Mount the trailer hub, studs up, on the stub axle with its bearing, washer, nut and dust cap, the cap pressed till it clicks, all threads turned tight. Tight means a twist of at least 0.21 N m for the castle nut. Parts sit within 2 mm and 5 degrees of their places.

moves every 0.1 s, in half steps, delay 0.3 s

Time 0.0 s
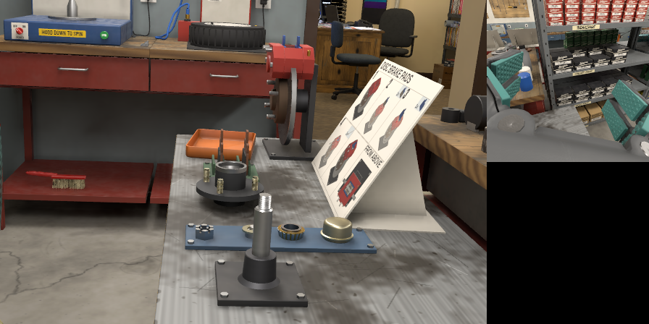C516 R515494463597506478477532408112e433449366

hold
R502510508494500506500
R503526520485500516500
R507544536477498527500
R508562548467496539500
R506572556462494547500
R506576560462490549500
R504578560464486549500
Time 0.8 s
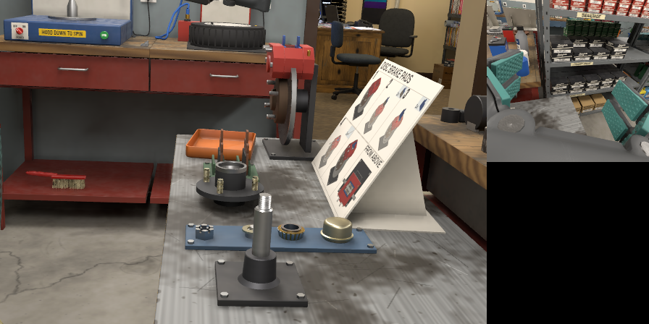C516 R516501469596518477474515405112e435447371

R500580560466484549500
R498576564470482547500
R496576566472478547500
R494576566474474547500
R492576564478474547500e565544542
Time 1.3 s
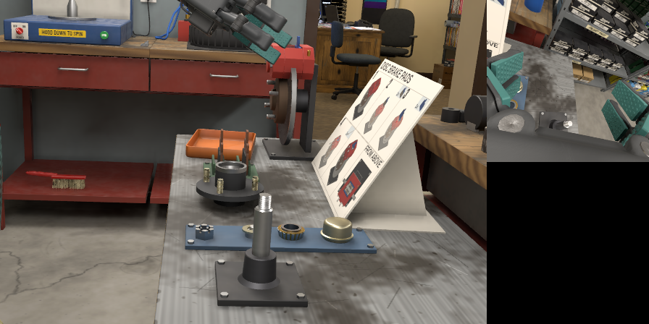C516 R517524487581554475491469405112e449448393

R490574566480472547500
R488574568484468545500
R486574570488468544500
R484572569491466542500
R484570571493464542500
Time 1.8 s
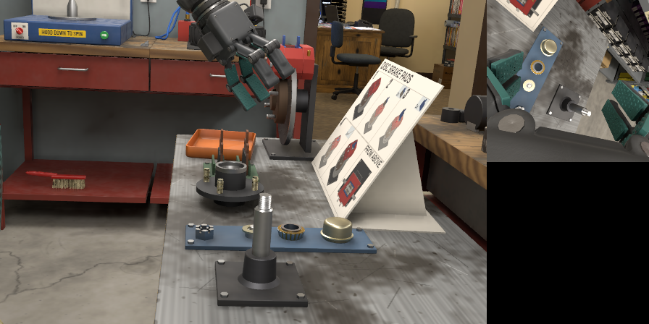C516 R515545505556580479533455417112e465459405

R484568571497464540500
R479568575501464538500
R479568575503464536500
R479564573505464534500
R478560571509464532500
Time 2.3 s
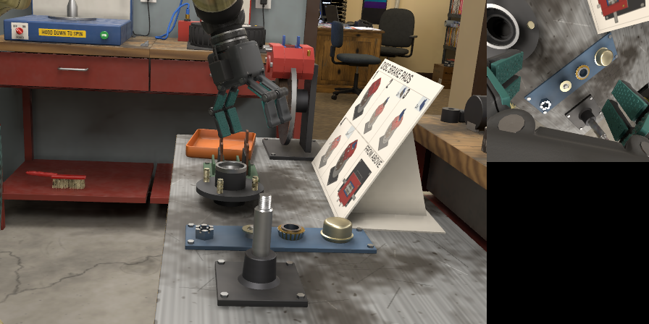C516 R511563523531594486569468435112e479474415

R480550561511470528500
R486538550509476520500
R491524532508486512500
R496510512504494504500
hold
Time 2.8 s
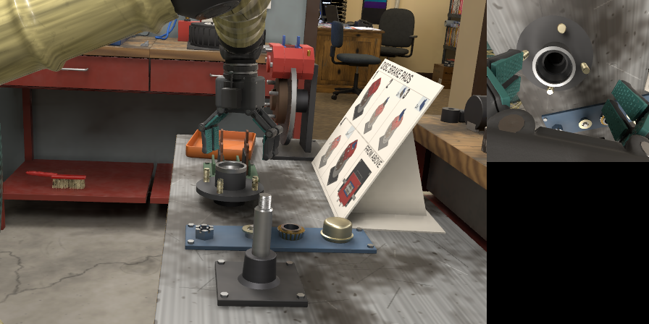C516 R506579543502600498593497462112e493500426

hold
hold
R494502500500502500500
R488502498
R486506498
R488510498e504510496
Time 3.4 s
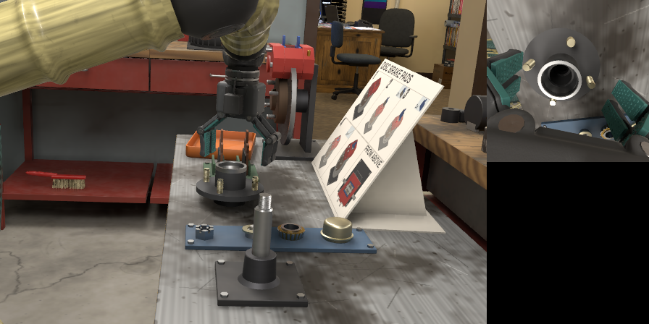C516 R505580544500600500593500464112e494502426

R492514500
R498516500
R500516500
R500514500
hold
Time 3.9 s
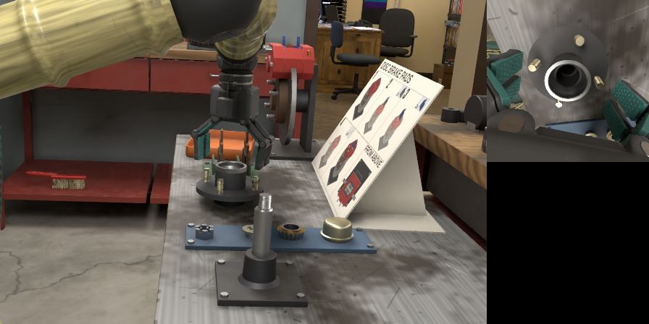C516 R502583544500600500593500464112e495503426

hold
hold
R500504500500502500500
R500508500
R500514500
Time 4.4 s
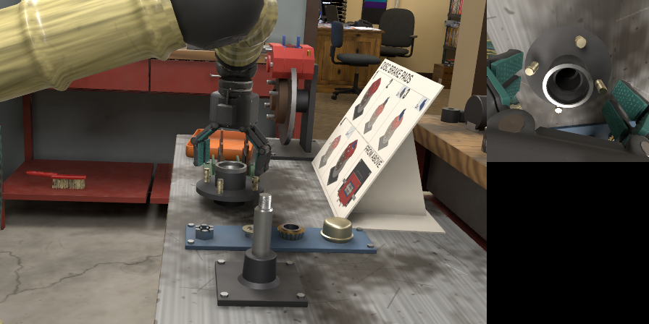C516 R502585544500600500593500464112e495504426

R500518500
R500522500
R500522500
R500518500
R498514500
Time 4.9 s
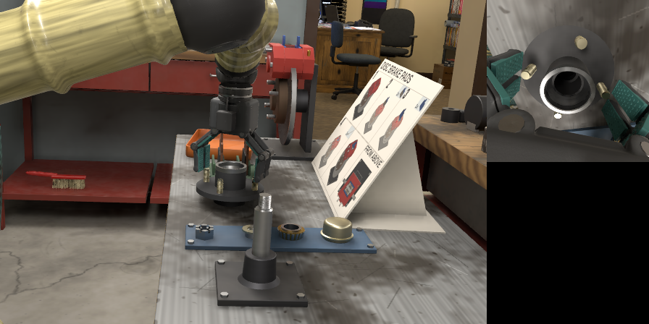C516 R502590544500600500593500463112e496506427

hold
R500502500
hold
hold
R500500500500500500460
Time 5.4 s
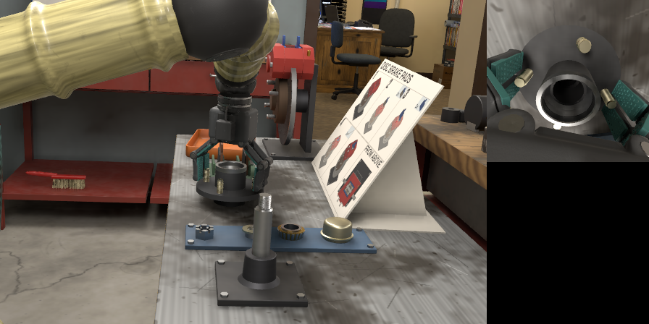C516 R502593544500600500593500463112e496508427

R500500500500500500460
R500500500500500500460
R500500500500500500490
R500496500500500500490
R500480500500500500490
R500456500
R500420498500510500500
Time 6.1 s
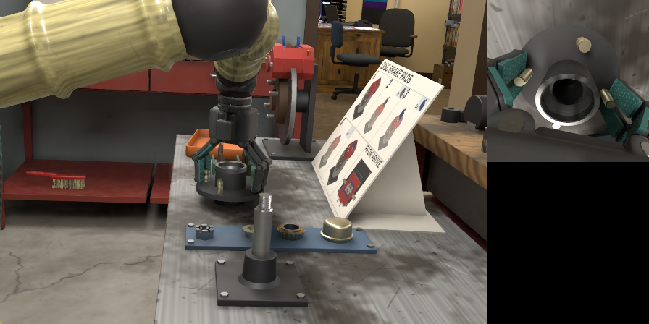C516 R502593544500600500593500463106e496508427

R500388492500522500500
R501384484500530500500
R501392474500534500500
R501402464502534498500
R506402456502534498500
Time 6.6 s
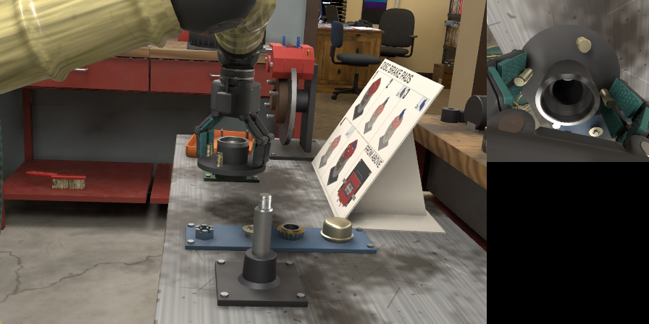C516 R503574542500600499587500450107e492497424

R504406444500534500500
R504412440500534500500
R506420434500534500500
R506424428500534500500
R507430422500534500500e466470431
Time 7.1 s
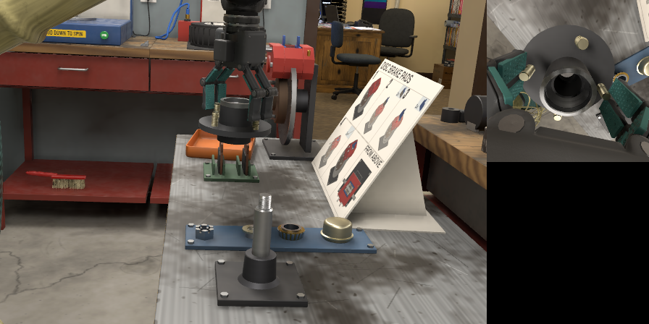C516 R503552529500600500566500425106e484483410

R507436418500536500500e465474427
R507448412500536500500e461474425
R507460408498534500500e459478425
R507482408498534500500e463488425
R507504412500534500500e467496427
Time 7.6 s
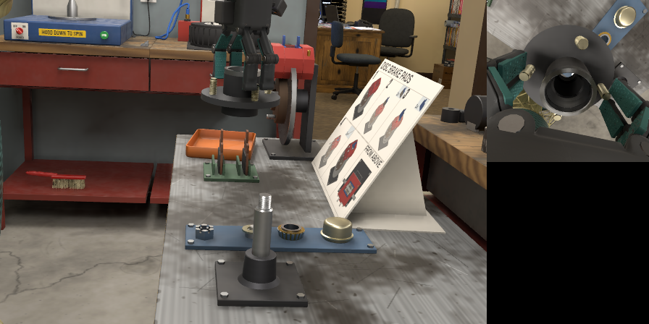C516 R505537508500600501537501407106e475475391

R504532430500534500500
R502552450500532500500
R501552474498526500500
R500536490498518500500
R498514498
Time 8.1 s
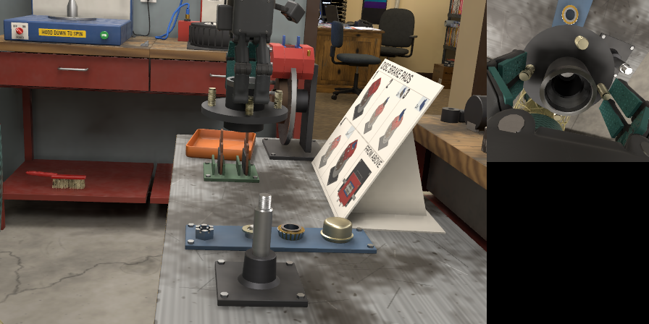C516 R507544487500600501506501400106e467475374

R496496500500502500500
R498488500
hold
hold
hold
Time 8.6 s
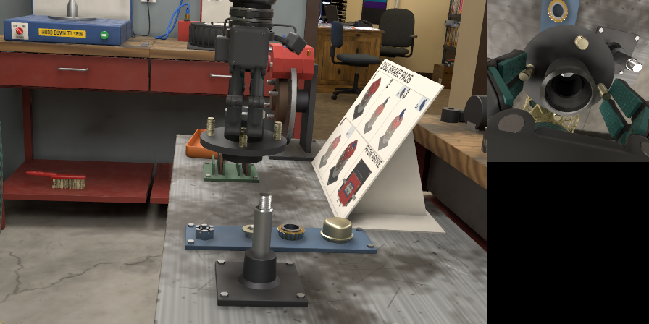C516 R507551486500600500498500400106e468476373

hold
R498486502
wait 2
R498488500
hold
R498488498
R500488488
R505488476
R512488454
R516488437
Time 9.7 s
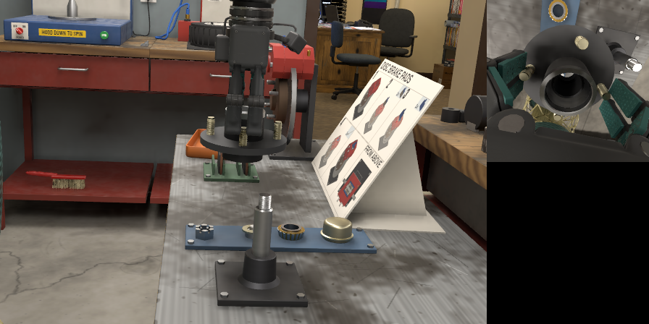C516 R507551486500600500498500400106e468476373

R519490423
R519490417
R519492421e474526437
R516492431e478526447
R514494450e481516463
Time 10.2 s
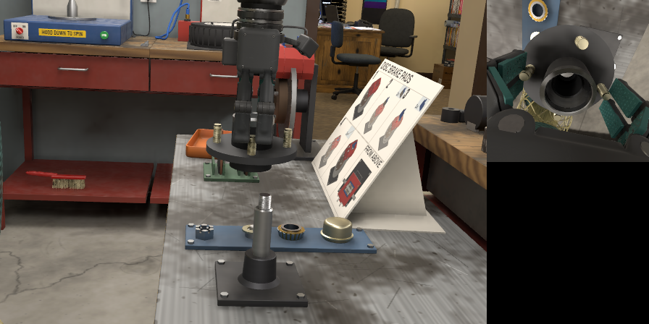C516 R510551472500600500498500400106e463478362

R507492470e487506480
R502496488500500500500e494502490
R500504498e500502498
R498510502e502502500
R498512502e504504500
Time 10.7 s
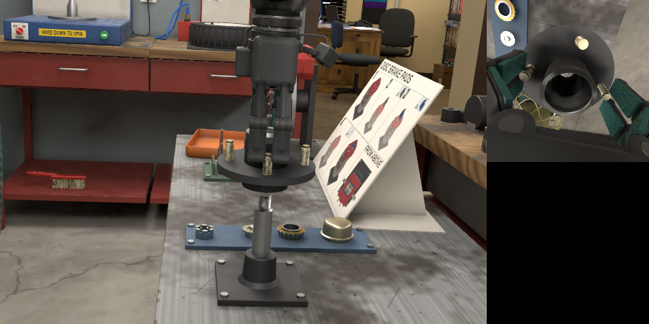C516 R515552455500600500498500400106e458484350

R498514502e504506500
R498518500e506508500
R498526500e508512500
R498530502e508512500
R498540502e510516500
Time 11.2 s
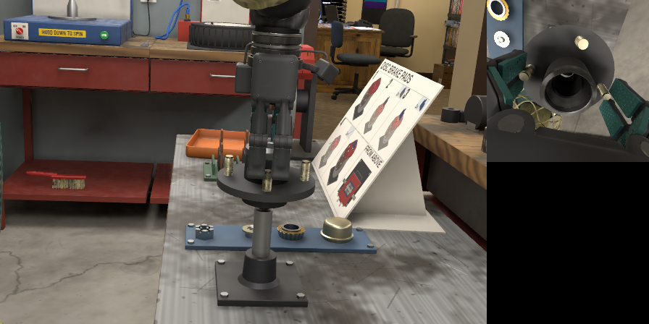C516 R515558455500600500498500400106e459486349

R498540502e512516502
R498536502e510516498
R498528502e508514500
R498516502e504510500
R498506502e502506500
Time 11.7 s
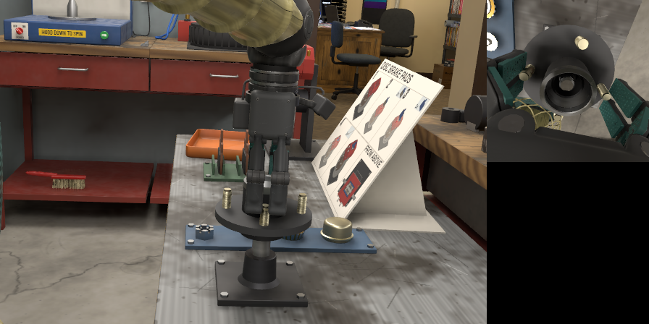C516 R515570455500600500498500400106e462491349

Re500500500
R498494500
hold
hold
R500488500500500500500
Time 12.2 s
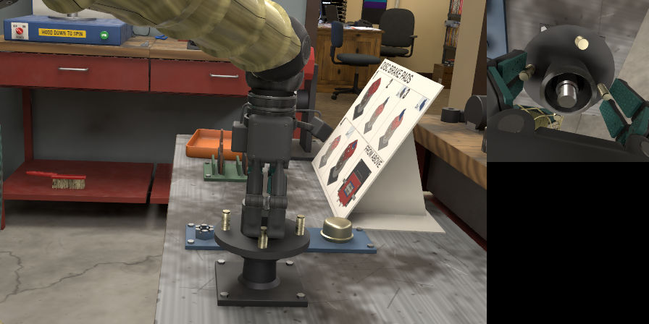C516 R515577455500600500498500400106e464493349

hold
hold
R498488502
hold
R498488500
hold
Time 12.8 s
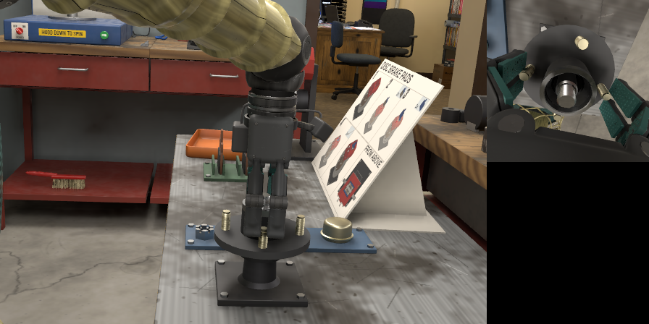C516 R515577455500600500498500400106e463493349

hold
R500498500500500500510
hold
hold
R498502500
R498498502
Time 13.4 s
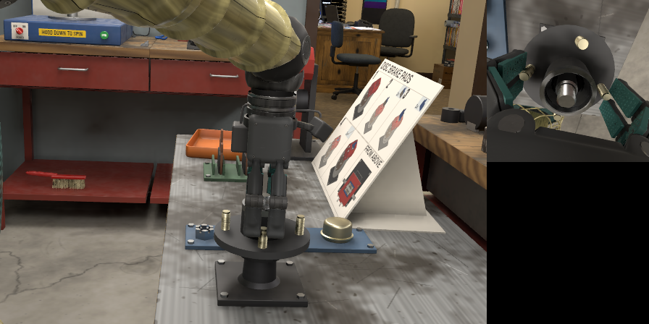C516 R515577454500600500498500400107e463493349

R498478502
R500458506500500498500
R505446520500494492500
R515444541500488486500
R526458571501484478500
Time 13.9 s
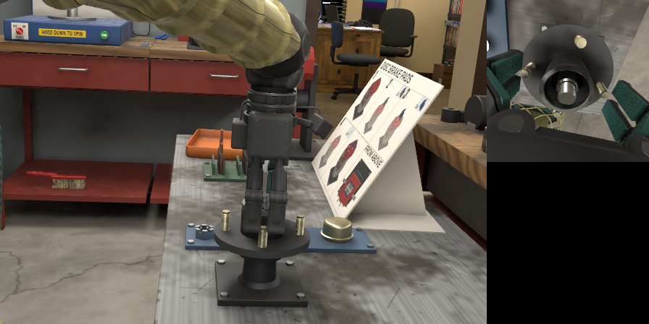C516 R515573455500600500498500400112e462491349

R533478593501482472500e532478563
R534496603503480470500
R534510605505480470500
R534526601507480470500
R531544595509478470500
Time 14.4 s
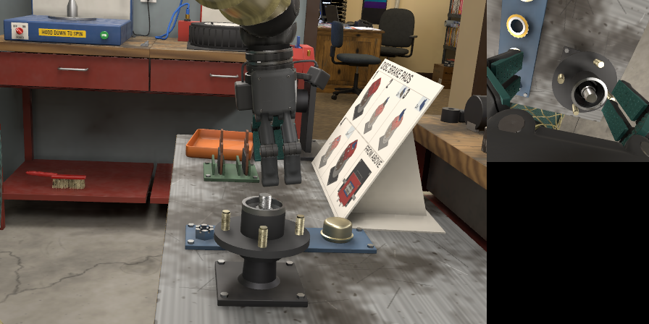C516 R520563469516599501509500400112e466485359

R525564579509478470500e538528545
R520576559509480472500e537538531
R513572534509484476500e528538513
R503556516509488482500
R500532504
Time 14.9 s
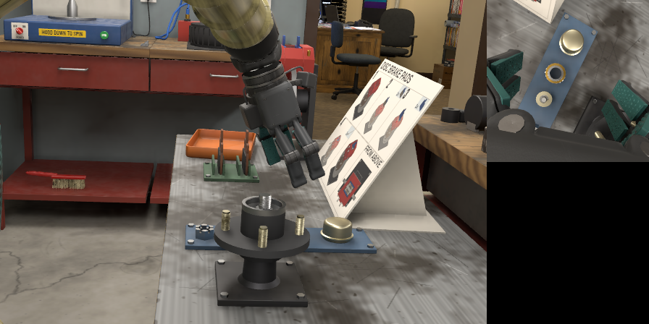C516 R529574496542590513530499405112e478488378

hold
hold
hold
hold
hold
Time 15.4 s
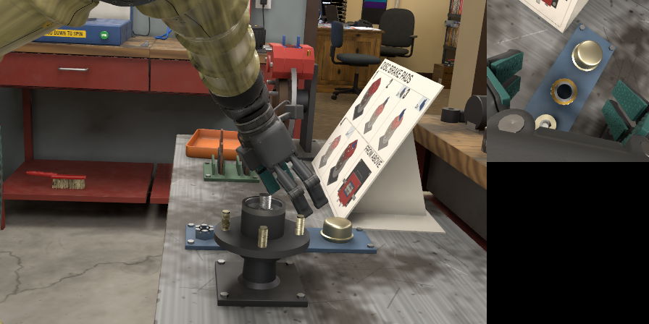C516 R531584500550584520536500407112e481492378

R500502500
hold
hold
hold
R502514498500500498460
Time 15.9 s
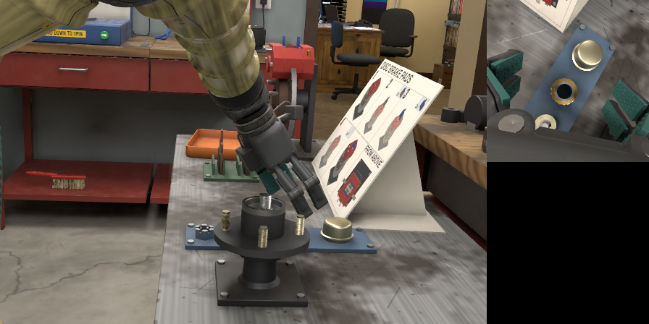C516 R531584500550584520536500407112e481493378

R504528494500500498460
R504536496500500500460
R502530500
R500518500
R498506500500500500473
hold
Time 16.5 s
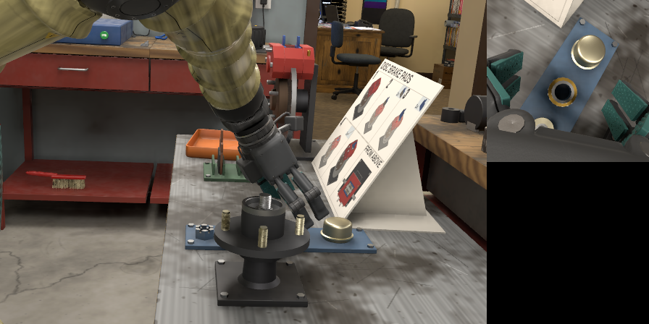C516 R531589499550584520536500407111e482495378

hold
hold
hold
R500500500500500500470
hold
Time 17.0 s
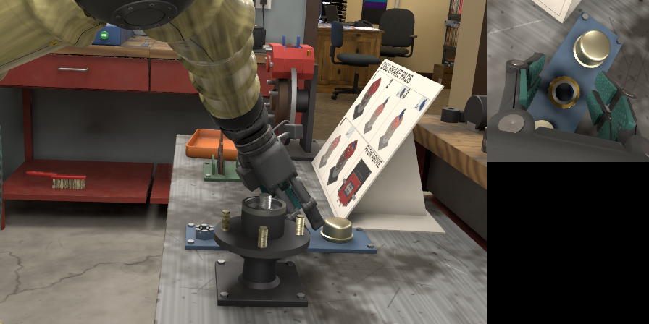C516 R531592499550584520536500407070e483497378

hold
hold
R500488500
R500468500
R496446490500502500500
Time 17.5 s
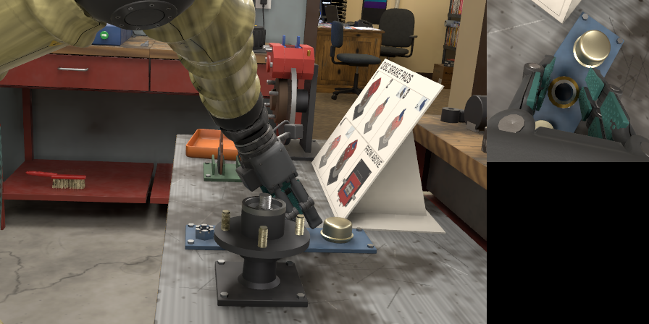C516 R531592499550584520536500407046e483497378

R491426472500506500500
R486418453500506500500
R480422437498506500500
R478430429498508500500e444470436
R477432425500508500500
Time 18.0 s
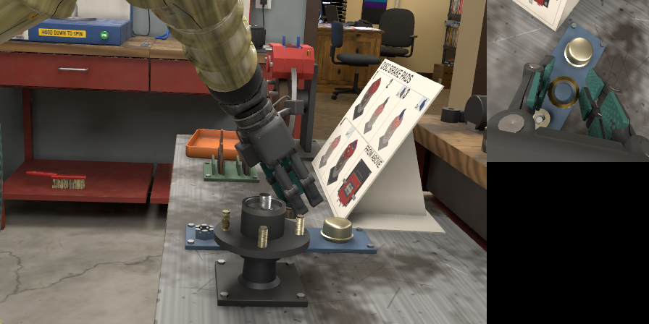C516 R529576493551584519534500406046e475488372

R475438421500508502500
R473444415500508502500
R475454415500510502500
R473466413498508500500
R479484427498506500500
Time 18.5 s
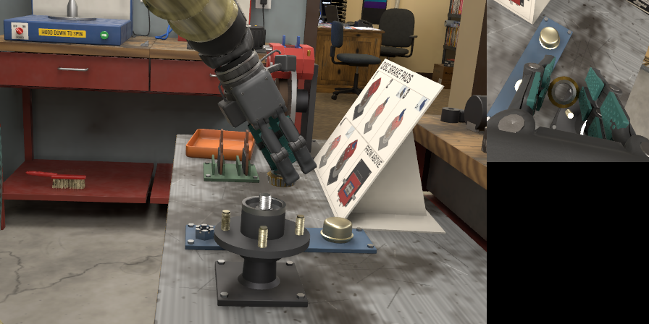C516 R523560474552584515528500404046e462482356

R484510449498506502500e471516459
R493522474
R498514490500502500500
hold
hold
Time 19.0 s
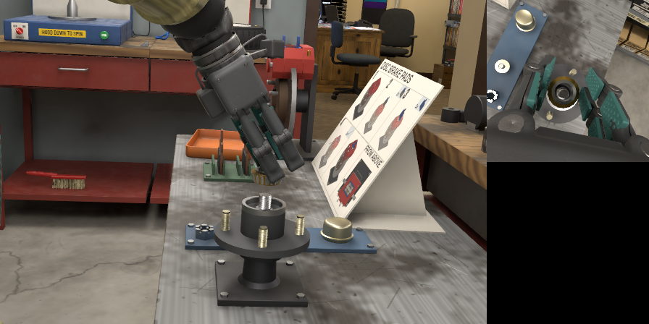C516 R518557456552584512521500402046e446484339

hold
hold
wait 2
R498498502
hold
hold
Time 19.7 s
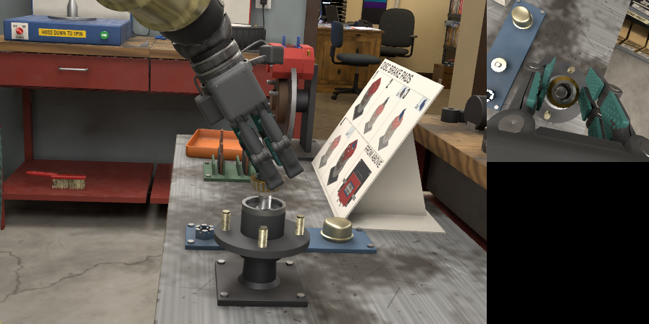C516 R517557455553584512521500402046e446484338

hold
R500506502
R500512502
R500520500
R500524500
R500524500
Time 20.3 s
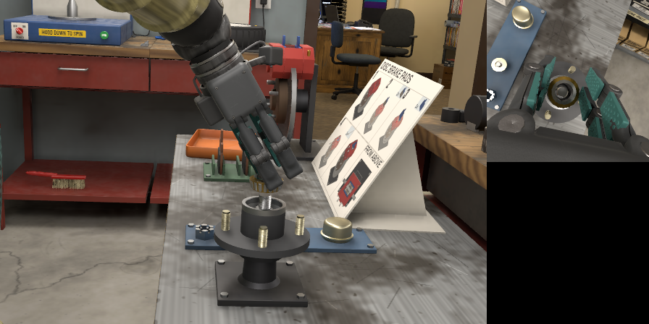C516 R517558456553584512521500402046e447484339

R498522502
R498512502
R500502500
hold
hold
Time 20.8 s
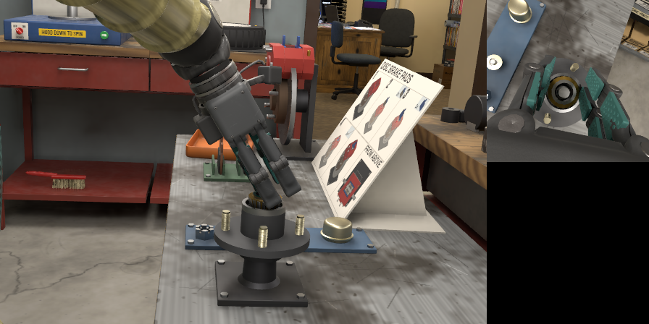C516 R517564456553584512521500402046e448486339

R500500502498500500513
hold
R500498502500500500500
hold
R500500500
hold
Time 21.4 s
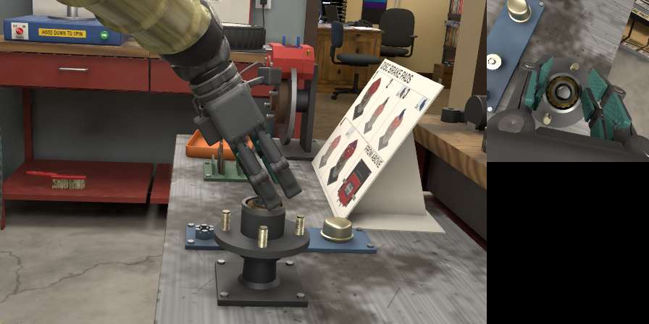C516 R517564456553584511521500402058e449486339

hold
hold
R500480502500498502486
R498462508498494506500
R495458534496486512500
R494470564493478520500
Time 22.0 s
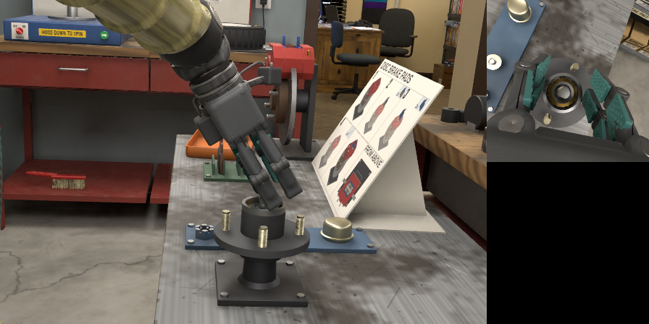C516 R517564456552584511521500402059e449486339

R493492588491472524500e558492564
R491516596491468526500
R491538594489468526500
R493550588487470524500
R491562582487470522500
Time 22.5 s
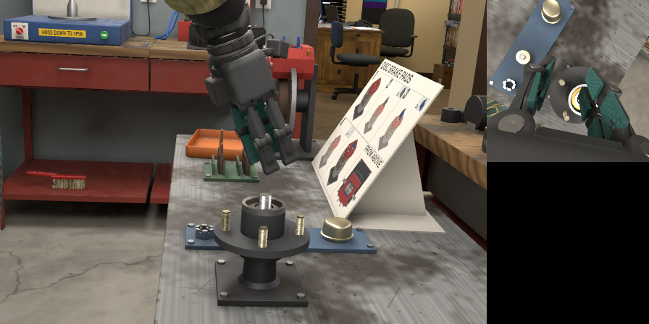C516 R516557471536592515539499408045e454481348

R492572570485470522500
R494580554485470522500
R495582540485472518500
R495570522488476514500
R496552510490482510500
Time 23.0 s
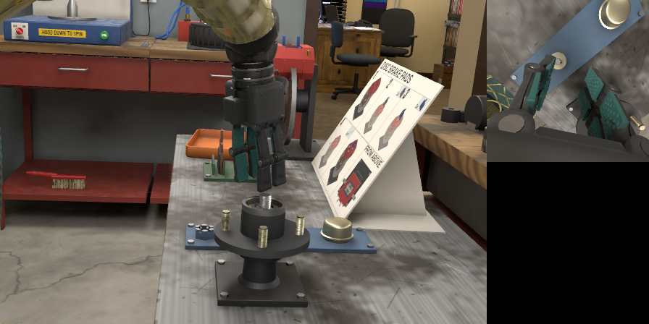C516 R514575493508599507566500425045e478490376

R500528502494492504500
R500510500498498502500
hold
hold
hold
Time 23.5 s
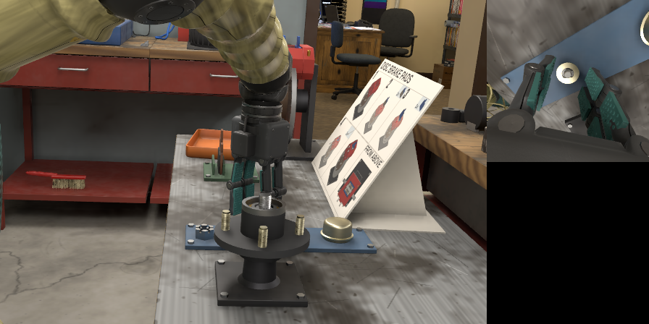C516 R513587496500600500575500434045e485496385

R500512500e504510498
R500522500e508516500
R500528500e508516502
R500524500500500498500
R498514500
hold
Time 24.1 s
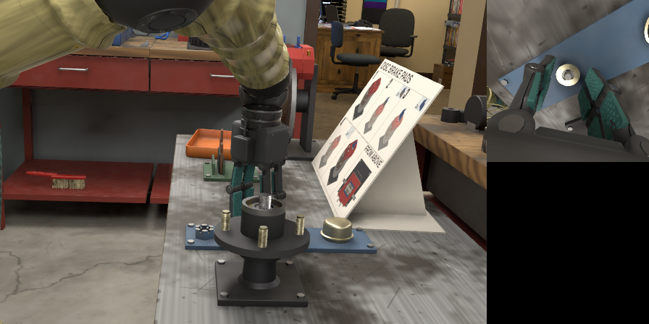C516 R513590496500600500576500434045e486498384

R500500502
R500500502
R500500500500500500484
hold
hold
hold
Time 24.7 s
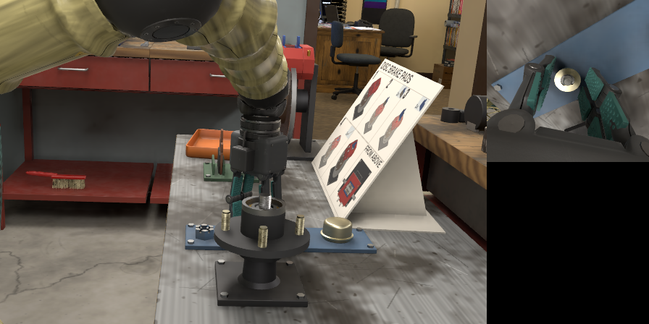C516 R513593496500600500576500434045e487499385

R500498502
R500482502500502500500
R500460500500508500500
R500434492500526500500
R501416480500546500500
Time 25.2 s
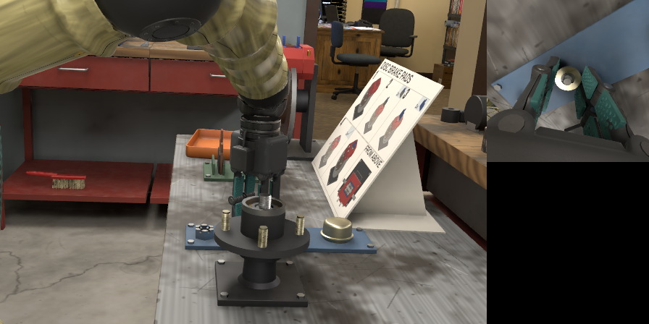C516 R513593496500600500575500434033e487499385

R501414462500556500500
R504420448500558502500
R504430432500558502500
R505440422498560502500
R503450416498558500500e444470438
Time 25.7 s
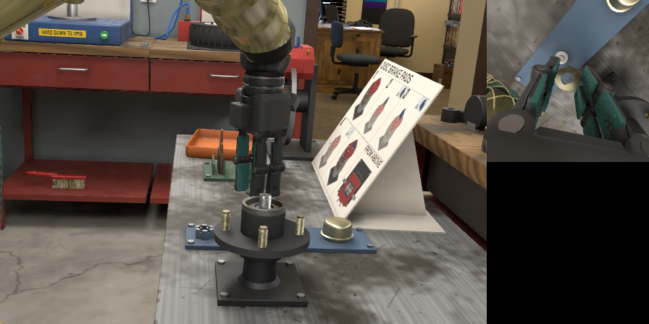C516 R513571489500600501542500409033e476485378

R505460412498558500500
R505476408498558500500
R505490412500554502500
R502508434500542502500
R503518458498532500500
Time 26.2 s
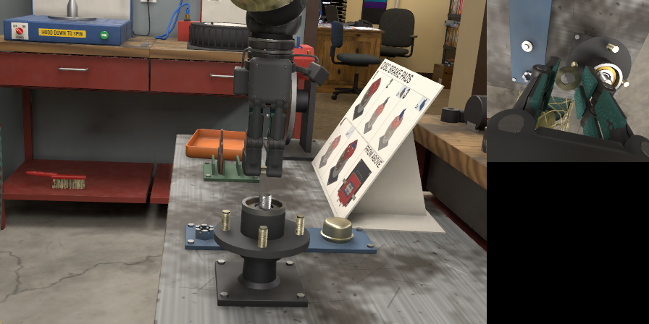C516 R514559465501600500488500401033e460477361

R503516482498518500500
hold
hold
R500500500
hold
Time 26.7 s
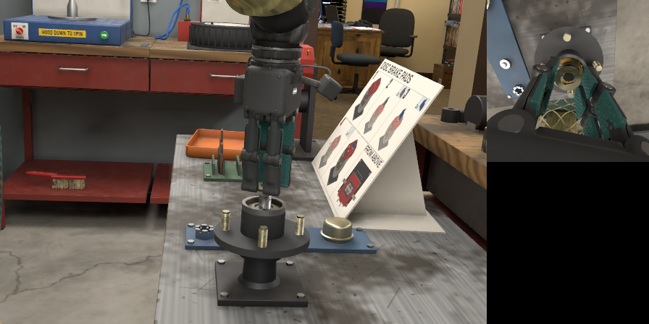C516 R515562455500600500463500407033e455476354

hold
R498502500498512500500
R496502500498522500500
R496504502500516500500
R498508500
R500512500
R502514502
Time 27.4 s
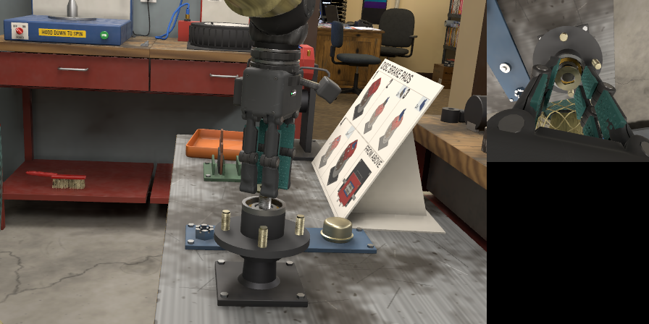C516 R514562455500600500455500411033e455475355

R500514502
R500514500
R500508500
hold
hold
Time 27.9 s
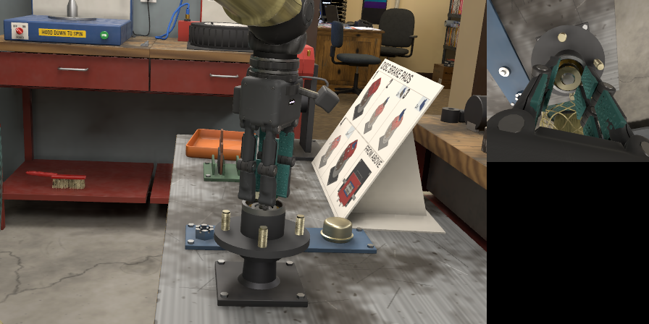C516 R514566455500600500454500411033e456476355

R500500500500500500513
hold
hold
hold
hold
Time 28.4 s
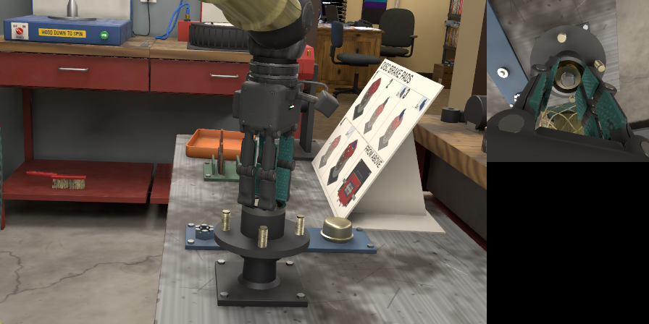C516 R515567455500600500454500411043e456476355

hold
R498480502500494500500
R496458506500482500500
R487438522500460498500e496494500
R479430541500440498500e506496508
R468434559500428500500
R462446571500424502500
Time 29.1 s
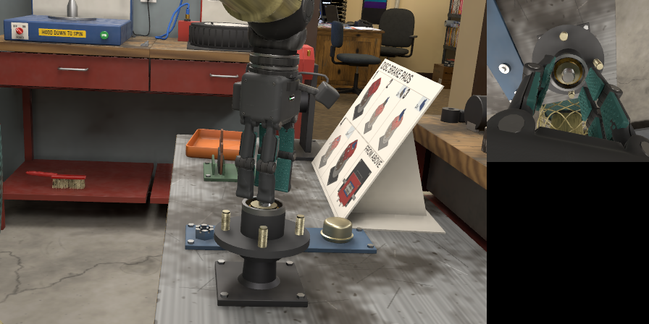C516 R514561456500600500463500407046e455475355

R455464578500424502500
R455486582500424500500
R455514582500424500500
R457540577500424500500e554534546
R466564561502426502500
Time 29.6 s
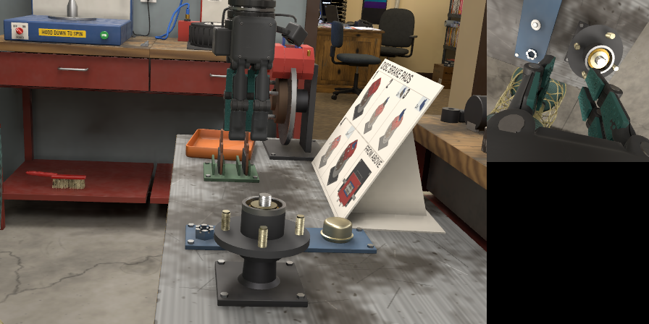C516 R504546473500600500530500405046e461474364

R474580547502424502500
R481590533502424500500
R485594524502426500500
R489596516500428500500
R494590510500432500500
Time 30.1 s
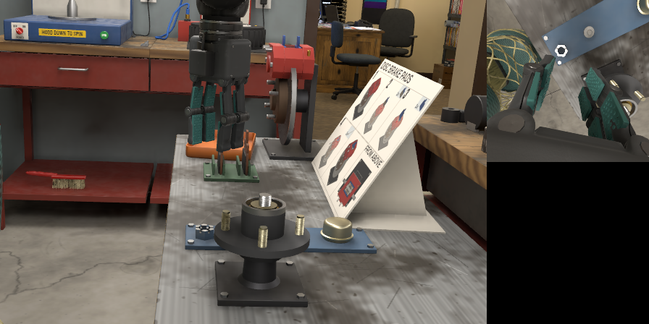C516 R495559490500600500582500443046e473483373

R496572506500442500500e530564503
R498554502502456500500e520550499
R500528500502478500500e508524498
R498508500500494500500
R498500500
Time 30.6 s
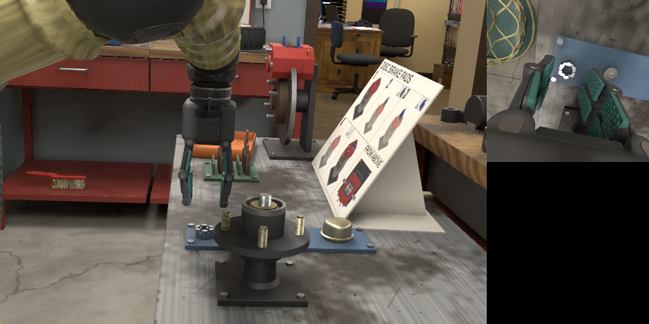C516 R493583494500600499600500505046e484501377

hold
hold
R500514496500506500500
R500530492500510500500
R500536494500508500500
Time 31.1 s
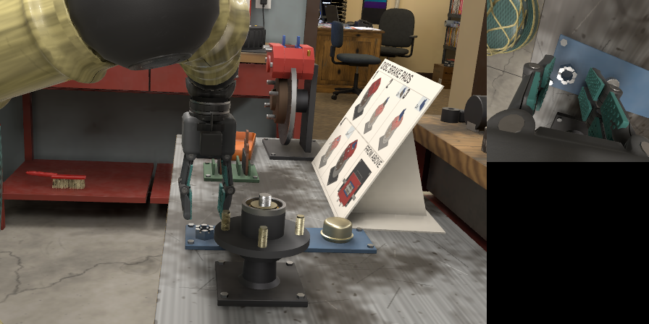C516 R493587494500600500599500515046e485504376

R500532498
R500520500
hold
hold
hold
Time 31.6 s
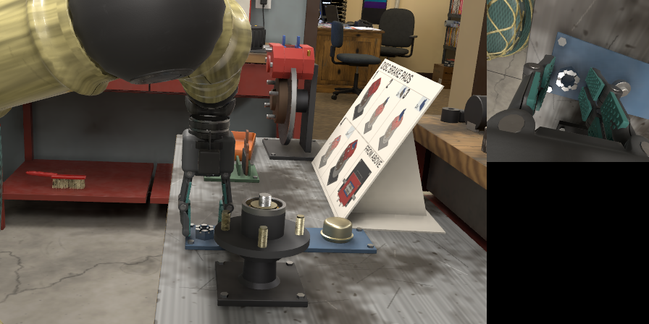C516 R493595493500600500599500510046e486507376

R498500500500500500473
hold
hold
hold
hold
hold
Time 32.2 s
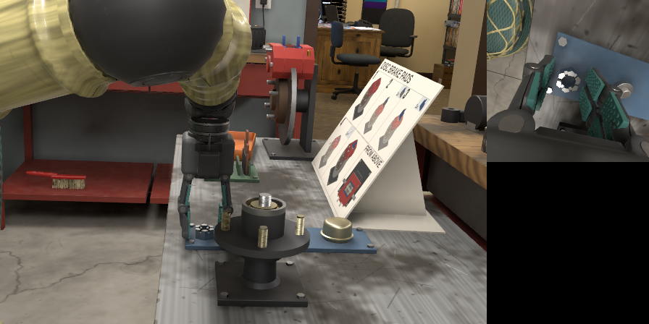C516 R493595493500600500599500510046e486507376

hold
hold
R500488500500498500500
R500466500500492500500
R502438500500474500500
R504414496500448500500e485478483
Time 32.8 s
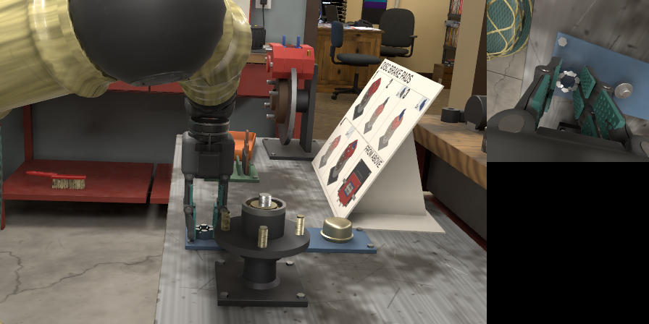C516 R493594493500600500599500510028e486507376

R508398488500430500500e483484475
R511396480500422500500e483488473
R515398475500420502500e481490471
R521400467498420502500e481492469
R528404457498420500500e481498465
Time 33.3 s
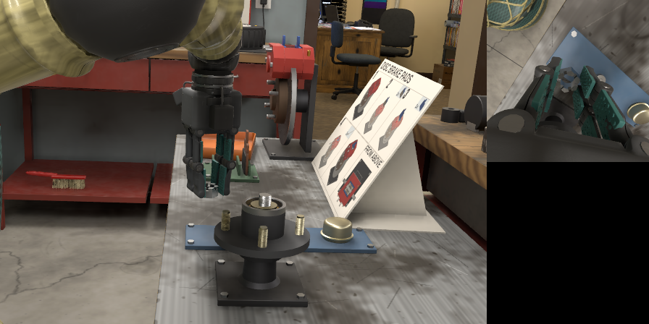C516 R495570490501600501582499557028e482502371

R532412447500420500500e481506459
R538426435500420500500e482516455
R547440424500420500500e480524451
R551468418498420500500e482538447
R551504416498420500500
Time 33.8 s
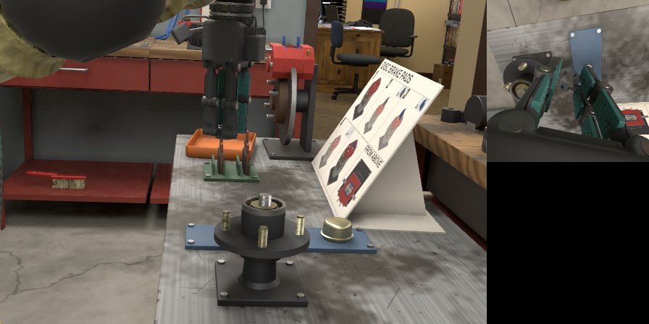C516 R501547479500600501527499596028e477502363

R545542428498420500500e480538449
R534574447500422498500e481534459
R517582469500432498500
R509570484500446500500
R504546494500464500500
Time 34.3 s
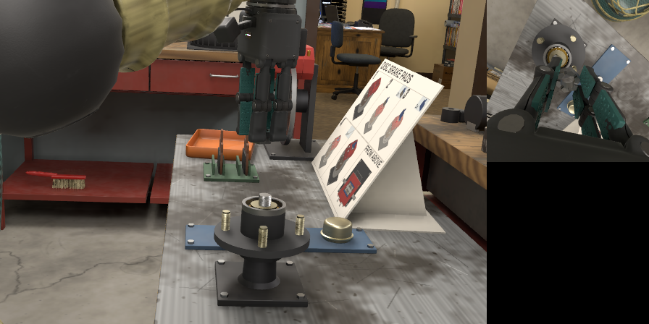C516 R514550457500600501447499585028e471513347

R500520500
hold
hold
hold
R498504500
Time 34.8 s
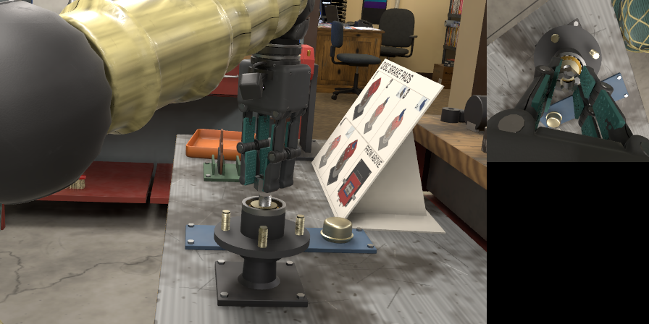C516 R515560455500600500426500567028e471520344

R498510498
R500514498
R500514500
R500510502
R500508502
hold
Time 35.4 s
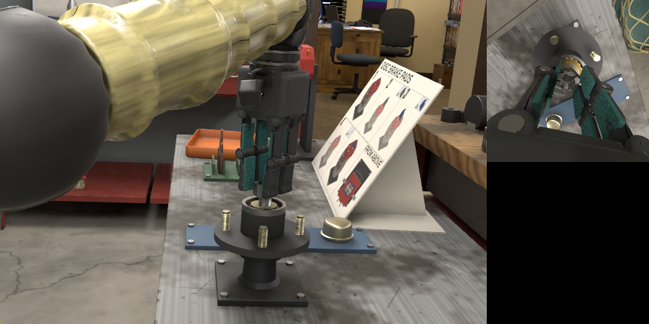C516 R515563455500600500426500567028e471521344

hold
R500504500500528500500
R500504500500560500500
R500504500498582500500e496486500
R500504500498596500500
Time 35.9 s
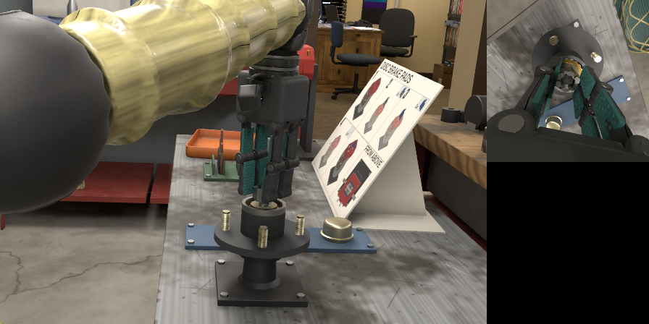C516 R515564455500600500432500573028e471521343

R500504500500600500500
R500504500500602500500
R500504500498604500500e494476502
R500504500498604500500
R500504500500606500500
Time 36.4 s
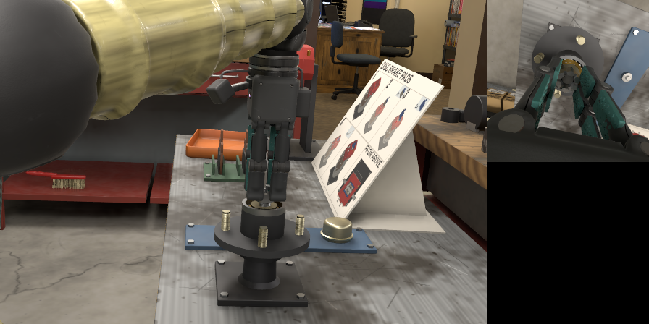C516 R515564455501600500502500600028e469517343

R500504498500608500500e492476502
R500504498500608502500
R500504498500606502500
R500502498498606500500e492472506
R500502498498606500500
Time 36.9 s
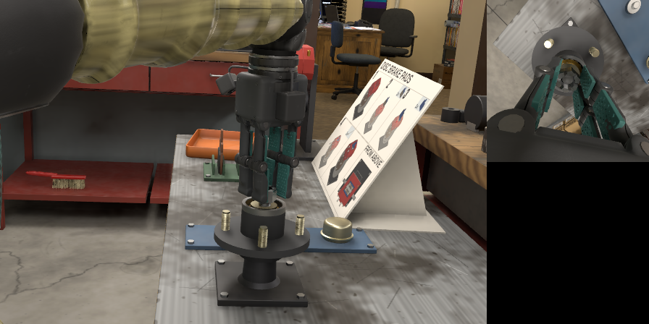C516 R515564455501600500590499544028e467508344

R500502498500606502500
R500502498498606502500
R500502498498606502500e490470508
R500502498498606500500
R500502498498606500500
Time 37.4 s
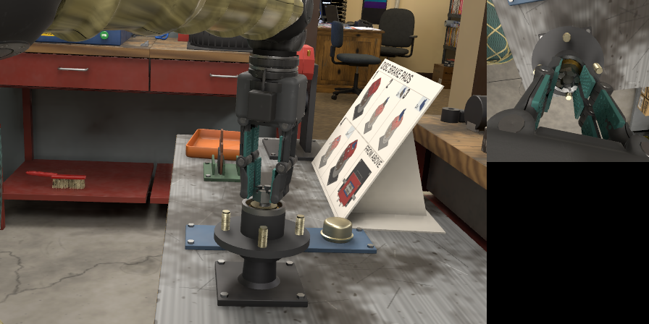C516 R515564455501600501590500457028e465501345

R498502498500606500500
R498502498500606500500e488466510
R498502498498606502500
R500502498498606502500
R500502498498606502500e485462518
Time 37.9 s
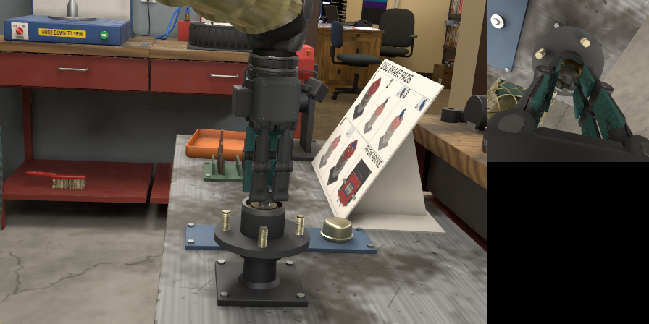C516 R515564455501600501512500401028e461491348

R500502498498606500500
R500502498498606500500
R500502500498606500500
R500502500498610500500e483454527
R500502500500586502500
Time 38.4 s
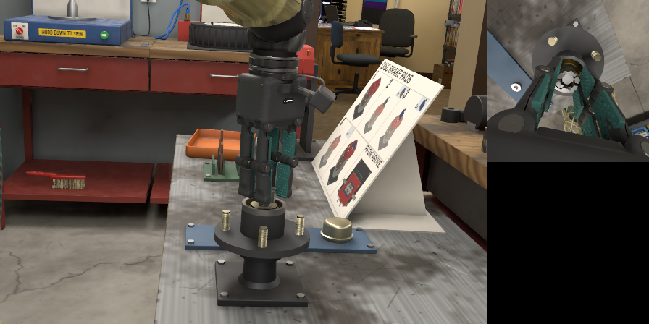C516 R515564455501600500417501444028e456478353

R500502498500540502500
hold
hold
R500500500500500500500
hold
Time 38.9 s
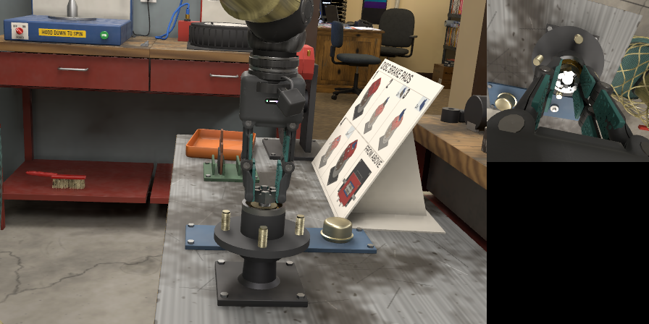C516 R515564455501600501400501500028e453471357

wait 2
R500500500500496500514
R500502500498490500500
R500502500498474500500
R500500500500456500500
R500498500500428500500
R500498500500404500500
R500500500500394500500e521550475
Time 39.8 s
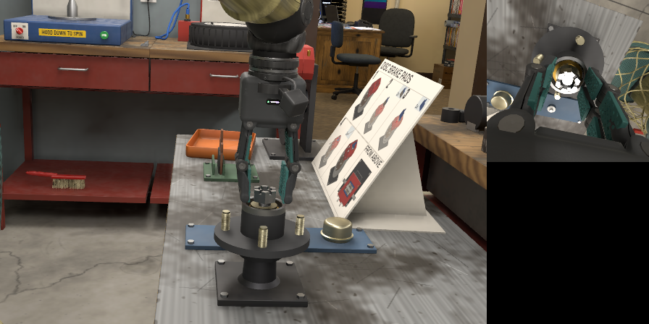C516 R515565455500600500400500490042e454472357

R500500500500394500500
R500500500500396500500
R500500502500396500500e517544483
R500500502500396502500
R500502500500394502500
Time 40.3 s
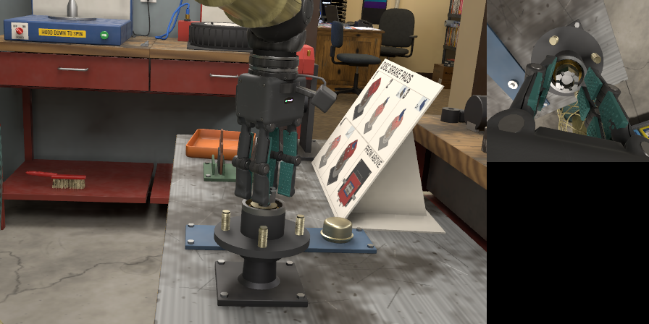C516 R515564454501600500451500413042e459485350

R500500502500394500500
R498500502502396500500e512540486
R500500500502396500500
R500502498500396500500
R500500502500394500500e512534494
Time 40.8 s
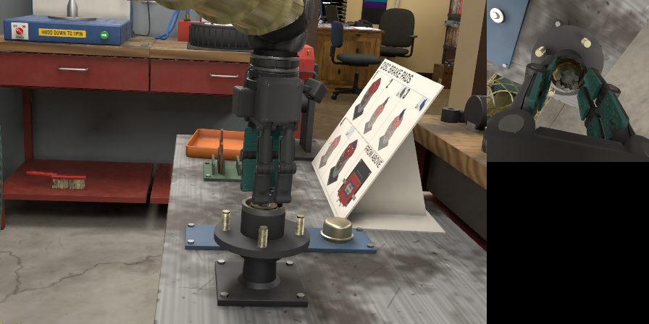C516 R515564455500600500537500407042e462493348

R500500504500394500500
R500500500500396500500
R498500500500396500500e512534494
R500500502500396500500
R500502500500396500500
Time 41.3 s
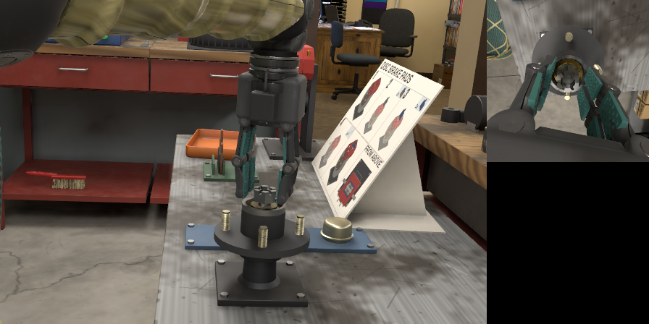C516 R515564455500600500598500481042e465503345

R500500500500396500500
R500498502500394500500e510530498
R500502502500394500500
R500502500500396500500
R500500500500396500500e508528498
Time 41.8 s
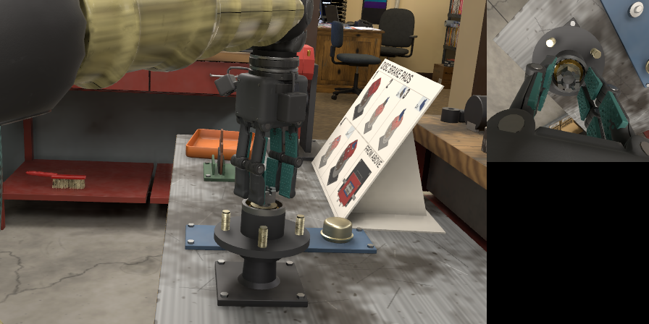C516 R515564454500600500562500579042e468513344

R500498502500394500500
R500502500500398500500
R500500500500436500500
R498500502500476500500
R500500502e504508502
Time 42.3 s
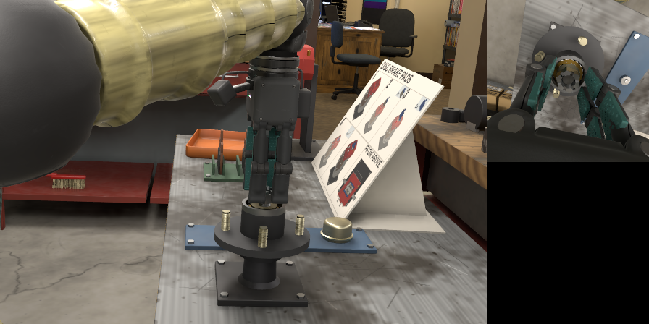C516 R515564455500600500477500597042e470518343

hold
hold
R498498500500506500477
R498498500500512500500
R500500500500524500500
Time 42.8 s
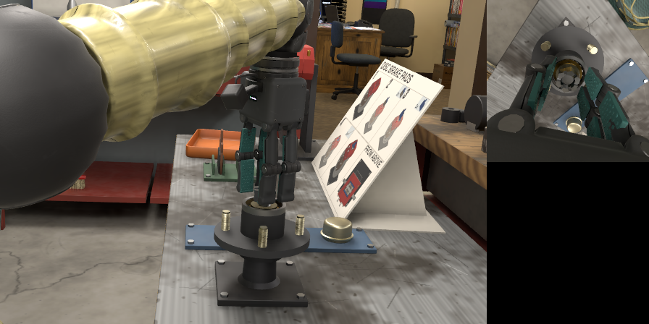C516 R515564455500600500450500586042e471521343

R502500500500542500500
R502502500500570500500
R502502500498594500500e496482502
R502502500498604500500
R502500500500606500500
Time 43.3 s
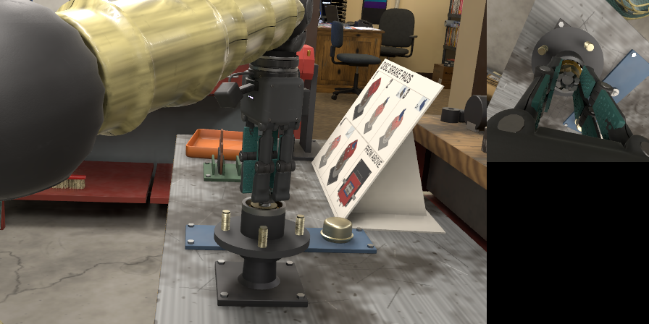C516 R515564455500600500467500594028e470519343

R502500500500606500500
R502500498498606500500e492474502
R500500498498606500500
R500500498498606500500
R500500498498608500500e492472504
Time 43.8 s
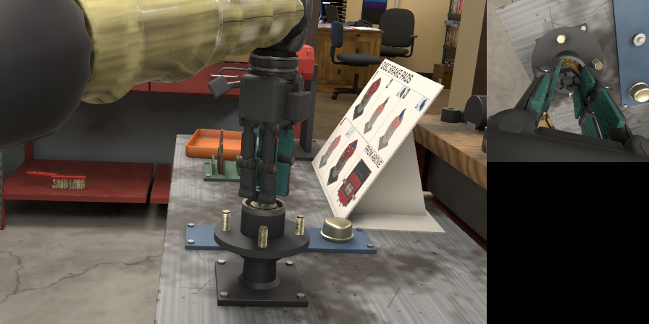C516 R515564455500600500557499582028e468512344

R500500498498606500500
R500500498500606500500
R500500498500606500500
R500500498498606502500
R498500498498606502500e490468508
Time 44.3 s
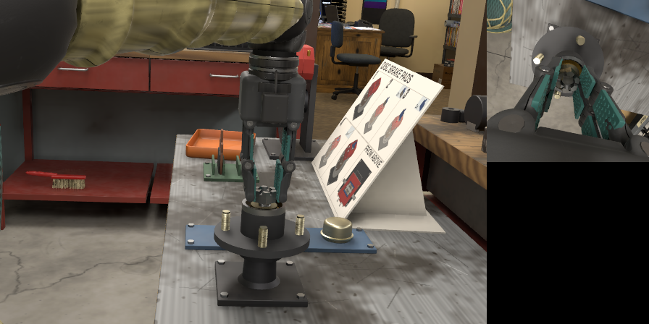C516 R515564455501600500600499497028e466505345

R498500498498606500500
R498500498500606500500
R498500498500606502500e488466510
R498500498498606502500
R498500498498606502500
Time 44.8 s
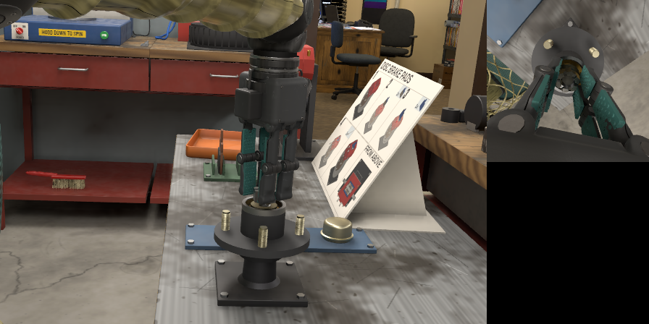C516 R515564455501600500552500414028e463496347

R498500500498606500500e485462516
R498500500498606500500
R498500500500606502500
R498500500498606502500
R498500500498608502500e483454525
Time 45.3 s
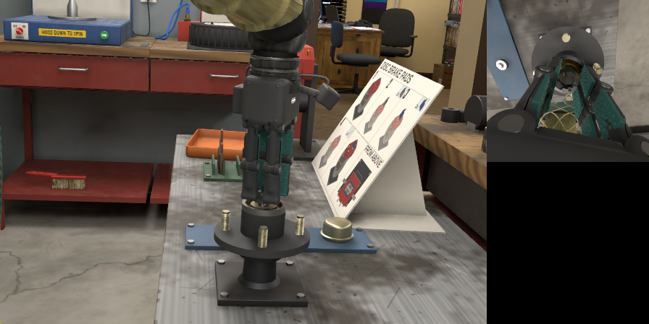C516 R515565455501600500447501415028e458483351

R500500500498604500500
R500500500500568500500
hold
R500500500500504500500
hold
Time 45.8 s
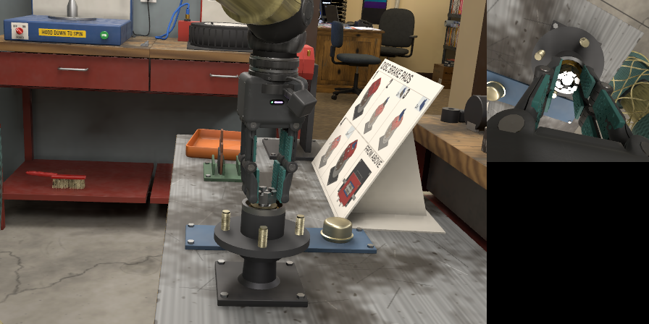C516 R515565455501600500400501495028e453472357

hold
R500500500500496500514
R500500500500490500500
R500500500500476500500
R500498500500456500500
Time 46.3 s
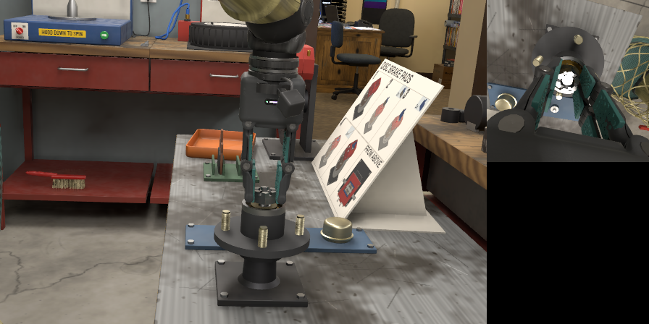C516 R515565455501600500400501499031e453472357

R500498502500428500500e517536481
R500500502500404500500
R500502500500394500500
R500500500500394500500
R500500502500396500500e519546483
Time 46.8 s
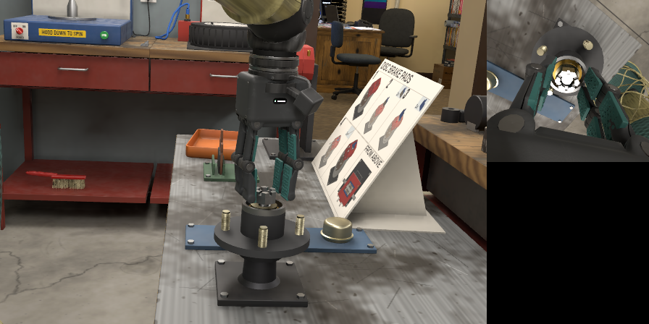C516 R515565455500600500415500448042e456479353

R500502500500394500500
R500502500500396500500
R500500502500396500500
R500500502500396500500e514540486
R500500500500396500500
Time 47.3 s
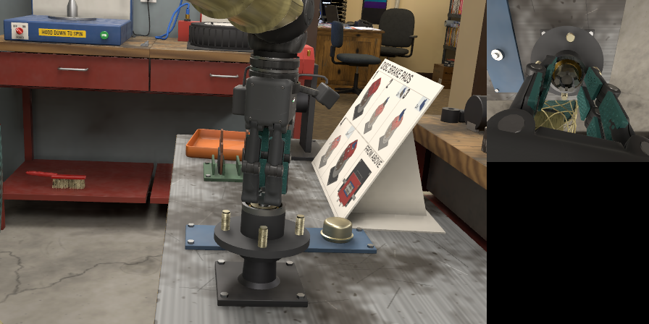C516 R515565454500600500489500401042e460488349

R500500500500396500500
R498500502500394500500
R498500502500396502500e512538490
R500502500500396502500
R502502500502394500500
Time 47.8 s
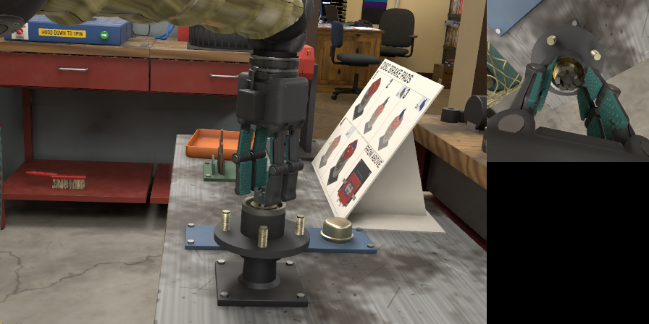C516 R515564455501600500583499445042e464499346

R500500502502396500500
R498500502500396500500e512532496
R500500500500394500500
R500500500500394500500
R500500500500396500500e508530496
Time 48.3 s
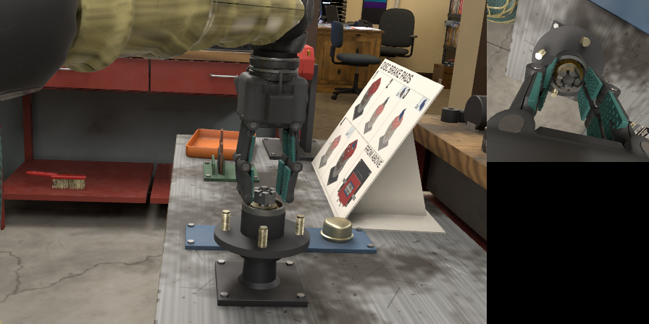C516 R515565455500600500595500530042e466507344

R500500502500396500500
R500500500500396500500
R500498502500394500500e508526498
R500500502500394500500
R500502500500400500500
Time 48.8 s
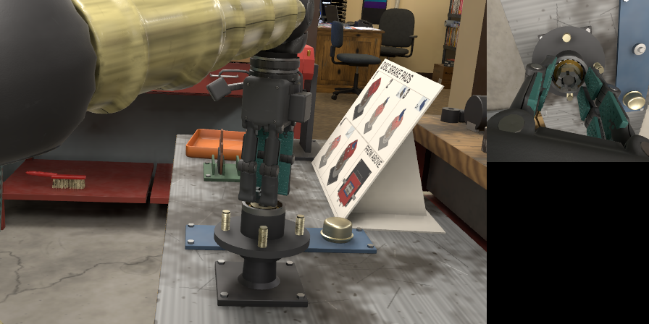C516 R515565454500600500517500599042e469516343

R498500500500436500500
R498500502500476500500
R500500502
hold
R500498500500502500477
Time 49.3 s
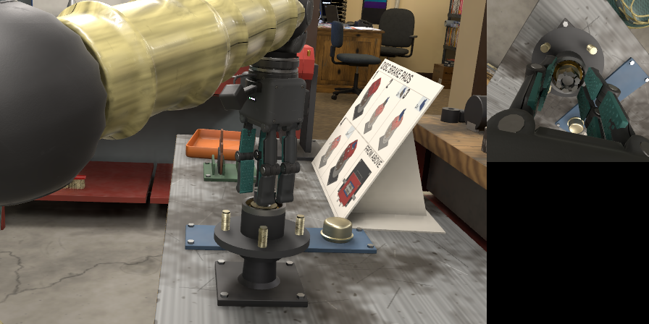C516 R515565454500600500450500587042e471520343

R500500500500504500500
R500500500500508500500e502508500
R500500500500522500500
R500500500500540500500
R500500500498568500500
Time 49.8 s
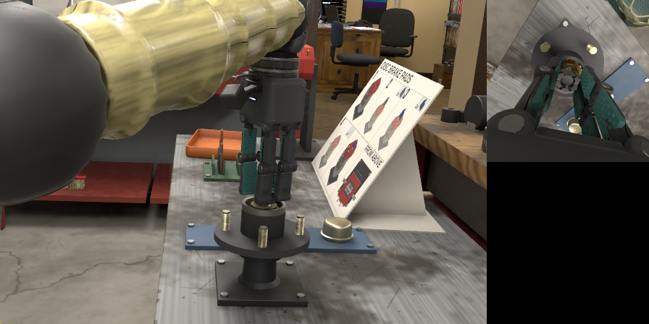C516 R515565455500600500452500588028e471520343

R500500500498592500500
R500500500500602500500e492476500
R500500500500606500500
R500500500498606500500e494476502
R500500500498604500500
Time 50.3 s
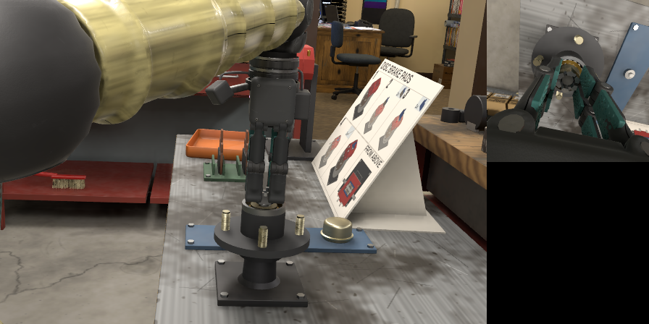C516 R515565455500600500509500600028e470517343

R500500498500604500500
R500500498500606500500
R500500498498606502500e492472506
R500500498498606502500
R500500498498606500500
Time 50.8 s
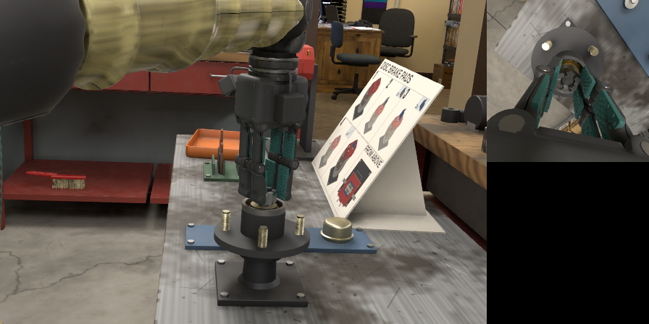C516 R515565455501600501593499537028e467508344

R500500498498606500500e492470506
R500500498498604500500
R500500498498604500500
R500500498498604500500
R500500498498606502500e488466508
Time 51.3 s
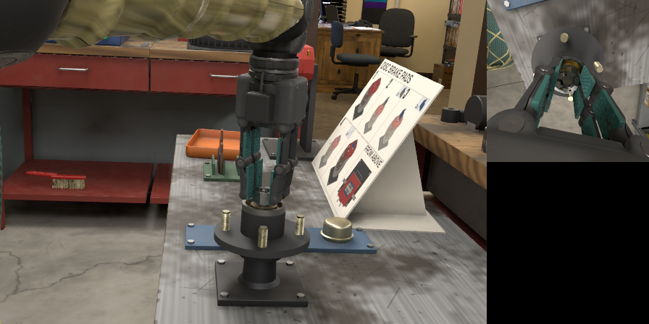C516 R515565455501600500581500442028e464501345

R500500498498606502500
R498500498498604500500
R498500498498604500500e486462512
R498500498498606500500
R498500498498606500500
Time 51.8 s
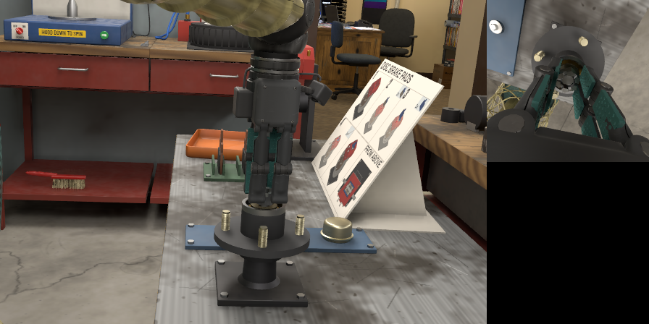C516 R515565455500600500496500400028e461490348

R500500498498604500500e485460520
R500500498498604502500
R500500498498608502500
R500500498498606500500
R500498498498572500500e487468520
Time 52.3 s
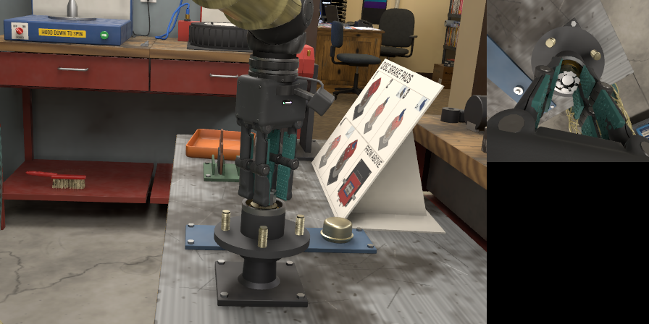C516 R515565455500600501414501449028e457480353

R500498498498528500500
R500498498498506500500
hold
R500500500500500500500
hold
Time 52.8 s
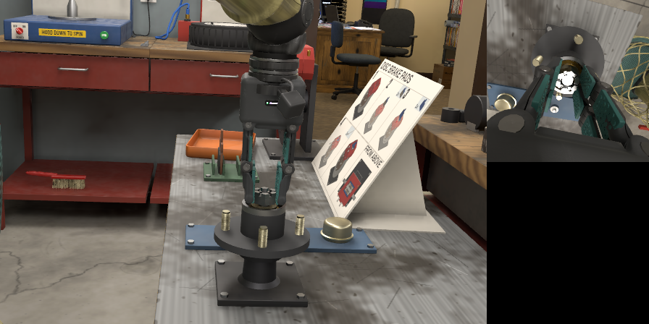C516 R515565455500600501400500500028e454473356

hold
hold
R500500500500500500500
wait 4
R500500500500494500514
R500498500498488500500
R500498500498474500500
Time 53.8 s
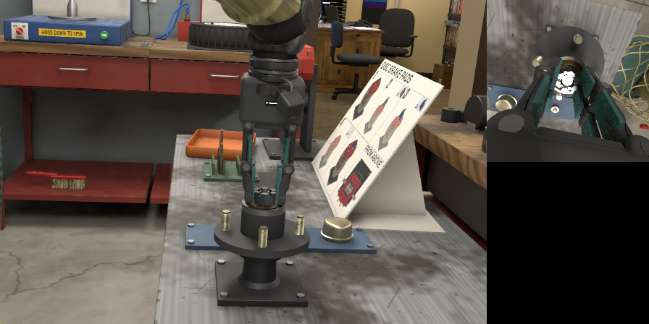C516 R515565455500600501400500501028e454473356

R500500500500456500500
R500502500500428500500
R500500500500404500500e519544477
R500500502500396500500
R500500500500394500500
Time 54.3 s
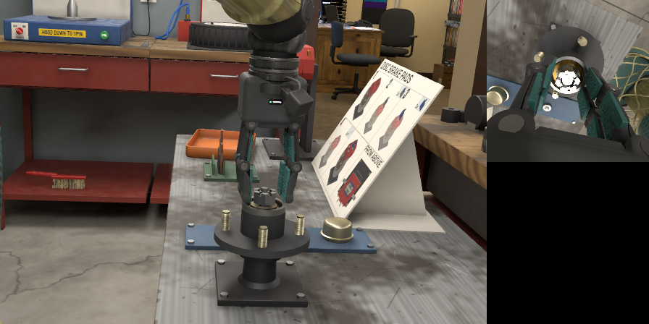C516 R515565454500600500403500474042e456477354

R500500500500394500500
R500500502502394500500e517546483
R500500502500396500500
R500502500500396500500
R498500502500396500500e514540488
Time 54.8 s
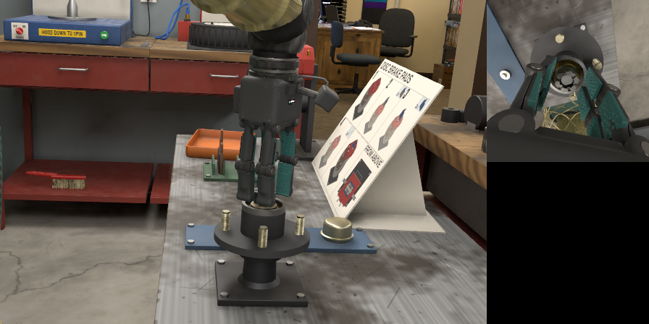C516 R515565454500600500459500409042e459486350

R498500500500396500500
R500500500500396500500
R500500502500394500500
R500500502500394502500e514538494
R500500500500394502500
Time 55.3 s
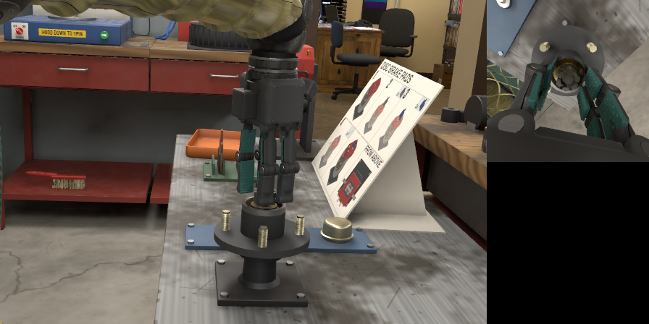C516 R515565454501600500555500416042e463497346

R500502500500396500500
R500500502500396500500
R500500502500394500500e510534494
R500500500502396500500
R500502500500396500500
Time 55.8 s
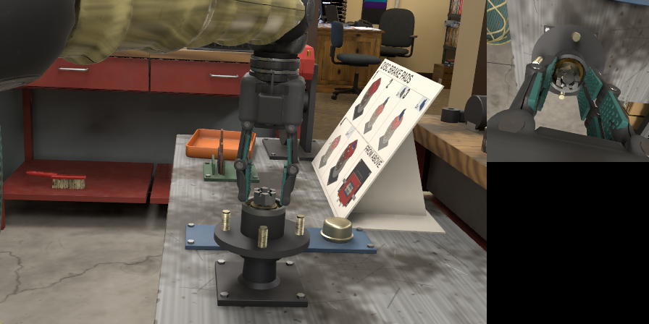C516 R515565454500600500600500500042e466506345

R500500502500396500500e510528498
R500500502500396500500
R500500500500396500500
R498500500500396500500e508526500
R500500502500396500500
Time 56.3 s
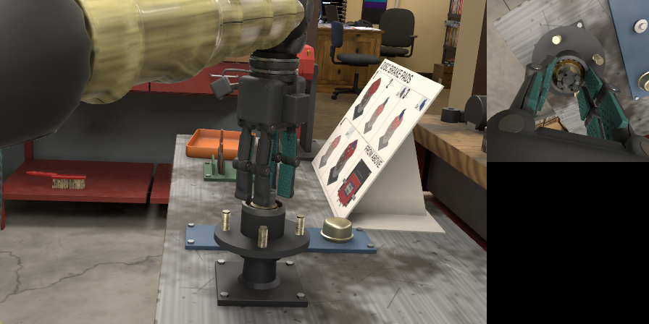C516 R515565455500600500554500584042e469514344

R500500500500400500500
R500500500500434500500
R500500502500476500500e504512500
hold
R500500500
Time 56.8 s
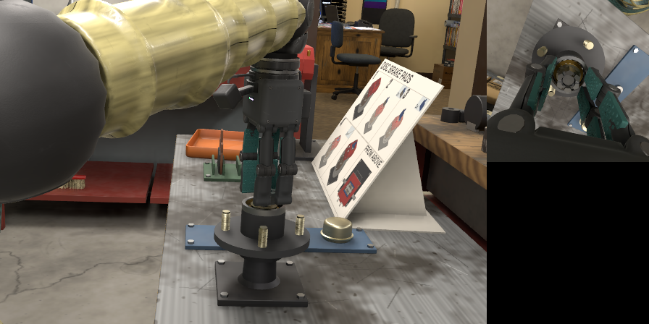C516 R515565454500600500460500592042e471520343

R498500500500502500477
R498500500500504500500
R500500500500508500500
R500500500500522500500
R500500500498542500500
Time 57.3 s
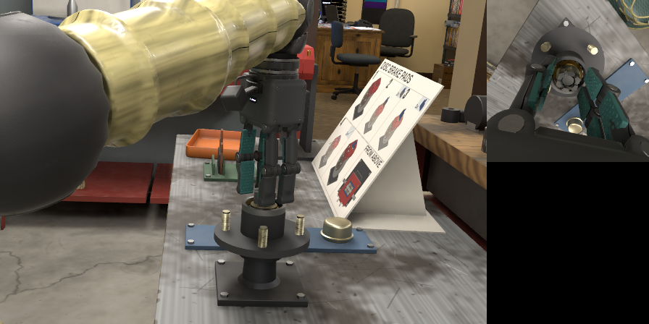C516 R515565454500600500451500587033e471522343

R500500500498568500500
R500500500500592500500e494482500
R500500500500602500500
R500500498498604500500
R500500498498604500500e492474502
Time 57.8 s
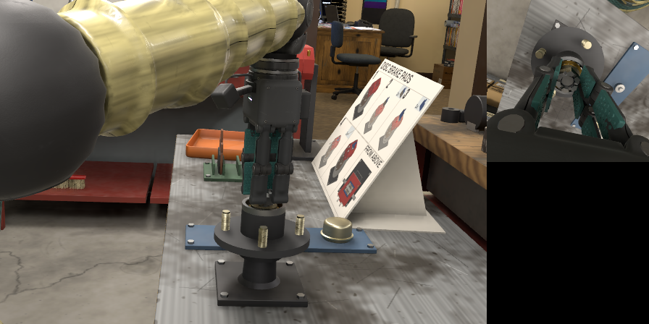C516 R515565455500600500490500599028e470518343

R500500498498606500500
R500500498498606500500
R500500498498604500500e492472504
R500500498498606500500
R500500498498606502500
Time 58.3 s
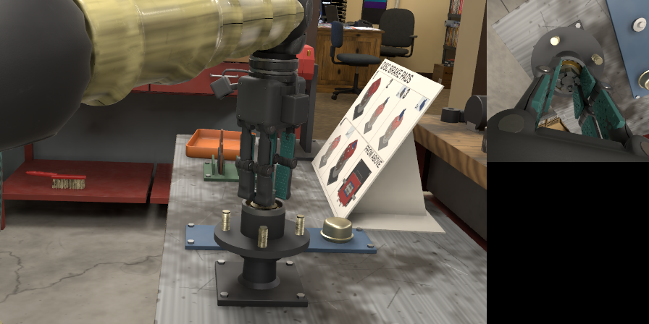C516 R515565455500600500578499563028e467511344

R500500498498604502500e492472504
R498500498498604500500
R498500498498606500500
R498500498498606502500e490468506
R498500498498604502500
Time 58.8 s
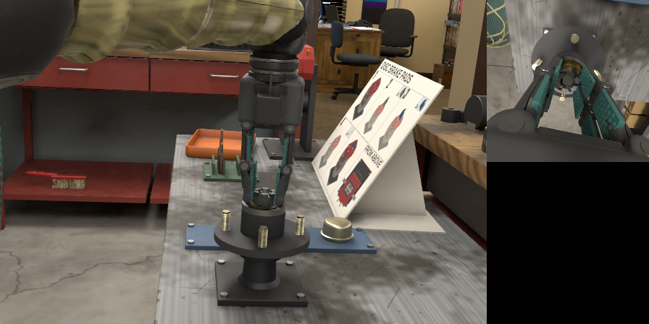C516 R515565455501600500595500469028e465503345

R498500498498604500500
R498500498498604500500e488466510
R498500498500606502500
R498500498500606502500
R498498498498606500500
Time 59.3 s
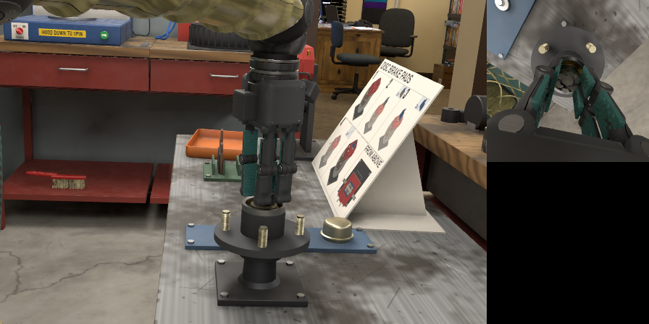C516 R515565455501600500526500403028e462494347

R498498500498606500500e485460518
R498498500498604502500
R498498500498604502500
R498498500498606500500e483454523
R500498500498606500500
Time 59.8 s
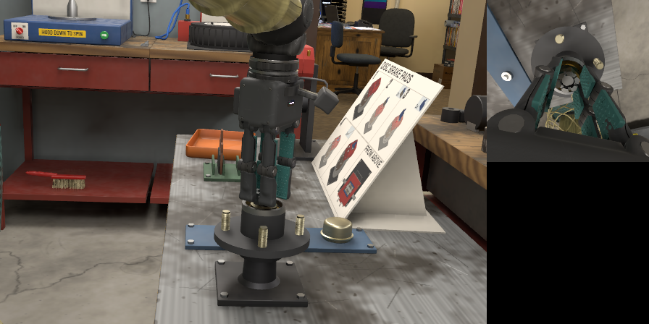C516 R515565455501600501432501427028e458483351

R500498500498572502500
R500498500498528500500
R500498500500506500500
hold
R500498500500500500514
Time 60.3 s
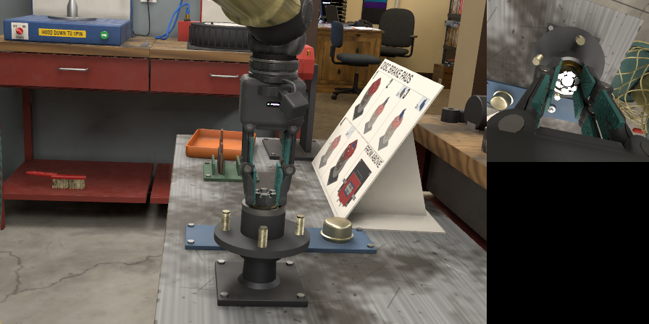C516 R515565455500600500400500498028e455474356

R500498500500496500500
R500498500500492500500
R500500500500478500500
R500500500500462500500
R500502500500436500500
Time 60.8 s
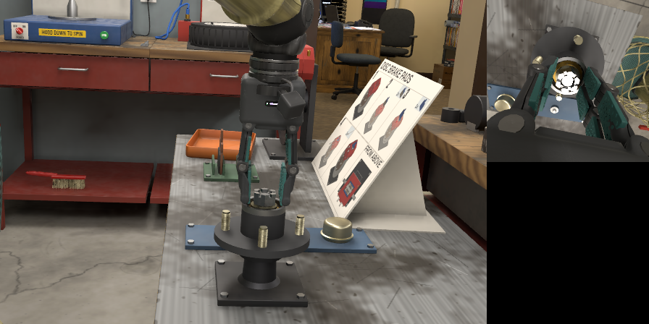C516 R515565455500600500400500500042e454474356

R500500502500410500500e519542479
R500500502500398500500
R500502500500396500500
R498500500500396500500
R498500502500394500500e517544483
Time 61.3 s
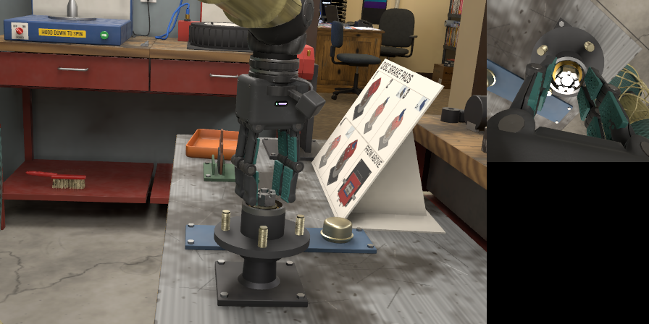C516 R515565455500600500417500444042e458483352

R500500500500394500500
R500502500500396500500
R500500502500396500500
R500500502500394500500e514540490
R500500500502394500500
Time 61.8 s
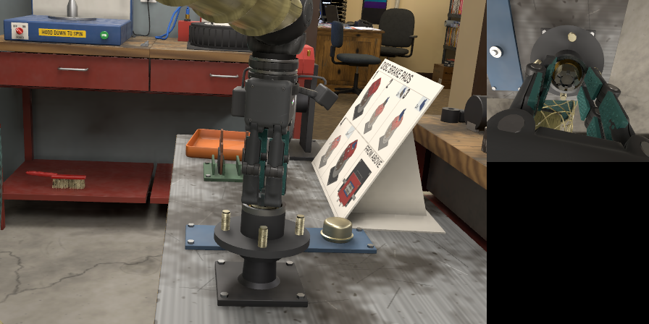C516 R515565454500600500492500400042e461491348

R500502500500396500500
R500500502500396500500e512534494
R500500502500396500500
R500502500500394500500
R498500500500396500500e512534496
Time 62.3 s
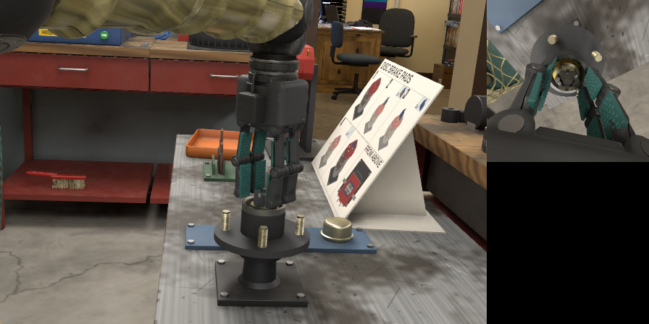C516 R515565454501600500585499447042e465503345

R500498502500396500500
R502500500500394500500
R500500500500394500500
R498500502500396500500e510530498
R500500502500396500500
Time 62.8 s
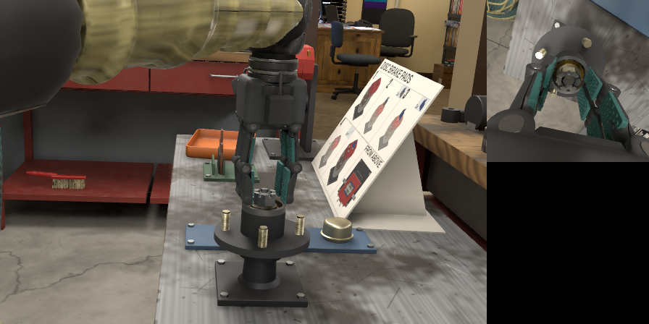C516 R515565455501600500594499533042e467510344

R500502500500396500500
R500500500500394500500e508526500
R500500500500394500500
R500500500500396500500
R498500502500424500500e506518502
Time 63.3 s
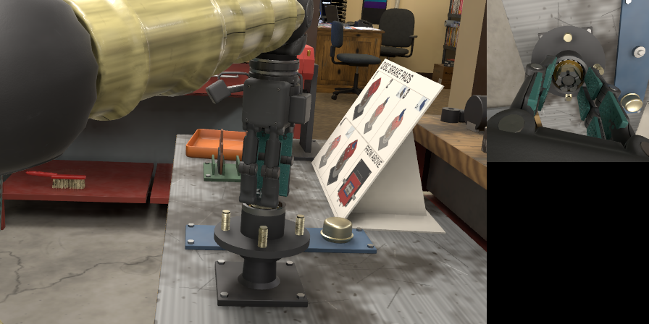C516 R515565454500600500513500599042e470518343

R500500502500466500500
hold
hold
R498500502498502500477
R498500500500504500500
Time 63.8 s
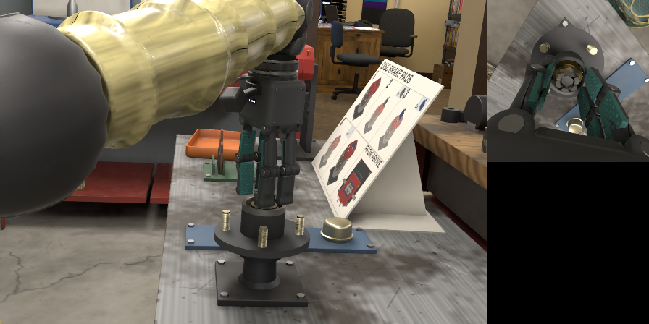C516 R515565455500600500450500587042e471522343

R500500500500510500500
R500498500500524500500
R500498500500542500500
R500500500500570500500e496488500
R500500500498594500500
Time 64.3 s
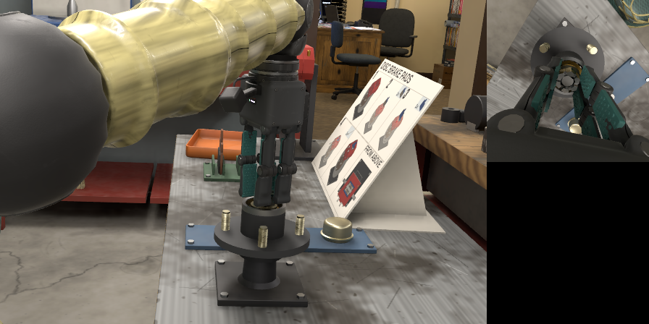C516 R515565455500600500456500590028e471521343

R500500500498604500500
R500500500498604500500e492476498
R500500498498604500500
R500498498498604500500
R500498498498606500500e492474502
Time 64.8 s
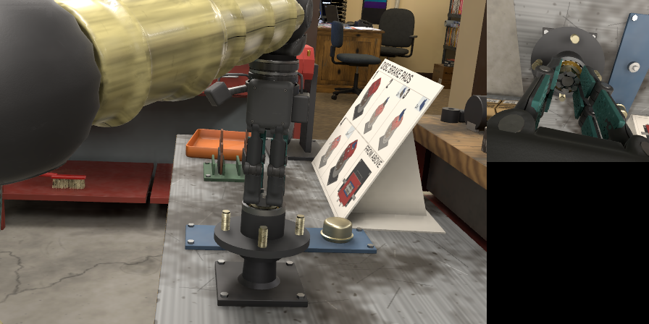C516 R515565455500600500531500595028e469516343

R500498498498606500500
R500498498498606500500
R498498498498606500500
R498498498498604500500e492472506
R498498498498604502500
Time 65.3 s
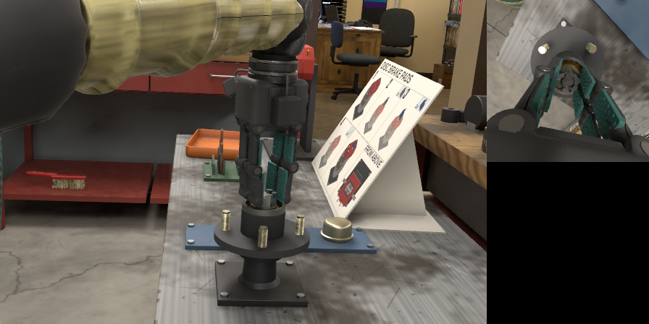C516 R515566455501600500597499526028e467508344

R498498498500604502500
R498498498498606500500
R498498498498604500500e492468510
R498498498498604502500
R498498498498606502500
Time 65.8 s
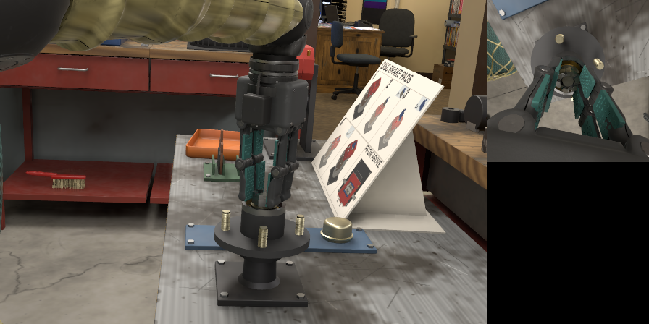C516 R515566455501600501580500440028e465502345

R498498498498606500500
R498498500498604500500e488464512
R498498500498604502500
R498498500498606500500
R498498500498606500500
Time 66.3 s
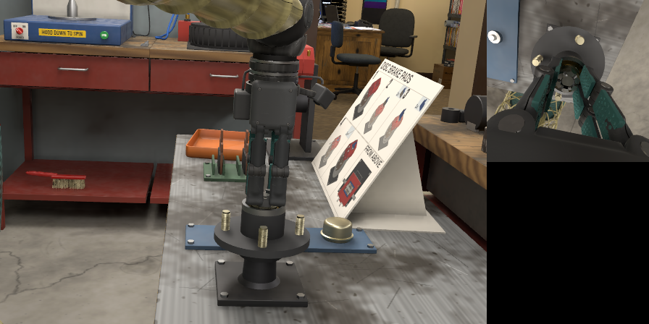C516 R515566455501600500493500400028e461492348

R498498500498604500500e485460518
R498498500500606500500
R500498500500604502500
R500498500498568502500
R500498500498524500500
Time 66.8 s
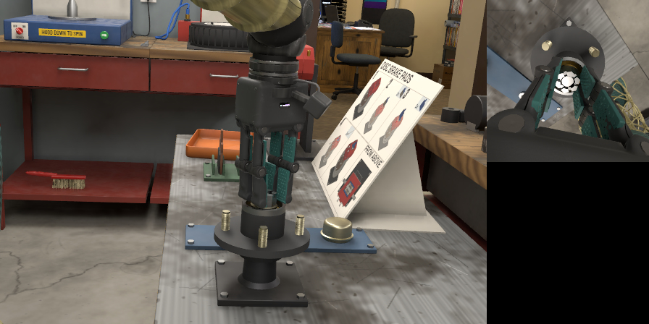C516 R515566455501600500408501461028e457479353

hold
hold
R500498500500496500514
R500498500500490500500
R500498500500476500500
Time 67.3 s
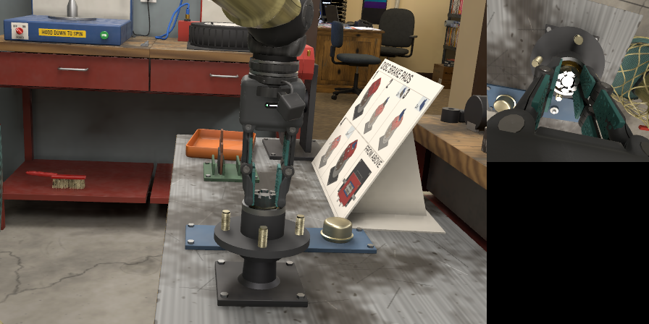C516 R515566455500600500400500500028e455475356

R500500500500458500500
R500500500500430500500e513534482
R500500502500406500500
R500502500500396500500
R498502502500396500500e517544481
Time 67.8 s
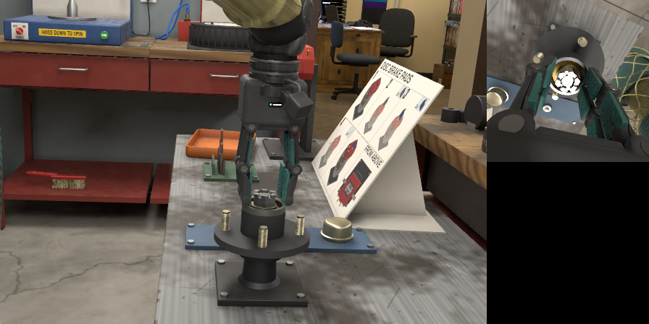C516 R515566455500600500402500482042e456477354

R498500502500396500500
R500500500500394500500
R500500500500394500500e515540484
R500500502500396500500
R500500500500396500500
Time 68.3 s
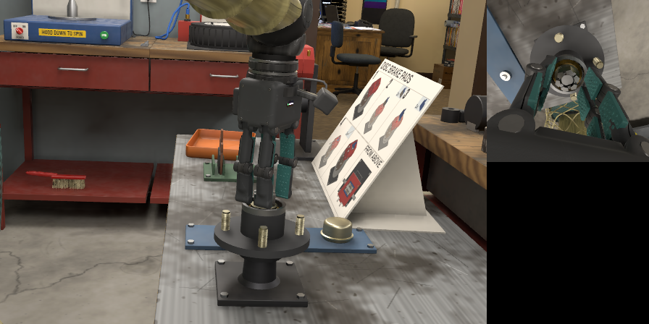C516 R515566455500600500467500406042e461490349

R500500500500394500500
R500500500500394500500e512540490
R500500502500394502500
R500502502500396502500
R500500502500396500500
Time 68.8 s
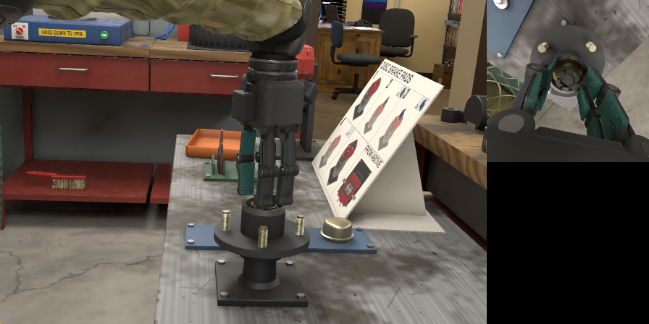C516 R515565454501600500553499415042e463498346

R498500500500396500500e510534492
R498500500502396500500
R500502500500396500500
R500500502500394500500e510530498
R500500502500394500500
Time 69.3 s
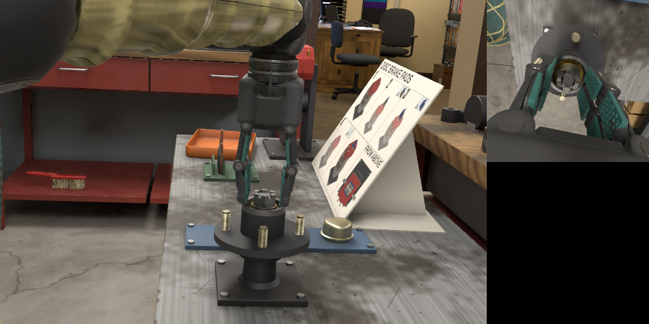C516 R514565455500600500600500499042e467507344

R500502500500396500500
R500500500500396500500e508528498
R500500502500396500500
R500500500500396500500
R500500500500396500500e508526500
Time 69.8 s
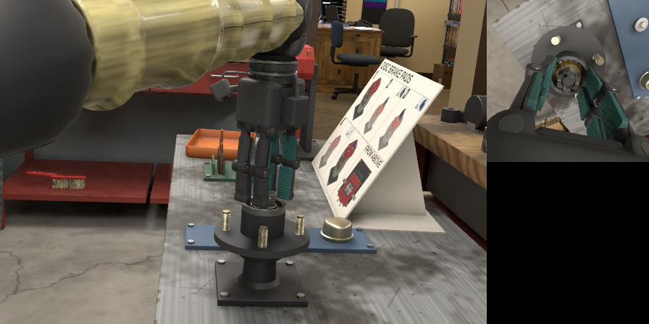C516 R515566455501600500555499583042e469515343

R500498502500398500500
R500502502500432500500
R500500500498474500500
hold
R500500502500500500500
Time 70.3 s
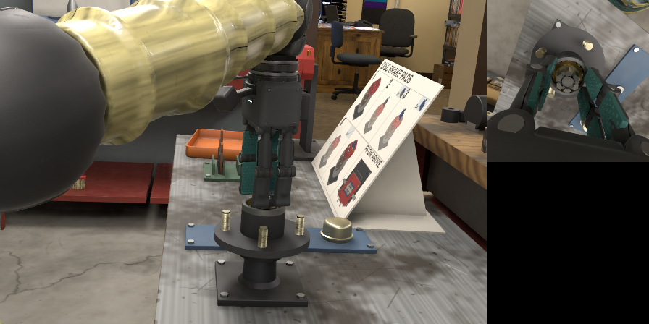C516 R515566455500600500461500592042e471522343

R500500502500500500460
R500500500500504500460
R500500500500508500460
R500500500500522500500
R500500500500538500500e498494500
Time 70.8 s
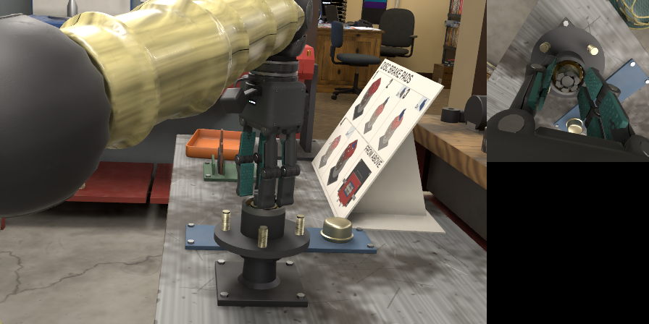C516 R515566455500600500450500587033e471522343

R500500500500562500500
R500500500500586500500e496484502
R500500500500598500500
R500500500500602500500
R500500500500602500500e492476500
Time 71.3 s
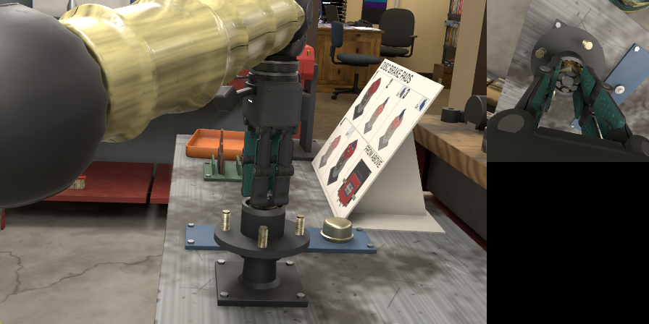C516 R515566455500600500479500598028e471520343

R500500500498602500500
R500500500498602500500e494476502
R500500500500600500500
R500500500500600500500
R498500500500602502500e492474504
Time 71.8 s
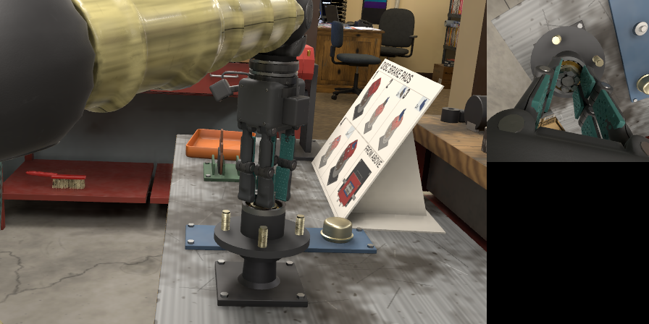C516 R515566455500600500574500567028e468513344

R498500500500602502500
R498500500498600502500
R498500500498602502500e492472506
R498500500500604502500
R498500500500604500500
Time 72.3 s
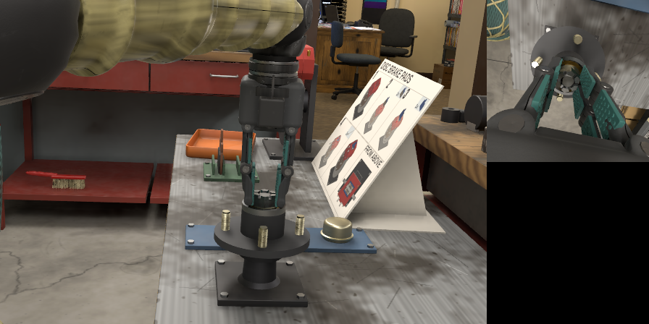C516 R515566455501600501597500478028e466504345

R498500500500606500500e490466510
R498500500500606502500
R498500500500606502500
R498500500498606502500e490466512
R498500500498608502500
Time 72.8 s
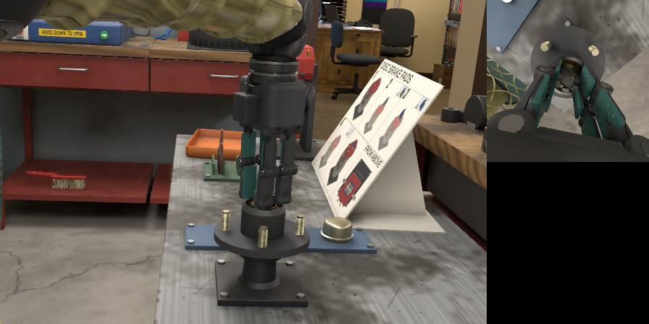C516 R515566455501600501544500410028e463498346

R498500500500608502500
R498500500498606500500e485460516
R498498500498598500500
R500498500500578502500
R500498500500560502500
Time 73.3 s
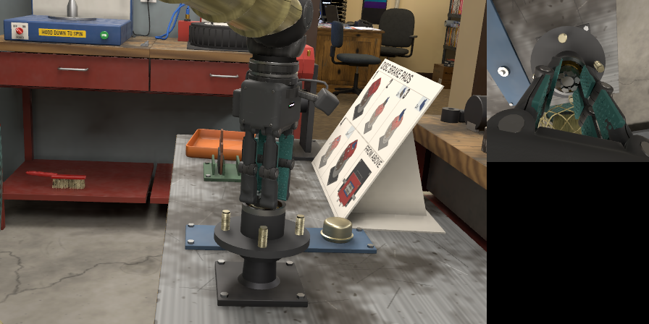C516 R515566455501600501439501421028e459486350

R500498500498552500500
R500498500498550500500
R500498500498550500500e494482510
R500498500500546500500
R500498500500528500500
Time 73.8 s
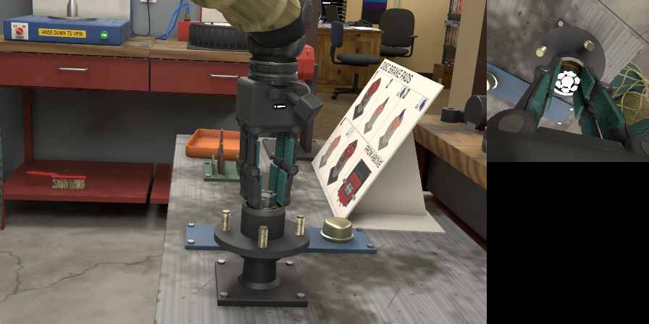C516 R515566455501600500403501474028e456478354

hold
hold
hold
hold
R500498498
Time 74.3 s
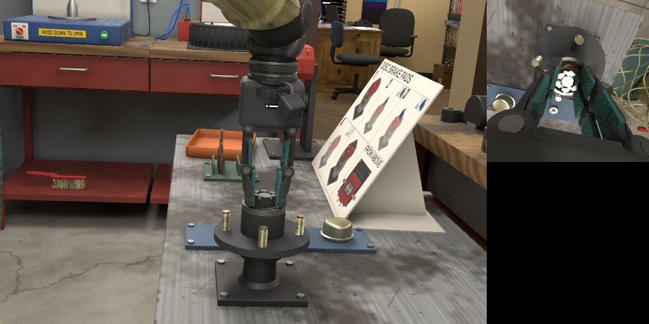C516 R515566455501600500400501499028e456476355

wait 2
R500498498500518500500
R500498498500530500500
R500498498498522500500
hold
R500498498500506500500
hold
R500500500500500500500
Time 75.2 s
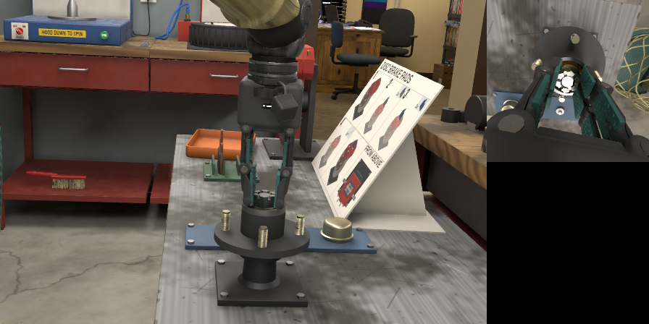C516 R515566455501600500401501511028e455474356

hold
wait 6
R500500500500500500538
hold
hold
hold
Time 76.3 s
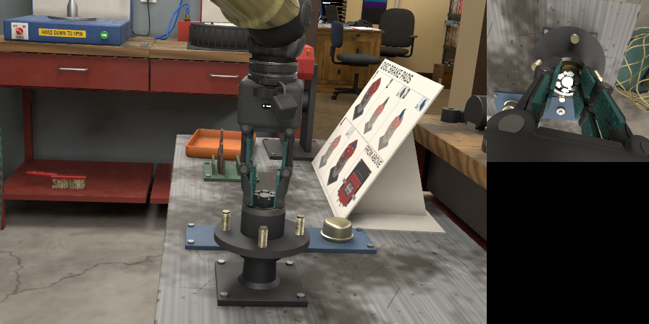C516 R515566455501600500401501512028e455475356

hold
R500486502498500500500
R502466502498496500500
R512446514492478500500
R527438531486452500500
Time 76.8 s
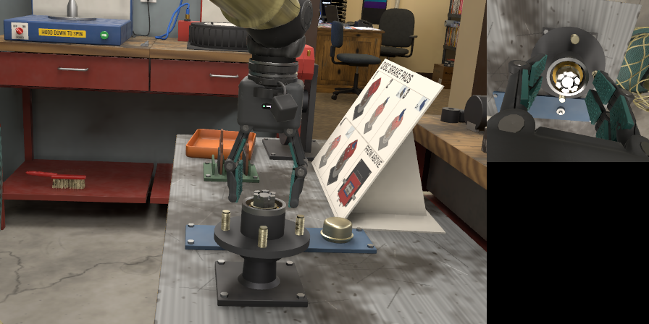C516 R515566455501600500401501512067e454474356

R542442554480436499500
R552452568480430495500e547490584
R557466574480428493500e549498586
R561478576480428489500e545502584
R563494580482428487500
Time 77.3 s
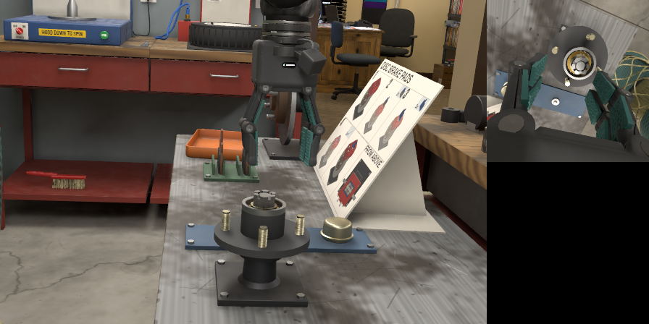C516 R522551463503599489403501474067e461470370

R561508582486428486500
R559526578489428482500
R558542570491428480500
R548562562493428480500
R540578551497428478500
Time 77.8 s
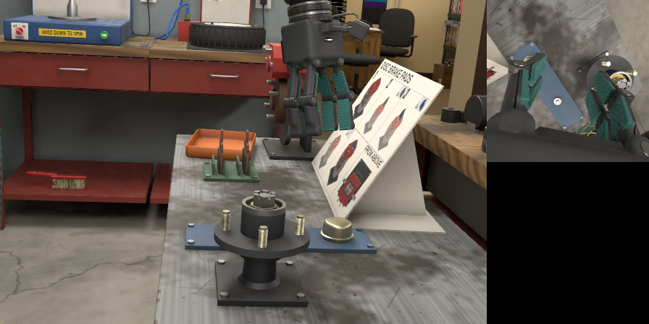C516 R539549484523596482441500419067e472473390

R529586537499430478500
R517590525503432478500
R509582516505440482500
R504566506504452486500
R500540502504470490500
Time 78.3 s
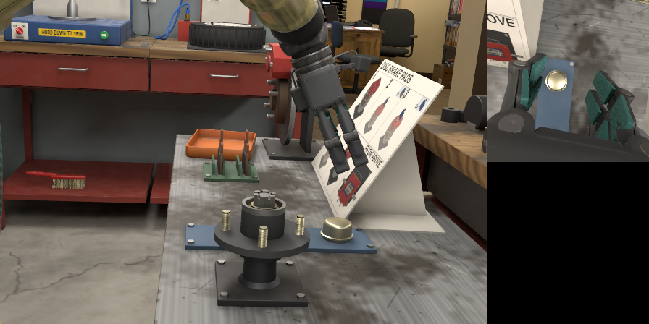C516 R549565497545589498497499400067e479482391

R498518502
hold
hold
hold
R500500498500498500500
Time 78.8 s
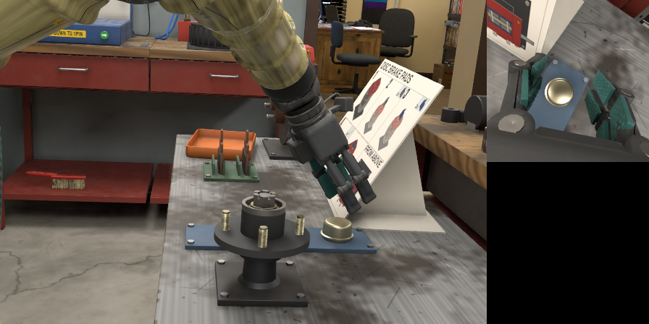C516 R551579499552583518533500405067e482492383

hold
R498508502
R498522504e510518502
R498534502
R500544500
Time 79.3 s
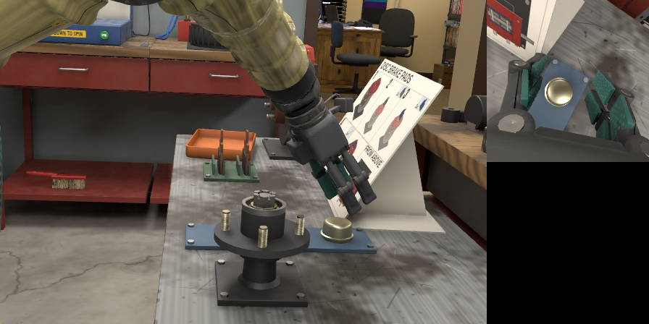C516 R551580499552583518533500406067e482492382

R500540500
R498530502
R498518502
hold
hold
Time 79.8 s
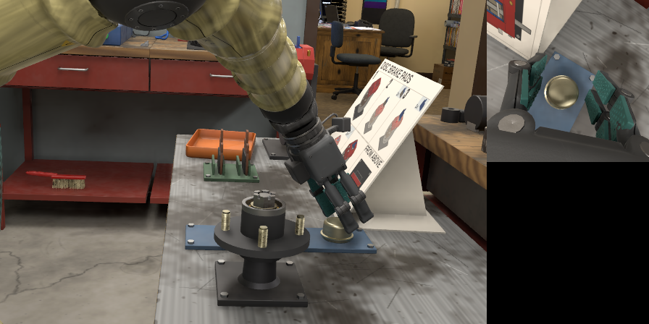C516 R551589500552583518533500406067e485498383

R500498500500500500460
R500498500500500500460
R500500500500500500460
hold
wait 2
R500498500500500500460
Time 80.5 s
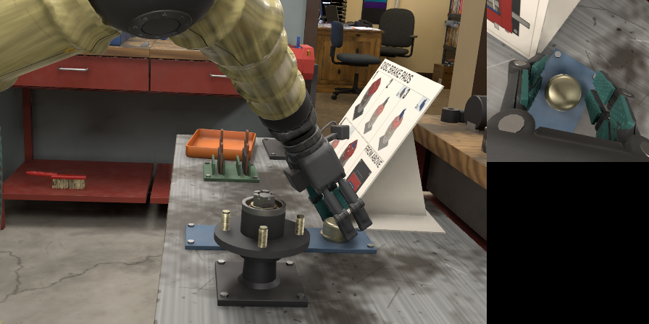C516 R551591500552583518533500406067e485499383

R500498500500500500460
R500498500500500500490
R498488500500500500490
R498470500500500500490
R492448490
R481432473500504500500
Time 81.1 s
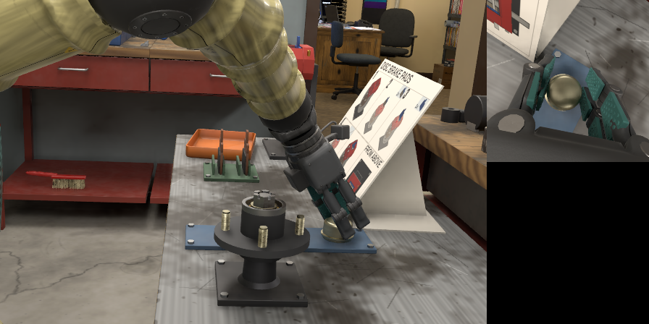C516 R551591500552583518533500406046e485498383

R469426457500506502500
R460430447498506502500
R456436440
R452440436500506500500
R450446432500506502500
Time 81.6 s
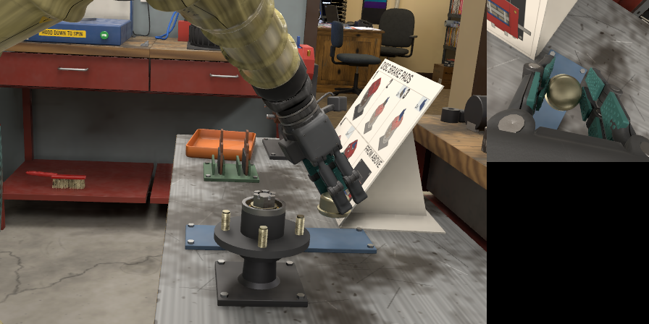C516 R546575493552583517531500405046e476488374

R448450430500506502500
R448454428498506502500e438484430
R447458426498506500500
R447468426498506502500
R446478428500506502500
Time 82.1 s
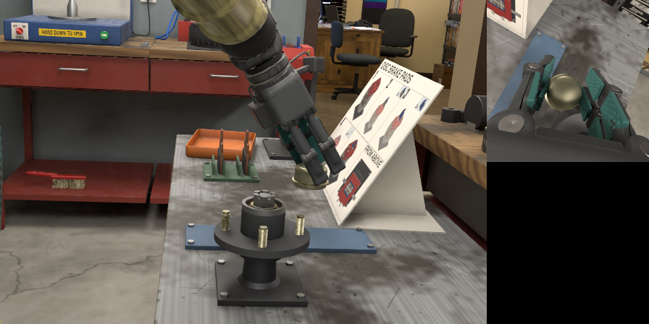C516 R533561477553583515527501404046e463481359

R456496442
R469516461498504502500
R485522479
R496512494
R500502498500500500500
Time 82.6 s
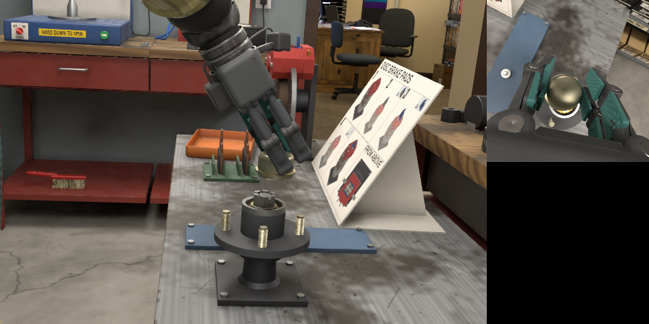C516 R519553458554583513522501402046e446480341

hold
hold
hold
hold
hold
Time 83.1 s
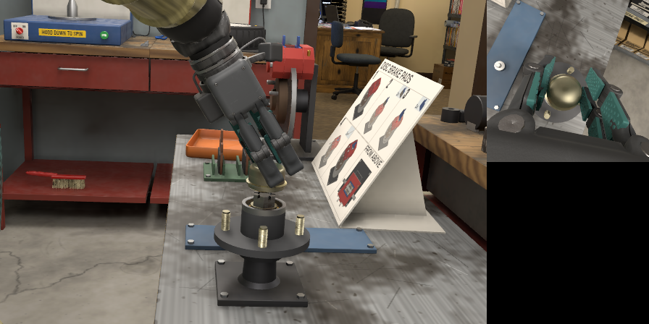C516 R517556455554584511521500402046e444481339

R498500502
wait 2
R500502500
R500510500
R500516500
R500522502
R500524502
R500522500
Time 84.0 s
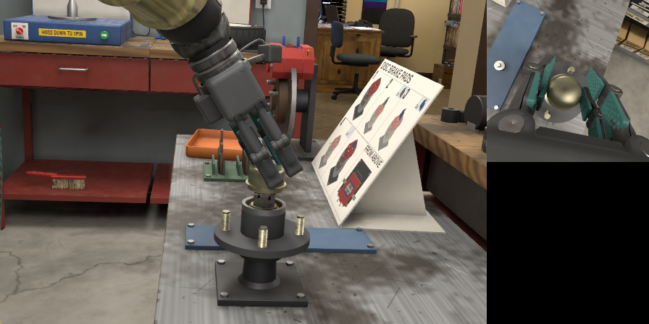C516 R517558455554584511521500402046e445482339

R500518500e508514496
R500516500
R500514500
R500518500
R502522500
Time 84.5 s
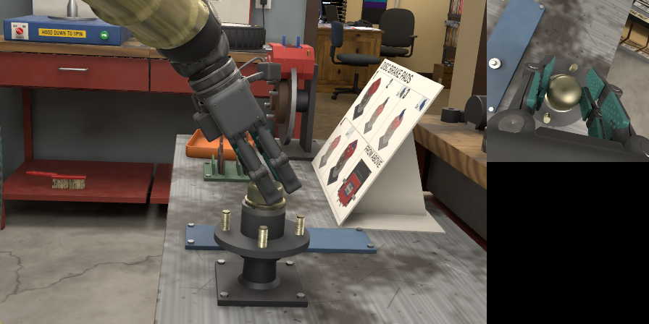C516 R517563455553584511521500402046e447484340

hold
hold
R502512500
R502502500
R502498500
R502496500
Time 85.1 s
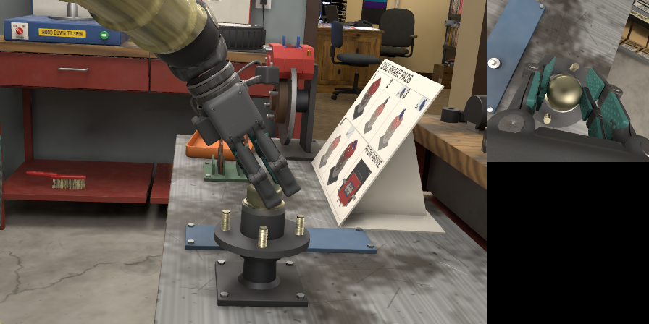C516 R517564455554583511521500402046e447484339

hold
hold
R500500500
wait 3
R500500500500500500530
hold
hold
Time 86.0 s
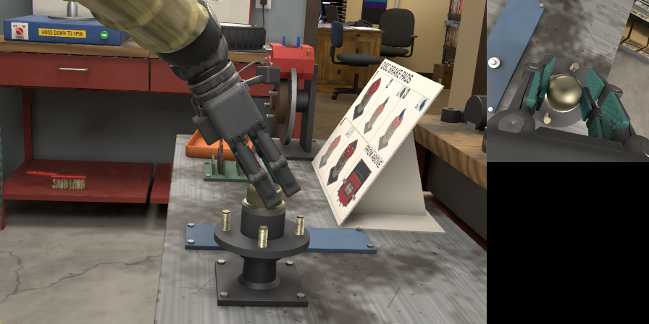C516 R517564455553584511521500402046e447484340

hold
R500490502
R498470500
R492448498
R482428495
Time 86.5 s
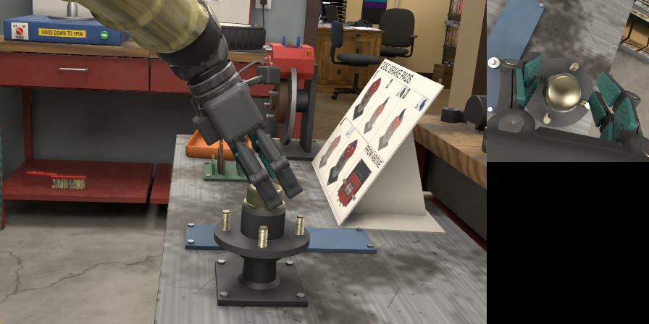C516 R517563455553584511521500402076e447484339

R468418495
R454420492
R448432490e453484478
R452452490
R466470493
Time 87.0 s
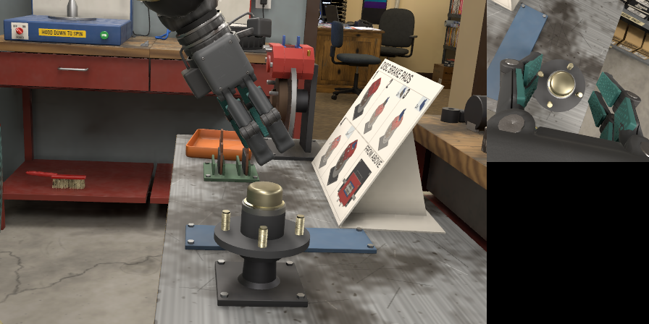C516 R512547454554584511521500402076e439478338

R484488497
R496498500
R500500500
hold
hold
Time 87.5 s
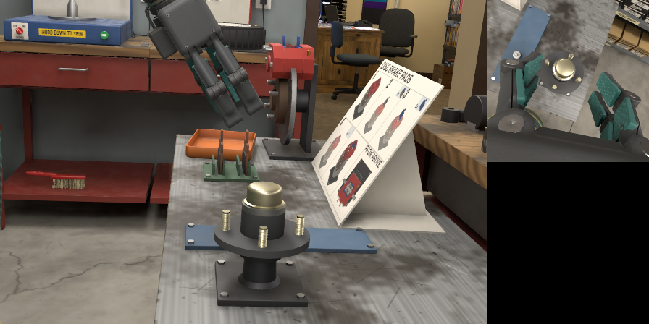C516 R503537452554584511521500402076e430475334

hold
hold
hold
hold
hold
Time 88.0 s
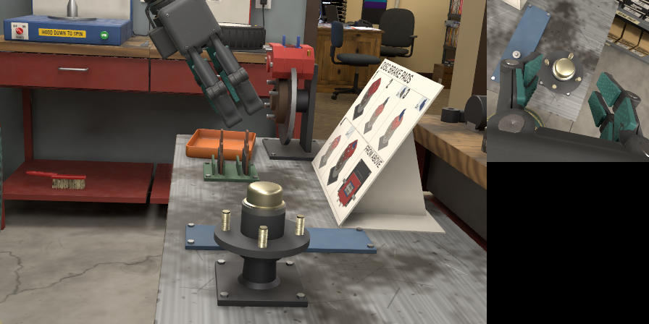C516 R503537452553584511521500402076e430475334

hold
hold
hold
hold
hold
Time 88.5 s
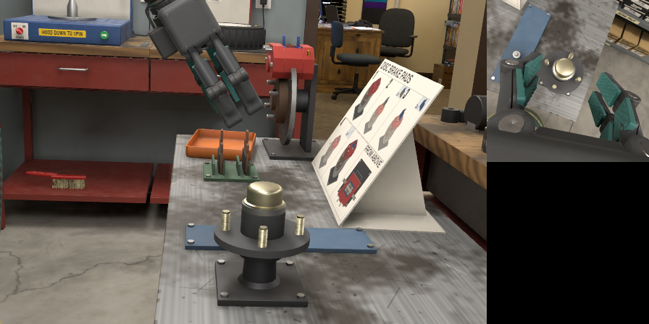C516 R503537452553584511521500402076e430475334

done
